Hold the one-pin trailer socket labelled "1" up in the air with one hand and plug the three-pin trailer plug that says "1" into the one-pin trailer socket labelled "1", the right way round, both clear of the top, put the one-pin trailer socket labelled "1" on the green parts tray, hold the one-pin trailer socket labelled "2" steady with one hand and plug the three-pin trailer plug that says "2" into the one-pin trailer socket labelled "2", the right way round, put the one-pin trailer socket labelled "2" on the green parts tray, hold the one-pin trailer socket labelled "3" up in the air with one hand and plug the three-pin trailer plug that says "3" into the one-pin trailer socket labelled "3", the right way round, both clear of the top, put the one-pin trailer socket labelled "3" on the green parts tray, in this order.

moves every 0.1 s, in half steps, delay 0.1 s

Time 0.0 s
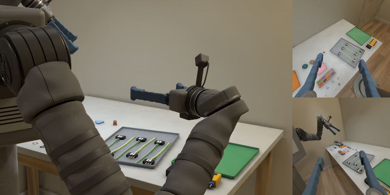C514 R505557514448507585585503552124e496599405 L437541614564573524518516403124e332547610

hold
R500502502498502500500 L508504502
R502508506494504500500 L518512505
R504516514488510498500 L542528511
R507528522480514497460 L571544514500500500460
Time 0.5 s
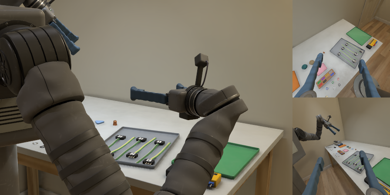C514 R505558515449509585586504551124e496599405 L439543614564573524518516403124e332547611

R507532526476518497460 L583552515500500500460
R507532526474518497460 L577550515500500498460e529470521
R507530522476518497460 L567544516500500498460e555532522
R507530522476518497460 L572544512500502496474
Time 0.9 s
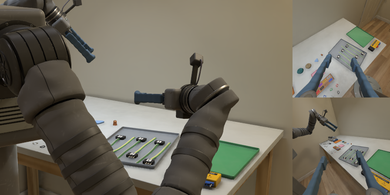C514 R507563519458522588591509541089e498597404 L451551617563574524519516403061e334537614

R509536526472520495460 L586554513
R507542532468524495460 L598564513502498498500
R507546534464526495471 L603570517500486500500
R507548534462528495500e545476528 L601568515498474498500
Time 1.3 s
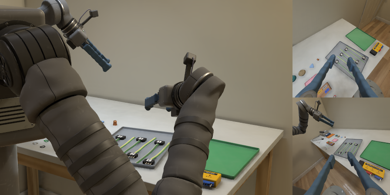C514 R508570524469538587595513528044e502594404 L467561620564573524519515403042e350551617

R507548532460528495500e549474538 L595566515494462498500
R505548532462528493500 L590564513494456496500
R505546530462528493500 L586564513494454498500e621558478
R503544528462528493500 L586564511494452496500
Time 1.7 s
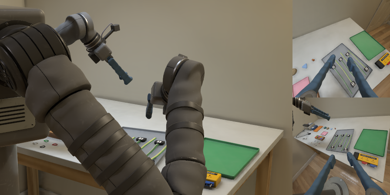C514 R509578530485559579599514508041e510589410 L483573622558574534539511409042e372564617

R503544528462528495500 L584564511492452496500
R501544528462528495500e559450576 L582566509492452496500
R501546528462528495500e565434578 L578570507492452498500
R501546526460528493500e567418582 L574576505494452498500
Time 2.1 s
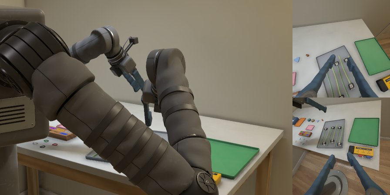C514 R509586535499576565599511488041e520583421 L498584624548576545563506423042e392572612

R499544524462526495500e561412588 L566584504494452498500
R497542522462526495500e551412594 L556590502494452496500
R495540520464524495500e537420593 L544600501492452496500
R497536518468522495500e525430587 L530606497492456496500
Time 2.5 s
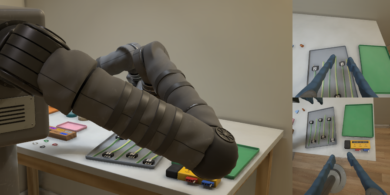C514 R509594540511589545596503471041e531569436 L510599624534578553583503444042e409578602

R496526512476516497500e516448565 L516604495496468498500
R498516508484512499500e509462544 L506596494
L500570496500494498500
L498544496
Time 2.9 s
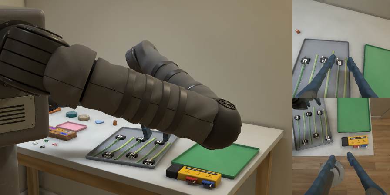C514 R508599542517594531592496461041e534558449 L513616623524579556591501459042e416583595

R500500500
L498508500
hold
hold
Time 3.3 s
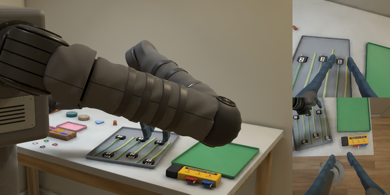C514 R508599542517594530592496461041e534557450 L513620623525579556591500459042e415584594

hold
L500520504500498500500
L500542506
L500558508
L500558506500498500500
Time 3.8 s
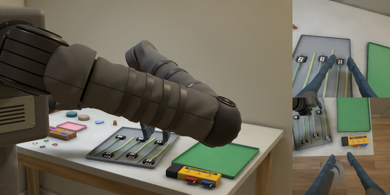C514 R508599542517594530592496461041e534557450 L513623624525579556592500460042e415585594

L500544504
L500530502
hold
L500506500
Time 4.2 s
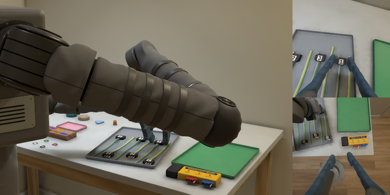C514 R508599542517594530592496461041e534557450 L513631625524579557592500461042e414586593

hold
hold
L500504500500500500490
L500504500500500500490
L500504500500500500490
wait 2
L500504500500500500490
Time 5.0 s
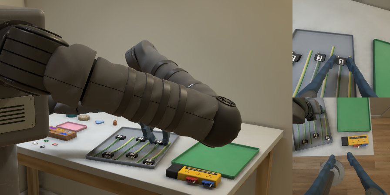C514 R508599542517594530592496461041e534557450 L513632625524579557592500461034e414586593

L500504500500500500490
L500504500500500500490
hold
hold
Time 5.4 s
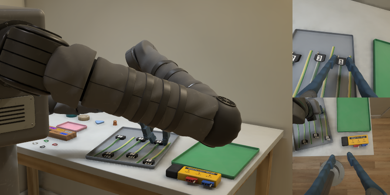C514 R508599542517594530592496461041e534557450 L513632625524578557592500461034e414586593

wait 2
L500498500
L500490500
L500466500
L500438500500502500500
L498412500500510500500
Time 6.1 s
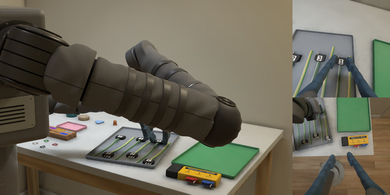C514 R508599542517594530592496461041e534557450 L513630625524579557592500461033e414586593

R498502502 L494396502500520500500
R487504516e501490520 L484392503500532502500
R473506535e499478544 L476394505498540502500
R452510564496500502500e495460582 L462402509498546502500
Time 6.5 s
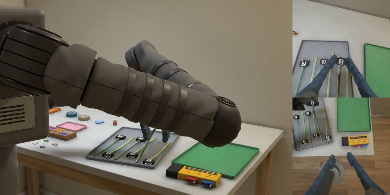C514 R508599542517594530592496461041e534557451 L513616625529578555589500454033e412582598

R435512586492500504500e484448615 L448410512498548500500
R423516601488500506500e471436637 L432424514500548500500
R420516605484500509500e457434642 L420436515500548500500
R420518605482500511500e441452640 L413448517498548500500
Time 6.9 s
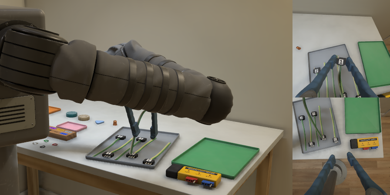C514 R500601554515595527592496461041e532549469 L506599626542579545573500432033e398575608

R418518607480500513500e422476633 L407458519498548500500
R418520605480500513500e408494627 L401468519498548500500
R417526603480500513500e398504620 L399474519498548500500
R423542597482500511500 L399478519498550500500
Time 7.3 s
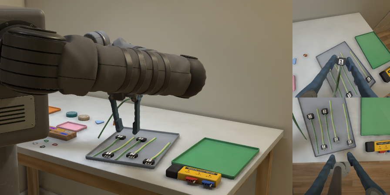C514 R484605575508599514592498461041e520543493 L488589630554579530548500412033e375568615

R429564588482500511500 L399478521498548500500
R446586566486500508500 L405478519500546500500
R465596543490500506500 L413480517500542500500
R483582521 L434484512498532500500e430450490
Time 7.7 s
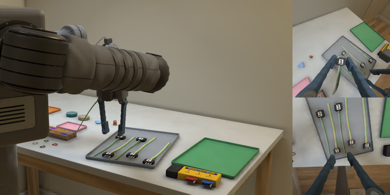C514 R471614590502600502592499461041e499545511 L470585633560579513521500402033e351557616

R494556508 L454488510498522500500
R498530502
hold
R502504500
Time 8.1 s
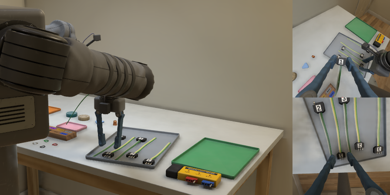C514 R469626593500600500592500461041e492551514 L461583635562579503505500400033e341549615

hold
hold
hold
L498500500
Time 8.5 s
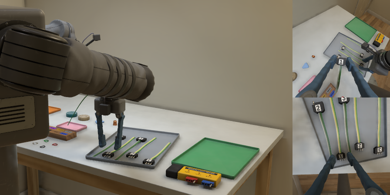C514 R469626593500600500592500461041e492551513 L461583635561579503505500400033e341549615

hold
hold
hold
R498520504
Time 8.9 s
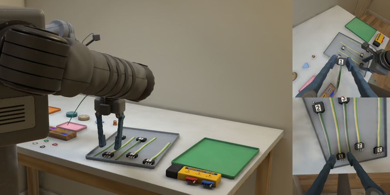C514 R469626593500600500592500461041e493551513 L461583635561579503505500400033e341549615

R498536506
R496544506
R500536504
R500520502
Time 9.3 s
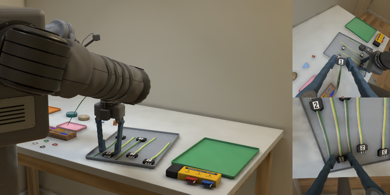C514 R469632594500600500592500461041e490554514 L461583635561579503505500400033e341549615

R500510500
hold
R500502500500500500460
hold
hold
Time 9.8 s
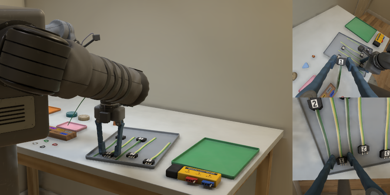C514 R469633594500600500592500461041e489555514 L461583635561579503505500400033e341549615

hold
hold
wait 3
R500496500
R500488500
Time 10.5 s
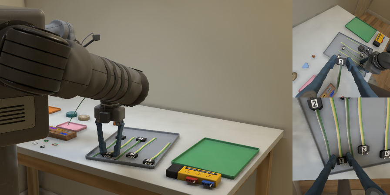C514 R469633594500600500592500461033e489555514 L461583635561579503505500400033e341549615

R500466500
R500442500
R504416500500506500500
R510400498498514500500e526450499
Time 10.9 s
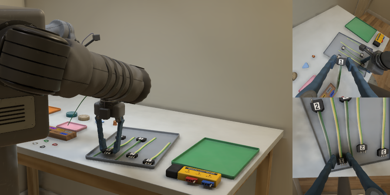C514 R469629594500600501592500461033e491552514 L461583635561579503505500400033e341549615

R518400495498526502500
R524412495498536502500
R532424493498544500500
R538430493500546500500 L502500498
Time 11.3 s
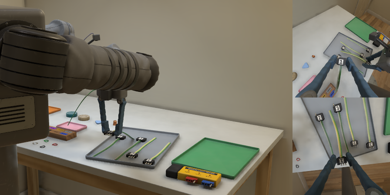C514 R471612593500600500586500449033e496544513 L461583635562579503505500400033e341549615

R548436490500548500500 L510500488
R554444488500548500500 L521500473
R564452486498548500500 L540500447
R566458486498546500500 L557500424
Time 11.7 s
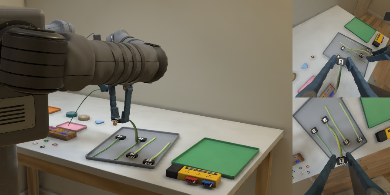C514 R478601592500600501571500429033e501538511 L462583634562579503505500400033e342550615

R572466486500546500500 L571500404
R574474485500546500500 L578500395
R575478483500548500500 L582500391
R577478483500548498500 L582498389
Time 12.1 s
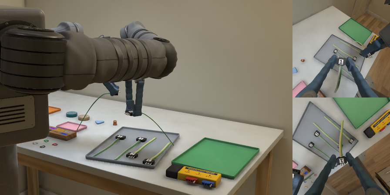C514 R489594590500600500548500412033e507535507 L472583620561579503505500400033e354558616

R577480483500548498500 L580498389500502498500e614546496
R577480483500544498500 L580498391e618544490
R575476481500536500500 L578500395e618538484
R571472482500528500500 L573500401e613526482
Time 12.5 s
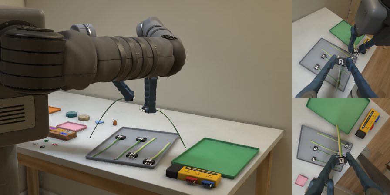C514 R504590586500600500517500402033e511533504 L488583599562579503505500400033e374566616

R547472484 L557500422e591518483
R520476489 L540500445
R500486494 L521500471
hold
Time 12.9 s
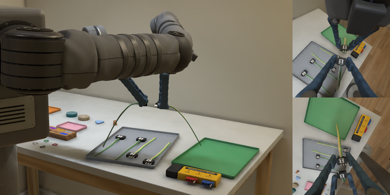C514 R514586584500600500505500400033e515530501 L499583584562579503504500400033e390570613

R500498498
hold
hold
hold
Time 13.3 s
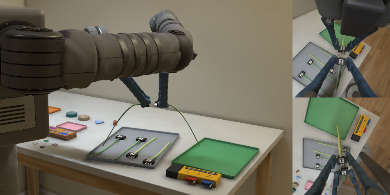C514 R513585583500600500505500400033e515529500 L500583582562578503504500400033e392570613

hold
hold
hold
hold
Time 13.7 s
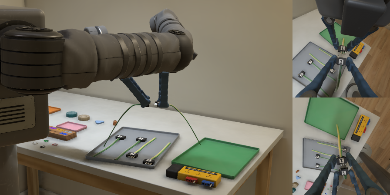C514 R514585583500600500505500400033e515529500 L500583582562578503504500400033e392570613

hold
R488500500
R478502499500502500500
R474502499
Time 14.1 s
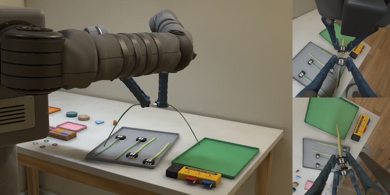C514 R513585583500600500505500400033e515529500 L500583583562578503504500400033e392570613

R478502499 L502500500
R480500499500500502500 L504500500500500498500
R480500499 L508498502
R474500499500500504500 L512498502500500496500
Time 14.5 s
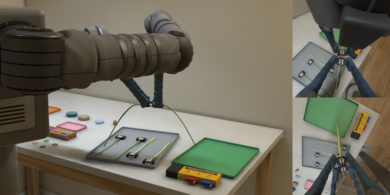C514 R509585583501600500504500400033e515530500 L500583583562578502504500400033e392570613

R470500499498500506500 L514498502
L514498502500498494500
L514498502
hold
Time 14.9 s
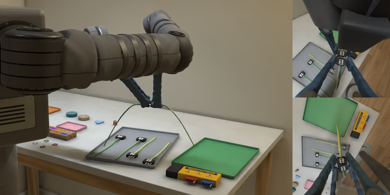C514 R508585583500600500503500400033e515530500 L500583583563578503504500400034e392570613

hold
hold
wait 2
R488500500500496502500 L506500502500500500500
R498500500 L500500502500500502510
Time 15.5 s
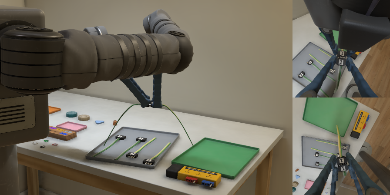C514 R508585583500600500503500400033e515530500 L500583583563578503504500400033e392570613

R500500500500498500500 L500500502500500502508
R502500500
hold
hold
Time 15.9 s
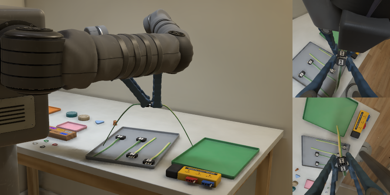C514 R508585583500600500504500400033e515530500 L500583583562578503504500400039e392570613

hold
L500500500500500498500
L500500500500500490500
L500502498501500482500
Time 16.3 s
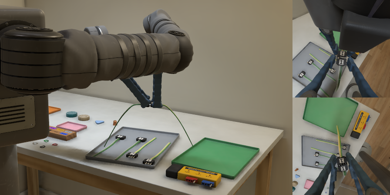C514 R508585583500600500504500400033e515530500 L500583583562578503504500400042e392570613

L500504498501500470500
L500504498503500460500
L500504500502500452500
L498502502502500450500
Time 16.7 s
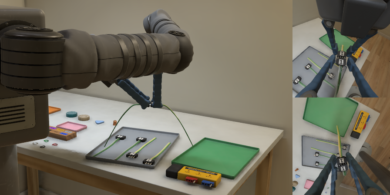C514 R508585583500600500504500400033e515530500 L500584583576565503504500400042e383577610

L498502500502500450500e402566441
L498500500502500450500
L498500500502498450500
L498500500502498448500
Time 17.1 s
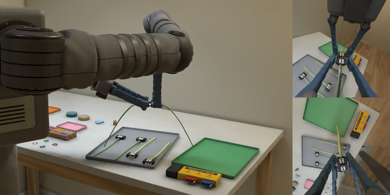C514 R508585583500600500504500400033e515530500 L500584583591541503504499400042e367587601

L496502500502498448500
L494504500504500450500
L494502500505500458500e458536437
L496502500503500466500e474528449
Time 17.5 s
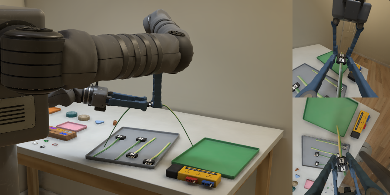C514 R508585583500600500504500400033e515530500 L499584583599512504504500400042e355596589

L498502500e487518466
L500502498500500490500e495512480
Le500504492
L500500500
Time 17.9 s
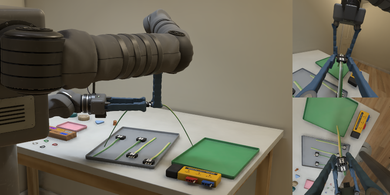C514 R508585583500600500504500400033e515530500 L499584583600500504504500400042e351600582

hold
L500500500500500500460
L500500500500500500460
L500500500500500500460
L500500500500500500463
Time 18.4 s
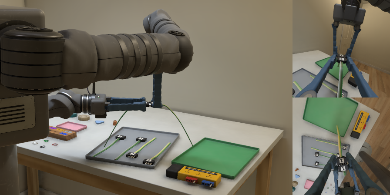C514 R508585583500600500504500400033e515530500 L499584583600500504504500400034e351600582

R500500500500500500510
R500500500500500500508
hold
hold
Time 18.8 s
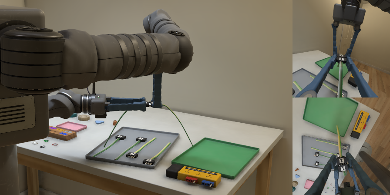C514 R508585583500600500504500400033e515530500 L499584583600500504504500400033e351600582

hold
hold
R504500500
R518504499
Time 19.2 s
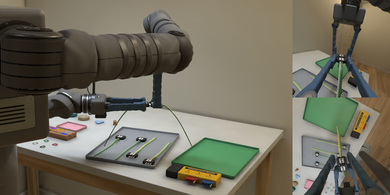C514 R508585583500600500504500400041e515530500 L499584583600500504504500400033e351600582

R532508501
R528508501
R516504501
hold
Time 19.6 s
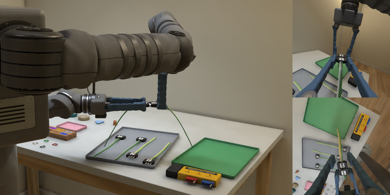C514 R513586583500600500504500400041e515530500 L499584583600500504504500400033e351600582

hold
hold
R500500500500498500479
hold
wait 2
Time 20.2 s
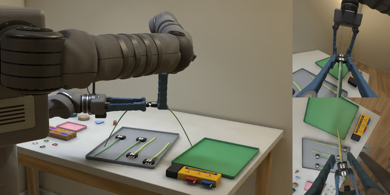C514 R513586583500600500505500400041e515530500 L499584583600500504504500400033e351600582

hold
hold
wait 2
R496500500
R492500500500502500500
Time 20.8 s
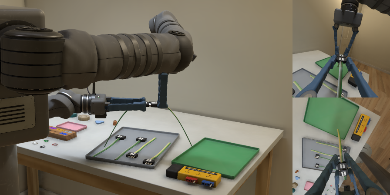C514 R513586583500600500505500400020e515530500 L499584583600500504504500400033e351600582

R484500501 L506500500
R476500499 L512500500
R470500499 L516500501
R462500499 L520500501
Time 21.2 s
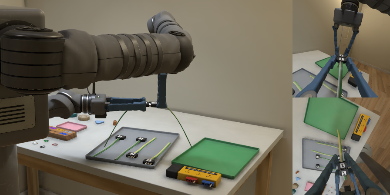C514 R512586583502600500504500400021e515530500 L499584583600500504504500400033e351600582

R458500499 L522500501
R458500499 L524500501
R460500499
hold
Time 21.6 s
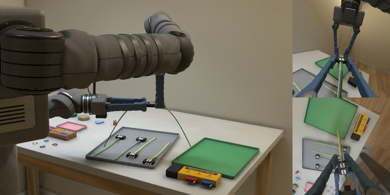C514 R511586583503600500503500400021e515530500 L499584582600500504504500400033e352600582

hold
hold
hold
hold
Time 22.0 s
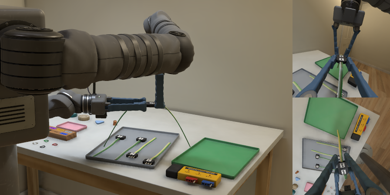C514 R511586583503600500503500400021e515530500 L499584582600500504504500400033e352599583

R482500501500496508531 L512500502
R496500500 L504500500
R498498500500498502500 L502500500
R498498500500500494500
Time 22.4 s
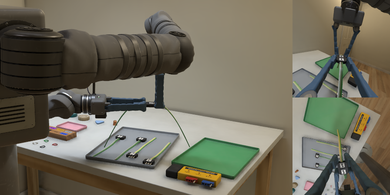C514 R510586583501600500505500400021e515530500 L499584582600500504504500400033e351600582

R494496500501500480500
R490496500501500470500e496476504
R488496500501500462500e492462508
R488496500501500460500e486452512
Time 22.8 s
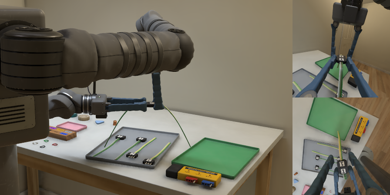C514 R509585583514599501504500400052e515529500 L499585582600500504504500400033e352600582

R488496498501500460500e483450517
R488496498503500462500e479452519
R486496498501500472500e479460517
R486496498501500482500e482470513
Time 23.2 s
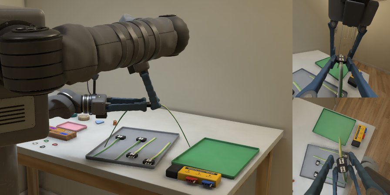C514 R508585583535594502504500400052e512520503 L499584582600500504504500400033e352600582

R490498500500500492500
hold
R498500500
hold
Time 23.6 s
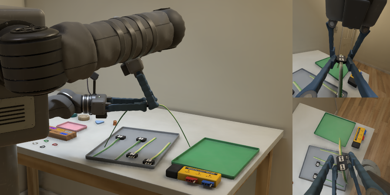C514 R506584583542591502504500400052e510517504 L499584582600500504504500400033e352600582

R500498500500500500460
R500500500500500500460
R500500500500500500460
hold
R500500500500500500464
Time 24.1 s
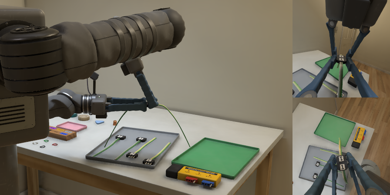C514 R506584583542591502505500400034e510516504 L499584582600500504504500400033e352600582

hold
hold
R502500500 L498500500
R506500500 L496500500
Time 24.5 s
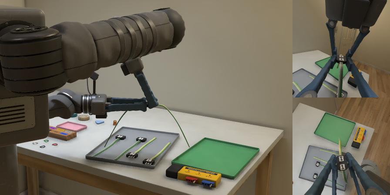C514 R506584583542591502504500400034e510516504 L499584582600500504504500400033e352600582

hold
L496500500
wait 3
L496500500500500500510
L496500500500500500508
hold
hold
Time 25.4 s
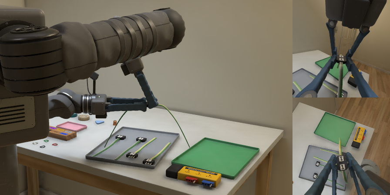C514 R506584583542591502505500400034e510517504 L499584582600500504504500400033e352600582

hold
L498500500
R508500502 L492500500
R522500501 L480500501
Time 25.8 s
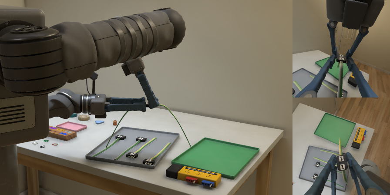C514 R506584583542591502504500400034e510517504 L499584582600500504504500400042e351600582

R546500502500496500500 L466504511498496502500
R574500501500490500500 L457508531494490508500
R598502503500480500500 L456514550490480514500
R610504502500468500500 L460516561487472520500
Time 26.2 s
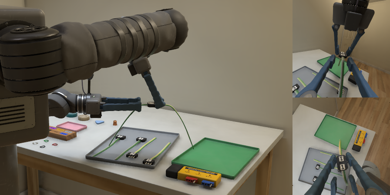C514 R513584583542591503507500400034e512517502 L494585584600502507507499400042e346598581

R614504502500460500500 L468518569483468523500e497518470
R614504500502454500500 L472520573481466525500
R614506500502452500500 L477520575481464527500
R614508498502452500500 L479520575483464527500
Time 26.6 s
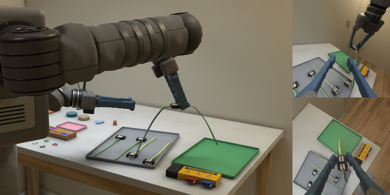C514 R533585583540591511528499404034e520519494 L487588596596516522524492403042e344599578

R614508498502452500500 L483520575483464527500
R612508498502452500500 L483522577483464527500e564522502
R610516498502452500500 L483522575481464529500e574522501
R608528498502454498500 L483522575481464529500
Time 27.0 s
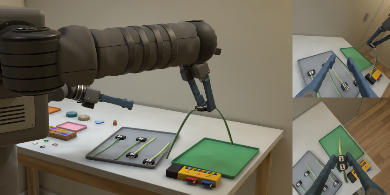C514 R553587583535591523555500416034e527523485 L484592609586534539545487412042e351602578

R600546499502454498500 L480526573481464529500
R586566499502452498500 L482532571483464529500
R566588500502458500500 L482538567483464529500e586514499
R544608501502470500500 L482546561483464527500
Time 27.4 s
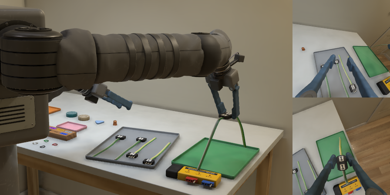C514 R571594583527591532576500435034e528530482 L481596622569552551565487425042e364605579

R524616501502482498500 L484554555481464527500
R510614502 L484560547483464529500
R502594502 L487566538483464529500
R498564502500500500500 L489572528483464529500
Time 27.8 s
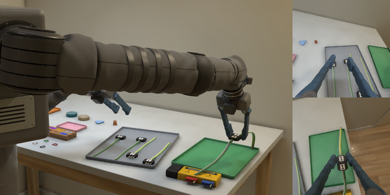C514 R577613583522591536585500447034e525541485 L478605632548567557581491442042e379607578

R498534500 L491576518485468523500
L494576510491480516500e531506479
L496568504494490508500
L498548502
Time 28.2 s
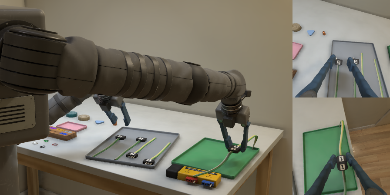C514 R577621583522591536585500447034e523546487 L476618636527578557591499458042e390608574

L500526500
L500510500
hold
hold
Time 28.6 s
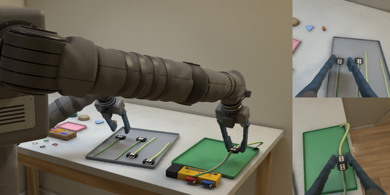C514 R577621583522591536585500447034e523546487 L476625636525579556592500460042e389608574

hold
hold
hold
R498516506502500498500
R496534510506498496500 L500504500
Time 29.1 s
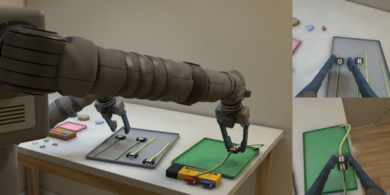C514 R577621583522591536585500447034e523546487 L476625636525579556592500460042e389608574

R496550512508496496500 L498518504
R500552508508498496500 L496534508500498500500
R500544504 L496540508
R498528502 L498534504
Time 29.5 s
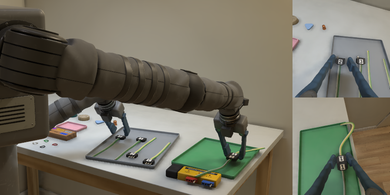C514 R576629584524589540586500448034e521551488 L475628637524579556592500461042e387608574

R498514500 L500522500
hold
hold
hold
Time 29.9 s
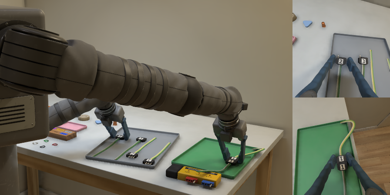C514 R576632584524588540586500448034e520553488 L476632637524579557592500461041e386608574

R502500502500498500510 L498502500500500500490
R500500502500498500508 L498502500500500500490
R500500500 L498502502500500500490
L500502500500500500490
L500502502500500500490
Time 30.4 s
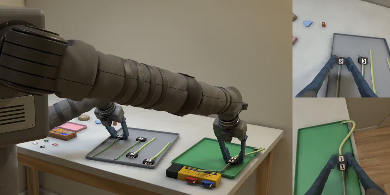C514 R576632585524588541586500449034e520553489 L475632637524579557592500461034e385608574

L500502502500500500490
L500502502500500500490
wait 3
R500480502 L500494500
R498456502 L500482500
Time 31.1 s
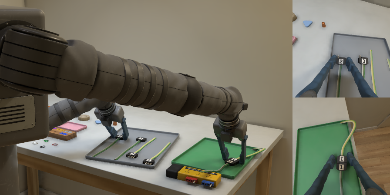C514 R576632584524588541586500449042e520553488 L475632637524579557592500461033e385608574

R488420502 L500454500500504500500
R472398501 L500432500500510500500
R444396504492498504500 L502424500500524500500
R414410507486496508500 L502428498500536500500e487484530
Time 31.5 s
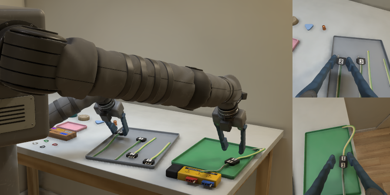C514 R575623585524588541586500449042e525547484 L475627637525579556591500459033e387608575

R386440510480494511500 L502432496500544500500
R372466510478494511500 L504432492500548500500
R364486511478494511500 L502432490500548500500
R360496513478492511500 L502432488500548500500
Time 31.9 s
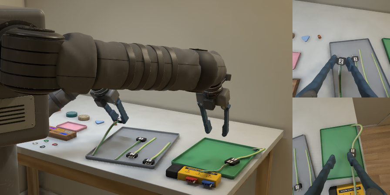C514 R557608586519592533587500451042e527537484 L476613637538579549579500438033e383605581

R360500513478492511500 L499434484498548500500e478470545
R360502511478492513500 L497436482498548500500e481468543
R362502511478494513500 L497436478498548500500e481468543
R360502511478494511500 L495436474500548500500e482464545
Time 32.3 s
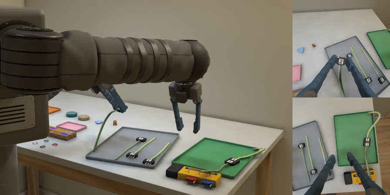C514 R536608588513596524589499455042e522533491 L476603634549579538561501420033e379599589

R360504513478494511500 L495440468500548500500e481462543
R362510513478492511500 L493444464498548500500e481462541
R370526510478492511500 L493448458498548500500e481464537
R380548510480494511500 L490454454498546500500e483466533
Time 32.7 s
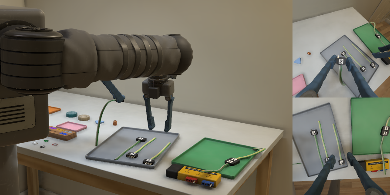C514 R509608591505599510591499459042e513532502 L475591629558579520532501405033e376593597

R408574507486496508500 L491462460500536500500
R438590506492498504500 L493474470498526500500
R470578503 L495486484498516500500
R488554502
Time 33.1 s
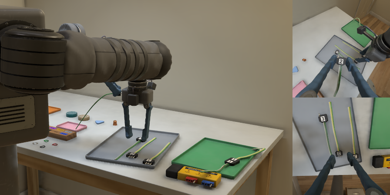C514 R491619592500600500592500461042e502538510 L473584622561579506509501400033e373588602

R498526500
R500512500
hold
hold
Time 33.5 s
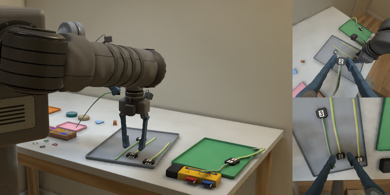C514 R490626592500600500592500461042e500542511 L473583621561579503505500400033e373587602

hold
hold
hold
hold
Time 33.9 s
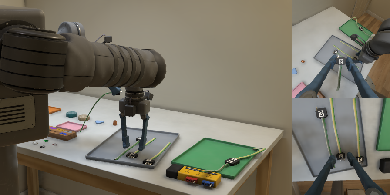C514 R490627592500600500592500461042e500542511 L473583621561579503506500400033e373587602

hold
hold
hold
hold
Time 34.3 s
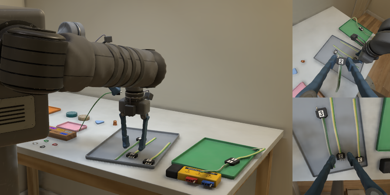C514 R490627592500600500592500461042e500542511 L473583621561579503506500400033e373587602

R498518504
R496534506
R496542506
R498534504500502500500
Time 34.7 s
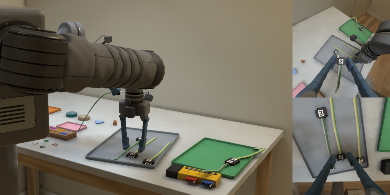C514 R490629593500600500592500461042e498544512 L473583621561579503506500400033e373587602

R500520502
hold
hold
hold
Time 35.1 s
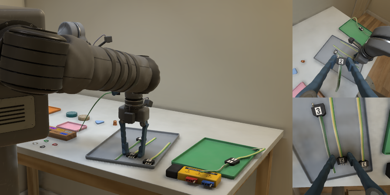C514 R489633593500600500592500461042e496547513 L473583621561579503506500400033e373587602

R500500500500500500460
R500500500500500500490
R500500500500500500490
R500500500500500500460
hold
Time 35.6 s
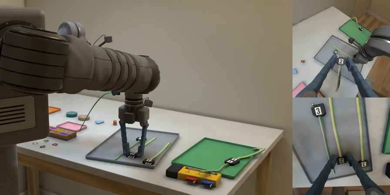C514 R489633593500600500592500461034e496547513 L473583621561579503506500400033e373587602

hold
hold
hold
hold
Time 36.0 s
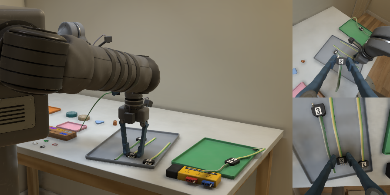C514 R489633593500600500592500461033e496547513 L473583621561579503506500400033e373587602

hold
R500494500
R500482500
R500452500
R502424500500502500500e524460493
R504412500500514500500
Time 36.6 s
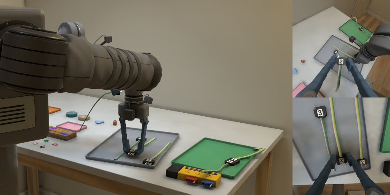C514 R489629593500600500592500460033e497545512 L473583621561579503506500400033e373587602

R504416498498528502500
R508426498498538502500
R510432498498544500500
R514436496500546500500
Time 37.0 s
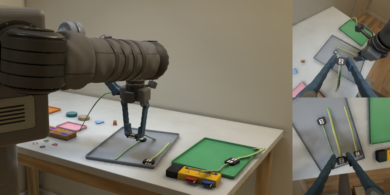C514 R490614593500600500584500446033e501537511 L473583621561579503506500400033e373587602

R518438495500548500500
R524440493500548500500
R528442493500548500500 L502500496
R534446491500546500500 L511500484
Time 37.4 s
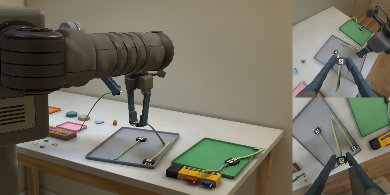C514 R494603592500600501565500424033e504531510 L473583621561579503506500400033e373587602

R540452491498546500500 L525500465
R546458488498546500500 L546500438e542508493
R552464488500548500500 L563502414e560512490
R555470484500548500500 L575500397e576512485
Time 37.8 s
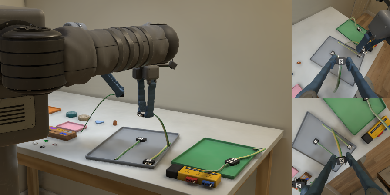C514 R501595590500600500541500409033e507526508 L478583614561579503506500400033e376587602

R559472484500546500500 L578500391e583510483
R559470482500544500500 L578500391e587508479
R555468482500538500500 L576500395e587508475
R536466485500526500500 L563500414e573506475
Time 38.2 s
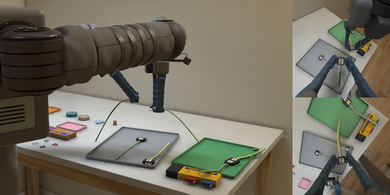C514 R511590588500600500514500401033e511523504 L492583595561579504506500400033e390589599

R512466488 L546498436e555504480
R496476492 L525500465
hold
L502500496
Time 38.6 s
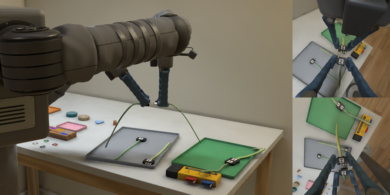C514 R514584586500600500506500400033e513520502 L500583585561579504506500400033e401590596

R500500500
hold
L500500500
hold
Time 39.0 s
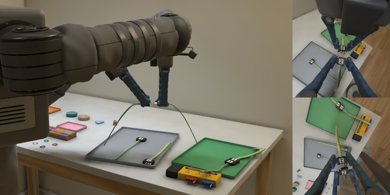C514 R514584585500600500506500400033e513520502 L500583585561579503506500400033e401590595

hold
hold
hold
hold
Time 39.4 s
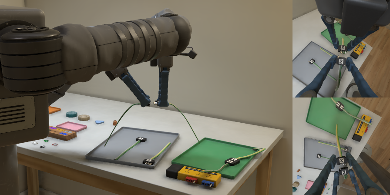C514 R513584585500600500506500400033e513520502 L500583585561579503506500400033e401590595

hold
hold
hold
hold
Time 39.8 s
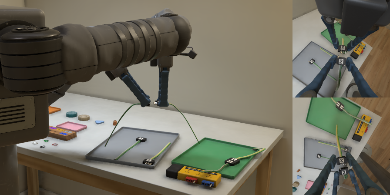C514 R513584585500600500506500400033e513520502 L500583585561579503506500400033e401590595

R490502500
R480504499
R476504499
R478502499 L502500500
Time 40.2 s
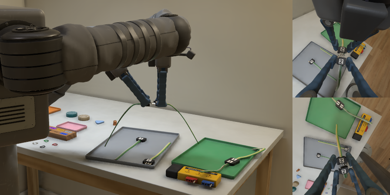C514 R511585585500600500506500400033e513520502 L500583585561579503506500400033e401590595

R480500499500500502500 L504500500500500498500
R480500499 L508500500
R474500499498500504500 L510500502500500496500
R470500499498498506500 L514500502
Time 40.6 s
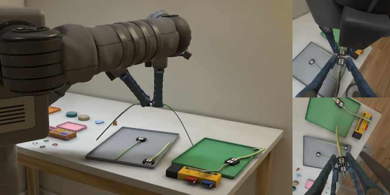C514 R509585585500600500505500400033e513520502 L500583585562579503505500400033e401590595

R472500499
hold
hold
L512500502500498496500
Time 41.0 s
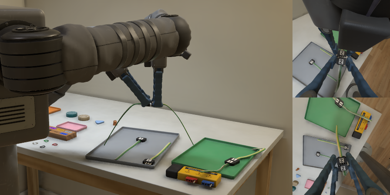C514 R509585585500600500505500400033e513520502 L500583585562579503505500400033e401590595

hold
hold
L512500500500500496500
hold
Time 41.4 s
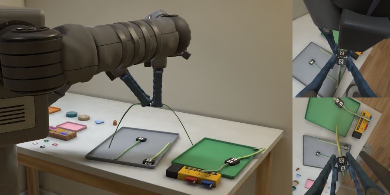C514 R509585585500600500505500400033e513520502 L500583585562578504506500400033e401590595

hold
hold
hold
hold
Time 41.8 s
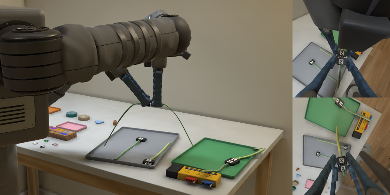C514 R509585585500600500505500400033e513520502 L500583585562578504506500400033e401590595

hold
hold
hold
hold
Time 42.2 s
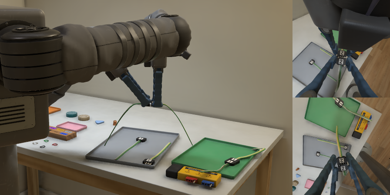C514 R509585585500600500505500400033e513520502 L500583585562578504505500400033e401590595

hold
hold
hold
hold
hold
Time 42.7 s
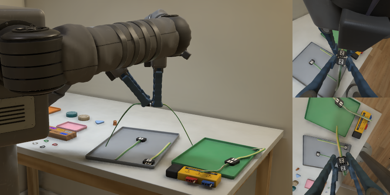C514 R509585585500600500505500400033e513520502 L500583585562578504505500400033e401590595

R488500500500498504500 L508500502500500500500
R498500502500498500500 L502500500500500502510
R502500502 L502502500500500502509
L500502500
hold
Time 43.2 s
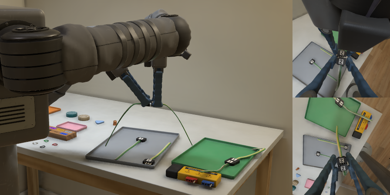C514 R509585585500600500506500400033e513520502 L500583585561579504506500400039e401589596

L500500500500500498500
L500500500500500490500
L500502498499500480500
L500504500501500468500e452566438
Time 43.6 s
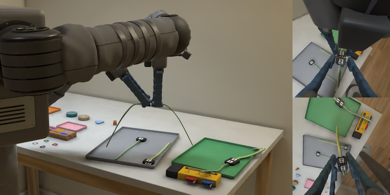C514 R509585585500600500506500400033e513520502 L500583585564577503506500400042e401590595

L500504500503500460500e435578418
L500504500504500454500
L500502500504498450500
L500502502504498450500
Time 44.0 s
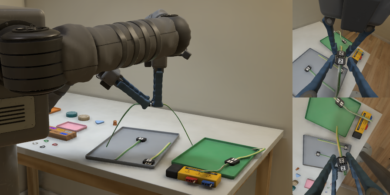C514 R509585585500600500506500400033e513520502 L500584584580560504505499400042e391602583

L498502502504498450500e394536436
L498500502504498450500e385516464
L496500502504498450500e383498484
L496500500504500450500e392490494
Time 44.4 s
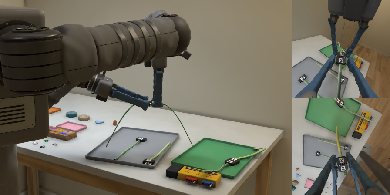C514 R509585585500600500506500400033e513520502 L500584585594534506506500400042e374610571

L496502500504500450500e406482503
L496502500503500456500e428478512
L496502498501500464500e451480516
hold
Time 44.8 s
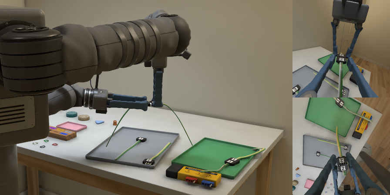C514 R509585585500600500506500400033e513520502 L500584585600507506506500400042e357607571

L498502498500502490500
hold
hold
hold
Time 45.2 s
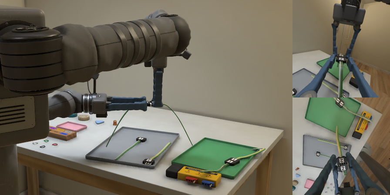C514 R509585585500600500506500400033e513520502 L499584585600500506506500400042e354605573

L502500500500500500460
L502500500500500500460
L500500500500500500460
L500500500
hold
L500500500500500500490
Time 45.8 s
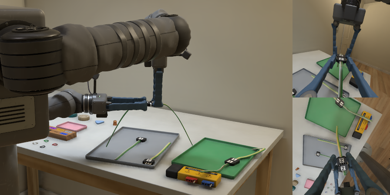C514 R509585585500600500506500400033e513520502 L499584585600500506506500400034e354605573

R500500500500500500510 L500500500500500500490
R500500500500500500508 L500500500500500500490
hold
hold
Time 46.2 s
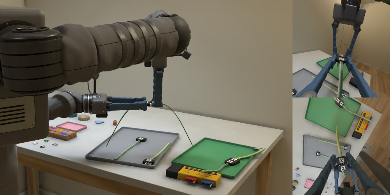C514 R509585585500600500506500400033e513520502 L499584585600500506506500400033e354605574

hold
hold
R502500500
R516504501
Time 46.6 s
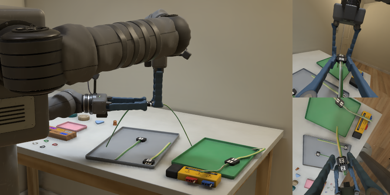C514 R509585585500600500506500400042e513520502 L499584585600500506506500400033e354605574

R530508501
R528508501
R516504501
hold
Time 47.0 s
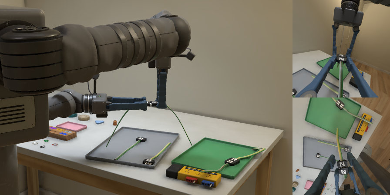C514 R513586585500600500506500400042e513521502 L499584585600500506506500400033e354605574

hold
hold
R500500500500500500479
hold
hold
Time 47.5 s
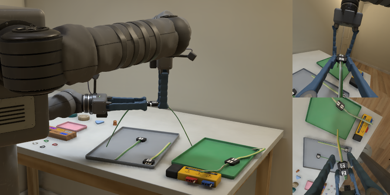C514 R513586586500600500506500400042e513521502 L499584585600500506506500400033e354605574

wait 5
R498500500
R496500500
R486500498 L506500500
R478500499 L510500500
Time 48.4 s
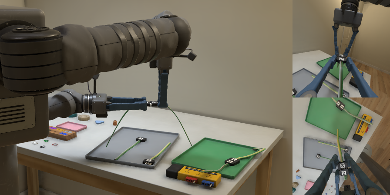C514 R513586586500600500506500400021e513521502 L499584585600500506506500400033e354605574

R470500497 L516500499e514502506
R464500499 L518500501e518500509
R460500499 L522500501e520500511
R458500499 L524500503e522500511
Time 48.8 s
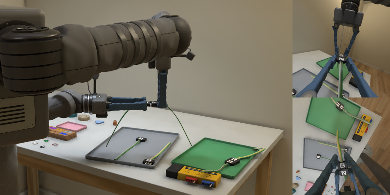C514 R513586585502600500505500400021e514521501 L499584585600500506506500400034e354605574

Le522502507
hold
hold
hold
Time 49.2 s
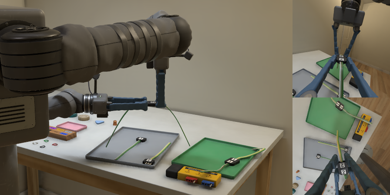C514 R512586585503600501505500400021e514520501 L500584585600500505505500400033e354604576

hold
hold
hold
hold
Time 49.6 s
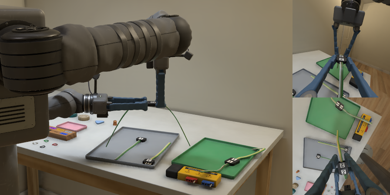C514 R511586585503600501505500400021e514520501 L500584585600500505505500400033e354604576

hold
R482500501498496506531 L510500502
R496500500 L502500500e502500502
R500500500500498502500 L502500500e500498504
R500498498500500494500 L502500498e502498506
R498498498501500480500 Le500498502
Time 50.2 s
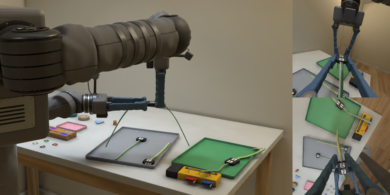C514 R511586585501600500506500400024e513520502 L499584585600500506506500400033e353604576

R492496500503498470500
R488496500503498462500e492486506
R488496500503500460500
R488496500503500460500
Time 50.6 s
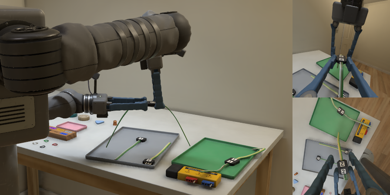C514 R510585585517599502507500400052e513518502 L500584584600500506506500400033e353604576

R490494500503500462500
R486494500501500470500
R486496498499500482500
R490498498500500492500
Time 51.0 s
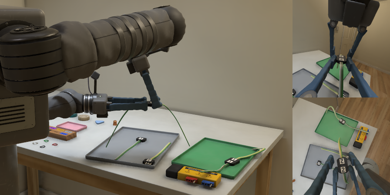C514 R508584585539592503507501400052e510515504 L500584584600500506506500400033e353604576

hold
R498500500
hold
R500500500500500500460
R500500500500500500460
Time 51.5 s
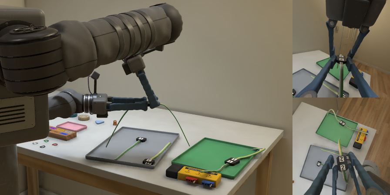C514 R507584585542591503507500400052e508514505 L500584584600500506506500400033e353604576

R500500500500500500460
R500500500500500500460
R500500500500498500465
hold
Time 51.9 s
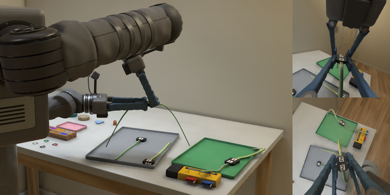C514 R507584585542591503507500400034e508514505 L500584584600500506506500400033e353604576

R502500500 L500500500
R504500502500500500500 L498500500e494494510
R506500502 L496500500e492492510
Le492492508
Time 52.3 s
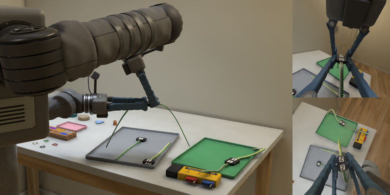C514 R507584585542591503507500400034e508514505 L500584584600500506506500400033e354604576

hold
hold
hold
hold
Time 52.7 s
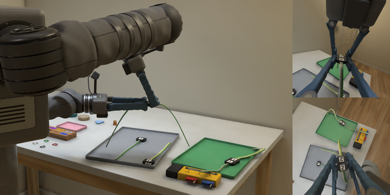C514 R507584585542591503507500400034e508514505 L500584585600500506506500400033e353604577

hold
L496500500500500500510
L496500500500500500508
hold
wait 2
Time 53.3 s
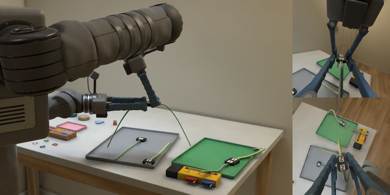C514 R507584585542591503507500400034e508514505 L499584585600500506506500400042e353604577

hold
R510500500 L494500500
R526500501 L482500501e478488507
R550500504500494500500 L472504511498496502500e470486507
R572502512500482500500 L467510529494490508500e468486503
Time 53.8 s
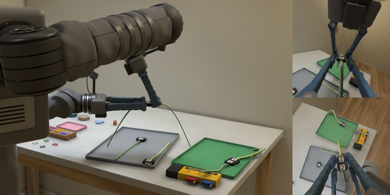C514 R509584585542591503507500400034e509514505 L498584585600500506506500400042e352603577

R585502517500470500500 L474514547490482514500e482496497
R589504523500460500500 L484520561487474520500e506510486
R583506527502454500500 L494520566483468523500e531524475
R581508531502452498500 L500520568481464525500
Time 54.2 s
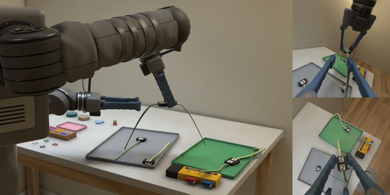C514 R522585588541591509522499402034e513516501 L493587591599508515515496401042e348602577

R579510535502452498500 L504520568481464527500
R577512537502452500500 L506520568483464527500
R573524538502452500500 L506522568483464527500
R567538534502452500500 L508524566481464527500e599526481
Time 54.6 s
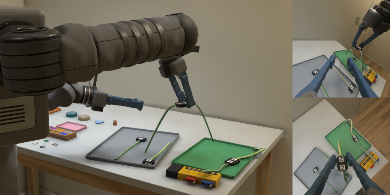C514 R536586594537591520549499413034e517520498 L494590604591525533536489408042e358607573

R555554530502452500500 L508526564481464527500e607522480
R543568525502454500500 L508528564481464527500e611516480
R531580519502454500500 L506532562481464529500
R518586513502456498500 L506538558481464529500
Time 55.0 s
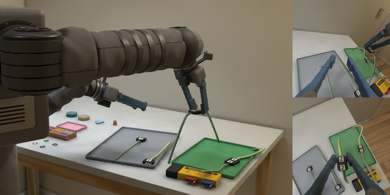C514 R547595599529591530572500431034e518528497 L495595615577543547557486419042e375610570

R510596508502464498500 L506544552481464529500
R504606504 L504548548483464527500
R500600502 L503554542483464527500
R498574502 L501558534483464527500
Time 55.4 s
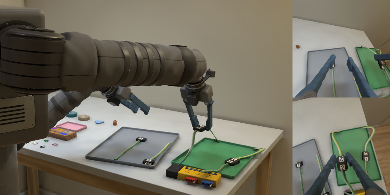C514 R550611601522591536586500448034e517539497 L496602625558560555575489434042e393610567

R498540500 L499562526481464527500
R500516500500500500500 L499564518481464527500e589480467
L498568512485470525500e569484472
L498570506491480516500
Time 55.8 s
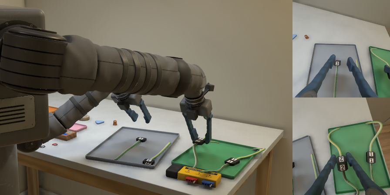C514 R550621601522591536586500449034e514545498 L496613630535574558588495453042e408608563

L498560502496490508500
L498542500
L500524500
hold
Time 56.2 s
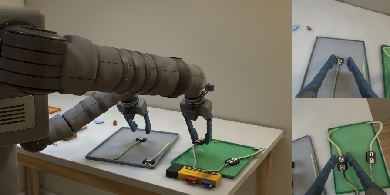C514 R550621601522591536586500449034e514545498 L496623631524579557592500461042e412607561

hold
hold
hold
R500518498
R502538496500498500500 L500502502
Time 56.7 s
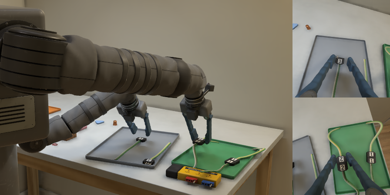C514 R550621601522591536586500449034e514545498 L496625631524579557592500461042e411607561

R502554494 L498518506
R502554496500496500500 L498534510
R500542498 L498540508500502500500
R500528500 L498532506
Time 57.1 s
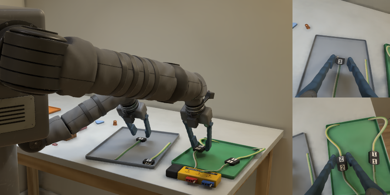C514 R550628600521591536587500450034e512549499 L496627632524579557592500461042e410607562

R500514500 L500520502
R500506500
R500502500
hold
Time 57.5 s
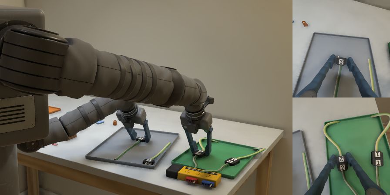C514 R550632600521591537587500451034e511551500 L496632633524578557592500461042e408608563

R500500500500500500510 L500500500500500500460
R500500500500500500508 L500500500500500500460
L500500500500500500460
hold
L500500500500500500464
hold
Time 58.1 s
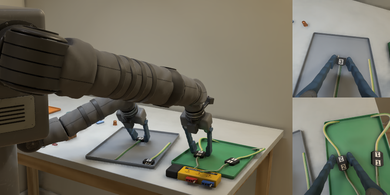C514 R550632600521591537587500451042e511551500 L496632633525578557592500461034e408608563

hold
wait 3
R500482500 L500492500
R498458500 L500480500
R490422494496500502500 L500450500500504500500
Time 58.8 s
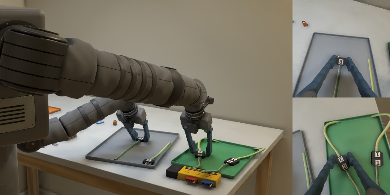C514 R550632600521591537587500451042e511551500 L496631633524579557592500461033e408608563

R476398489492498504500 L500426498500510500500
R449394476484496509500 L502414496500522500500
R423408463478492511500 L502416494500534502500
R396436452474490513500 L498422490500542502500
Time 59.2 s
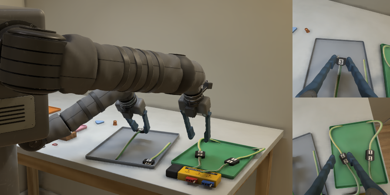C514 R546616598519592534587500451042e517541496 L496621632528578555589500455033e410607564

R382464444472490515500 L496424486500548502500
R376488440470490515500 L493424480498548500500e499492518
R374506440470490515500 L493426474498548500500e506492514
R378528442470490515500 L489430466498548500500e510492510
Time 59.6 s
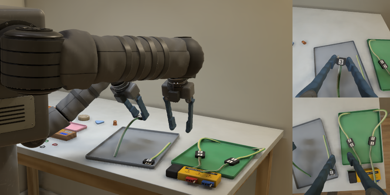C514 R527608590511597520590499456042e521532494 L495607630541579546574501433033e409605568

R386550446470492515500 L485434460500548500500e510492510
R413576459476494513500 L483440457500546500500e512492506
R441590472482494509500 L480444451500546500500e516492503
R471580485 L478450445500548502500e506490514
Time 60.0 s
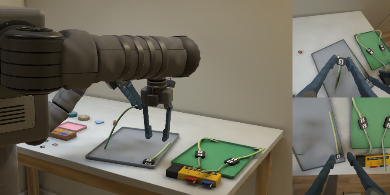C514 R509613581503600506592499461042e518533496 L493596624552578534555500416033e410604570

R486554494494498504500 L476454441500548502500e477488543
R496526498498500502500 L472462437498548502500e443482576
R498510500 L472468437496546502500e419474595
L474478445496538502500e425472585
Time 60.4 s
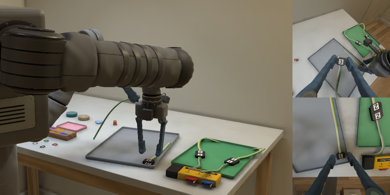C514 R504626579500600500593500463042e515539499 L489586613560578517526502403033e407602575

L481484459496528500500e442476562
L489492474496516500500
hold
hold
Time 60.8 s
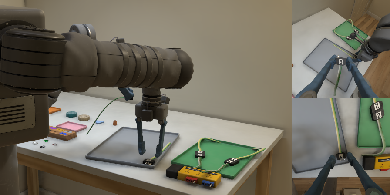C514 R504626579500600500593500463042e515540499 L485583605561579505507501400033e397598587

hold
L500500500500500500500
hold
hold
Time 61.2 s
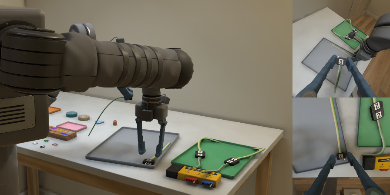C514 R504626579500600500593500463042e515540499 L485583605561579504506500400033e396598588

hold
hold
hold
hold
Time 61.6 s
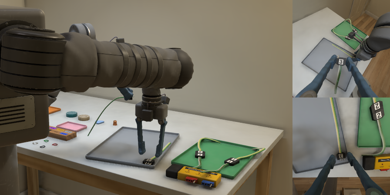C514 R504626579500600500593500463042e515540499 L485583605561579504506500400033e396598588

hold
R497508516
R495516530
R491526540
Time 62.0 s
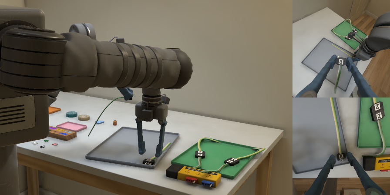C514 R504627580500600500593500463042e515540499 L485583605561579504506500400033e396598588

R493530536
R495528524 L500500500
R496522512
R492512508
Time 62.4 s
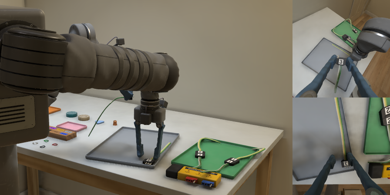C514 R503632585499600500593501463042e507544505 L485583605561579504506500400033e396598588

R484506507
R478502509
R478500509
R484500507
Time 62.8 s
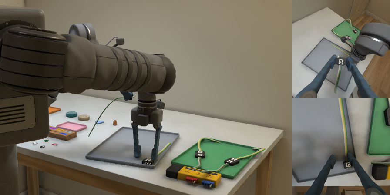C514 R500633587500600500593500463042e505545506 L485583605561579504506500400033e396598588

hold
hold
hold
R512500494500498500500
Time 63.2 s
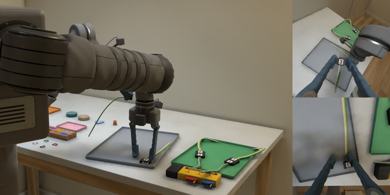C514 R498633587500600500593500463042e504545507 L485583605561579504506500400033e396598588

R524500487500496500500
R525498479
R513500474
R499500472
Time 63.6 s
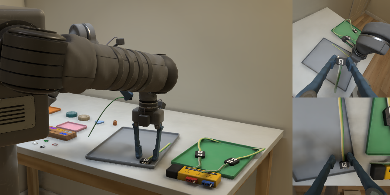C514 R502633585500600500593500464042e507544505 L485583605561579504506500400033e396598588

R493502472
R493502482
R498504490
hold
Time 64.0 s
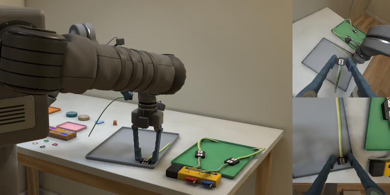C514 R501633581500600500593500464042e511544502 L485583605561579504506500400033e396598588

hold
R500502500500500500460
R500502500500500500460
R500502500500500500460
hold
R500502500500500500465
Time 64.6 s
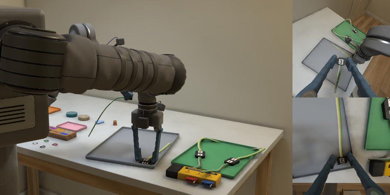C514 R501633581500600500593500464035e511544501 L485583605561579504506500400033e396598588

R500502500
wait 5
R500494500
R500482500
R500452500
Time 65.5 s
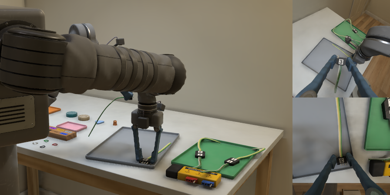C514 R501633581500600500593500464034e511544501 L485583605561579504506500400033e396598588

R500426500500502500500
R502418500500516500500
R502428500500532502500e512466494
R502438502498542502500e508476496
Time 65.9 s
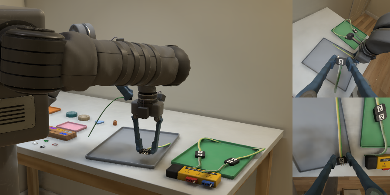C514 R501623581500600501593500462034e514537500 L485583605561579504506500400033e396598588

R504444502498546500500
R506444502498548500500
R508444502500548500500
R510444502500548500500
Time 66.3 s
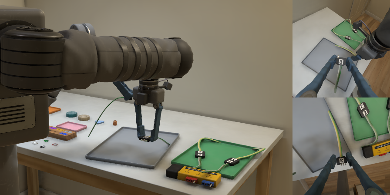C514 R502612581500600500579500439034e515533500 L485583605561579504506500400033e396598588

R512444504500546500500
R514446506500546500500
R518448505500546500500 L502500498
R524450507500548500500 L510500490e496494508
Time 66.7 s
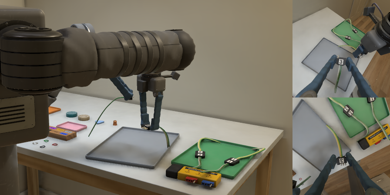C514 R503603582500600500558500419034e516528499 L485583605561579504506500400033e396598588

R528454509498548500500 L519500475e496490514
R536460511498548500500 L534500455
R540464511500546500500 L548500436
R542462513500544498500 L555500424500502498500e549504474
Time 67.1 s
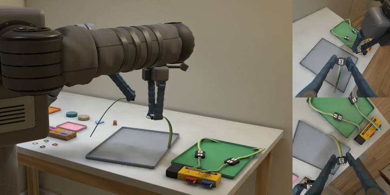C514 R508594583500600500532500405034e515524500 L488583601561579504506500400033e397597589

R538460513502540498500 L557498422e555506468
R518460511500526498500 L548498434e549504470
R500464506 L534500453e535502479
R490478504 L519500473
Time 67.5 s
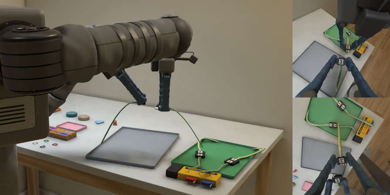C514 R515587585500600500508500400034e513521502 L497583588562579504506500400033e405597585

R492488502
hold
hold
hold
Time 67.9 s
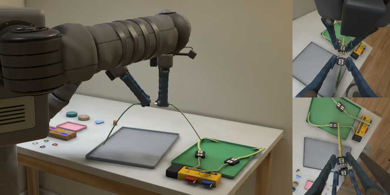C514 R514585586501600500507500400034e513519502 L500583585562578504505500400033e408597583

hold
hold
hold
hold
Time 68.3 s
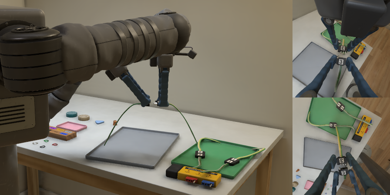C514 R513585586500600500507500400034e513519502 L500583585562578503505500400033e408597583

hold
hold
hold
hold
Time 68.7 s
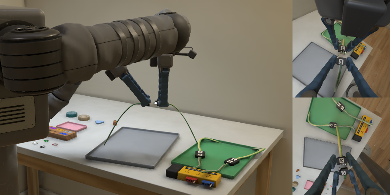C514 R513585586500600500507500400034e513519502 L500583585562578503505500400033e408597583

R490500500
R480502499
R476502499
R478502499500500502500 L502500500
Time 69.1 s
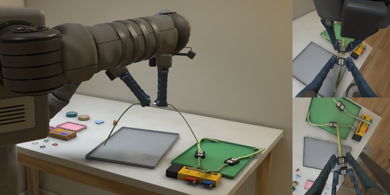C514 R512585586501600500507500400034e513519502 L500583585562578503505500400033e408597583

R480500499 L504500500
R480500499500500504500 L508500500500500498500
R476500499 L510498502500500496500
R470500499500500506500 L514498502
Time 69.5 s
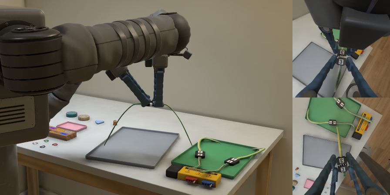C514 R509585585500600500507500400034e513519502 L500583585562579503505500400033e408597583

L512500502500498496500
L512500500500498496500
hold
hold
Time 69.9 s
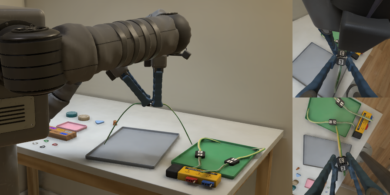C514 R509585585500600501506501400034e513519502 L500583585562578504505501400033e408598583

hold
hold
hold
R488500498498498502500 L506500502500500500500
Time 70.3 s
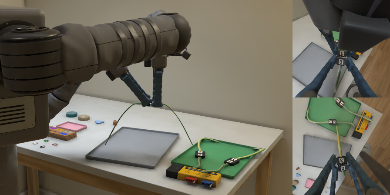C514 R509585585500600501506501400034e513519502 L500583585563578504506501400033e408598583

R498500500 L500500502500500502510
R500500500498498500500 L500500502500500502509
hold
hold
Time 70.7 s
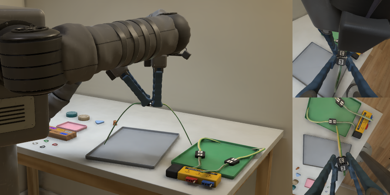C514 R508585586499600500507500400034e513519502 L500583585562579504506501400034e408597584

L500500498500500498500
L500502498500500490500e493524470
L500502498499500480500e482542447
L500504498501500468500
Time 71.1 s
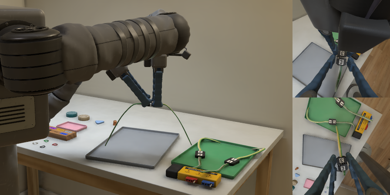C514 R509585585500600500507500400034e513519502 L500583585563578504506501400042e408598583

L500502500503500460500
L500504500504500454500
L498502502504498452500
L498502502504498450500e399546423
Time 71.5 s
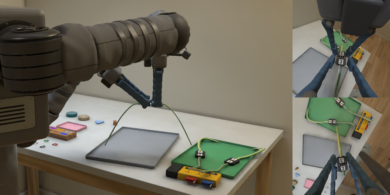C514 R509585585500600500507500400034e513519502 L500584585578563504505500400042e399608569

L498500502504498450500e384532450
L498502502504498450500e367514485
L498500502502500450500e351488533
L496502500502500450500e346464571
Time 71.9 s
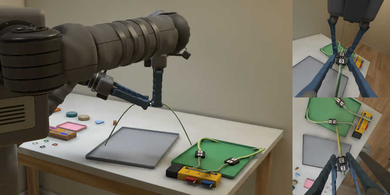C514 R509585585500600500507500400034e513519502 L500584585593537506506500400042e381614559

L494502500502500452500e365450583
L494504496503500456500e400454563
L496502496501502464500e437468538
L498502496501502476500e469482519
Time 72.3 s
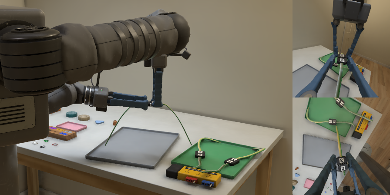C514 R509585585500600500507500400034e513519502 L500584586599510507507501400042e358608571

Le486492508
hold
hold
hold
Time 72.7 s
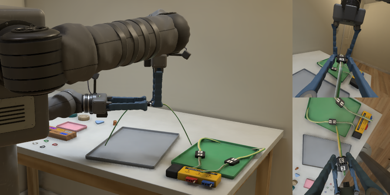C514 R509585585500600500507500400034e513519502 L499584585600500506506501400042e354606573

L500500500500500500460
L500500500500500500460
L500500500500500500460
L500500500500500500460
hold
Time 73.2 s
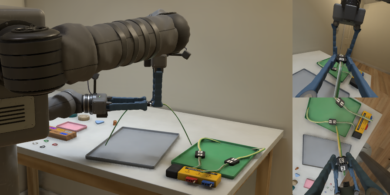C514 R509585585500600500507500400034e513519502 L499584585600500506506500400035e354606573

hold
R502500500500500500510
R502500500500500500508
hold
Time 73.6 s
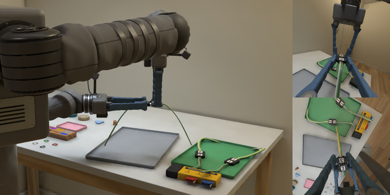C514 R509585585500600500507500400034e513519502 L499584585600500506506500400033e354606573

hold
hold
R516504499
R532506501500502500500
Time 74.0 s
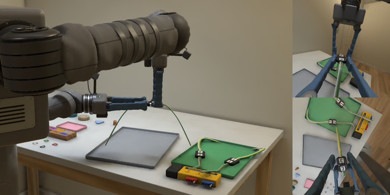C514 R509585585500600500507500400042e513519502 L499584585600500506506501400033e354606573

R532506501
R518504501
hold
hold
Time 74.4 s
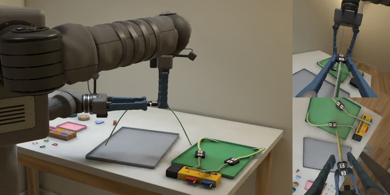C514 R513586586500600500506500400042e513519502 L499584585600500506506501400033e354606573

R500500500500500500479
hold
hold
hold
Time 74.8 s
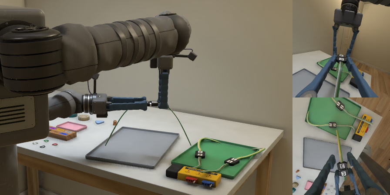C514 R513586586500600500506500400042e513520502 L499584585600500506506500400033e354606573

hold
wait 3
R496500502
R492500502
R484500503 L504500500
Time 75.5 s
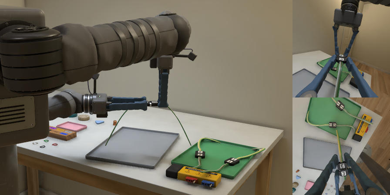C514 R513586586500600500506500400021e513520502 L499584585600500506506501400033e354606573

R478500499 L510500500
R470500499 L514500500e514498512
R464500499500498502500 L518500501
R460500499 L522500503
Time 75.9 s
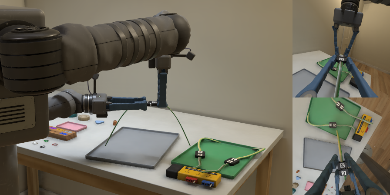C514 R513586586502600500506500400021e513519502 L499584585600500506506501400033e354605574

R458500499 L524500501
Le524502509
hold
hold
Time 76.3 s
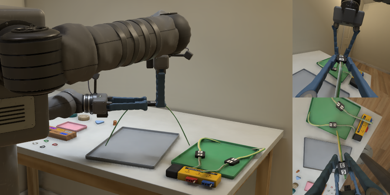C514 R512586586503600501506500400021e513519502 L500584585600500506506501400033e354604575

hold
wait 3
R482500501498498508530 L510500502
R496500500498498506500 L502500500
R498500500500498502500 L500500500
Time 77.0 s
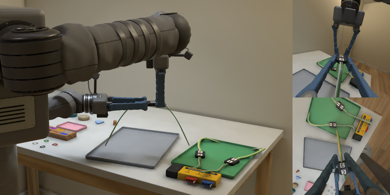C514 R511586586503600500506500400021e513519502 L500584585600500506506500400033e353604576

R498498500500500492500
R494498500501500480500
R492496500503500470500
R490498500503498464500 L500500500
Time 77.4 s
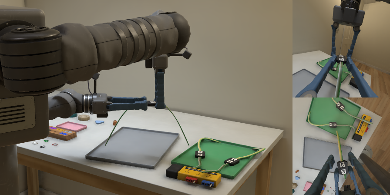C514 R511585586506600500506500400051e513518502 L500584585600500506506501400033e353604576

R490496498503498460500
R488496500503498460500
R486496500503500462500
R486494500501500470500
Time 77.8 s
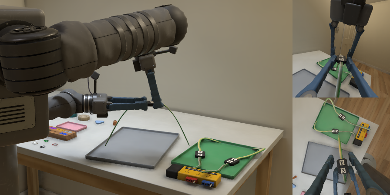C514 R509585586529596503507500400051e511514503 L500584585600500506506500400033e353604576

R486496498499500482500
R490496498500500490500
hold
hold
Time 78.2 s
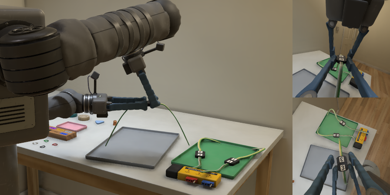C514 R507584586541591503507500400051e507511506 L500584585600500506506500400033e353604576

hold
R500500500500500502460
R500500500500500502460
R500500500500500500460
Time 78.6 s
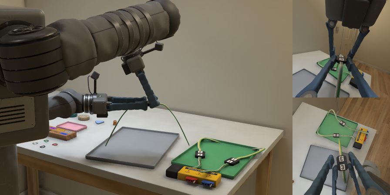C514 R506584585542591503507500400051e507511506 L500584585600500506506500400033e353604576

hold
hold
hold
R500500500500500500460
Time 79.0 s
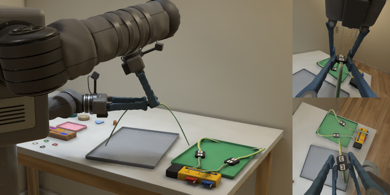C514 R506584585542591503507500400040e507511506 L500584585600500506506501400033e353604576

R500500500500500500466
hold
R502500502 L498500500
R506500502 L496500500e492492512
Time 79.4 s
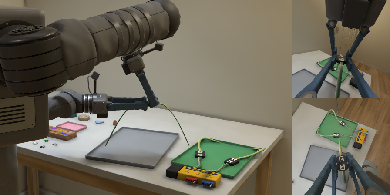C514 R506584585542591503507500400034e507511506 L500584585600500506506501400033e353604576

Le492490512
hold
L496500498
hold
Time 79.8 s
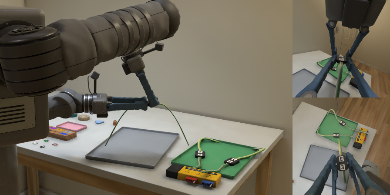C514 R506584585542591503507500400034e507511506 L500584585600500506507500400033e353603577

hold
hold
L496500498500502500510
L496500498500502500509
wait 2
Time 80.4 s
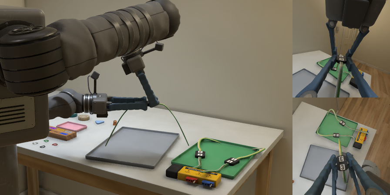C514 R506584585542591503507500400034e507511506 L500584585600500506506500400033e353603578

hold
L498500500500500500500
R506500500 L490500502
R518500501 L472500503
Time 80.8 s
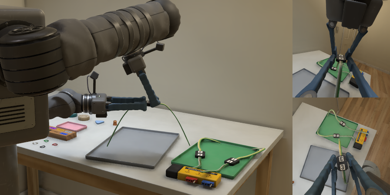C514 R507584586542591503507500400034e507511506 L499584585600500506506500400042e352603578

R542500503500496500500 L450494502e444472510
R568502506500490500500 L430482498e427458517
R588502511502480498500 L428470494e423450519
R597504515502468498500 L438464492e436456514
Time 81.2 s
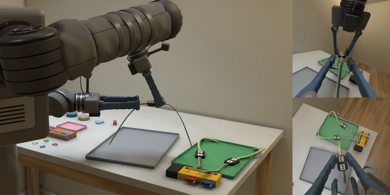C514 R513584586542591504509500400034e509512505 L492583585600500506506500400042e344599579

R599504517504458496500 L460470491
R599504519504454496500 L480482495
R599506521504452496500
R599506523504452494500
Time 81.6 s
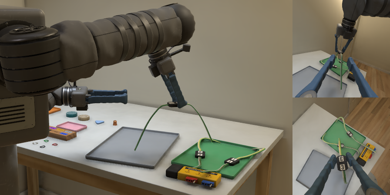C514 R530585589542590514531500405034e516514498 L483578584600500506506500400042e336593581

R599510523506454494500
R597514523506454494500
R593524521504454496500
R587536521504452496500
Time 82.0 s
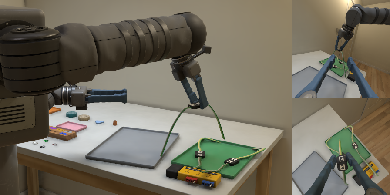C514 R548587593538588527557501418034e522519492 L483578584600500506506500400042e335593581

R577554519504452496500
R565570516506452494500
R548586512506458494500
R532602509504468496500
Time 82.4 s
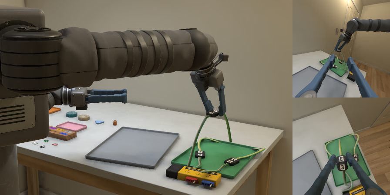C514 R562595596530587538578500437034e523529490 L483578584600500506506500400042e335593581

R516610505502480498500
R504608504
R500588502502496498500
R498558502
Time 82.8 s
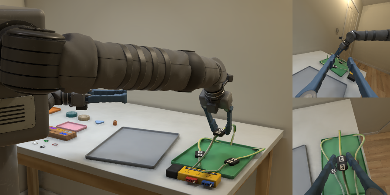C514 R566613597526586544587500450034e521541491 L483578584600500506506500400042e335593581

R498530502
R498512500
hold
hold
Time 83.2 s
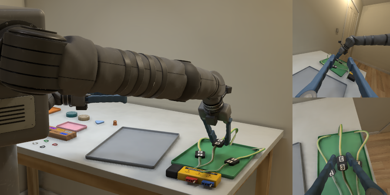C514 R566621597526586545587500451034e519546493 L483578584600500506506500400042e335593581

hold
R502518496
R502536492500498502500
R500552490
R500554494500496500500
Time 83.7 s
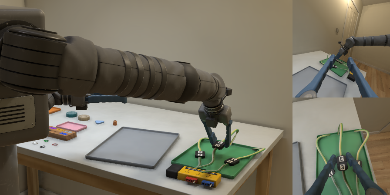C514 R566623597526586545587500451034e518547493 L483578584600500506506500400042e335593581

R500542498
R498528500
R500512500
R500506500500502500510
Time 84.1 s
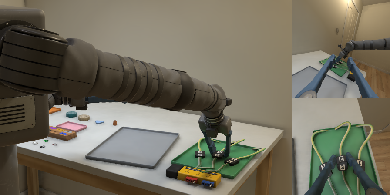C514 R566631596525586545588500452034e516552494 L483578584600500506506500400042e335593581

R500502500500500500508
hold
R500500500500500500500
hold
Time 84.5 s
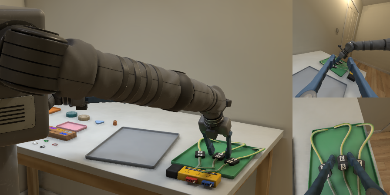C514 R566632596525586545588500452044e516552494 L483578584600500506506500400042e335593581

hold
hold
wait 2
R500494500
R500482500
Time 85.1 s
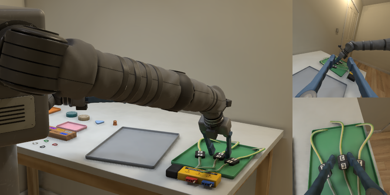C514 R566632596525586545588500452042e515552494 L483578584600500506506500400042e335593581

R498456496
R498428492
R494404486
R491392482
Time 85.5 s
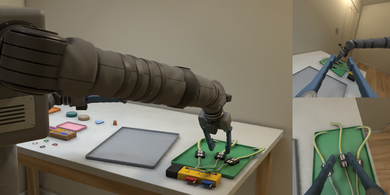C514 R566625596525586545588500452042e519548491 L483578584600500506506500400042e335593581

R487388478
R487394476
R489416480
R493442484
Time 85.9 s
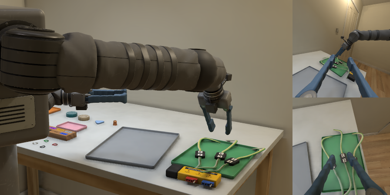C514 R564606592526585546588499452042e528536483 L483578584600500506506500400042e335593581

R496468492
hold
hold
hold
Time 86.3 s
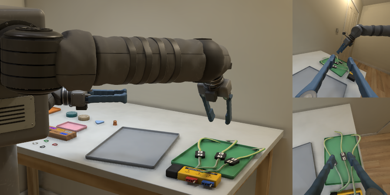C514 R563599590525586545588500452042e530531480 L483578584600500506506500400042e335593581

hold
hold
hold
hold
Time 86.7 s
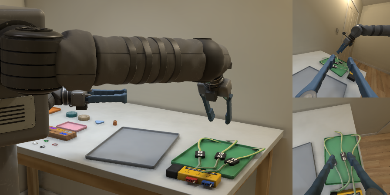C514 R563599590525586545588500452042e530531480 L483578584600500506506500400042e335593581

hold
hold
hold
hold
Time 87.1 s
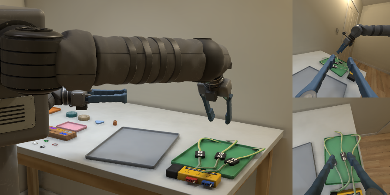C514 R563599590525586545588500452042e530531480 L483578584600500506506500400042e335593581

done
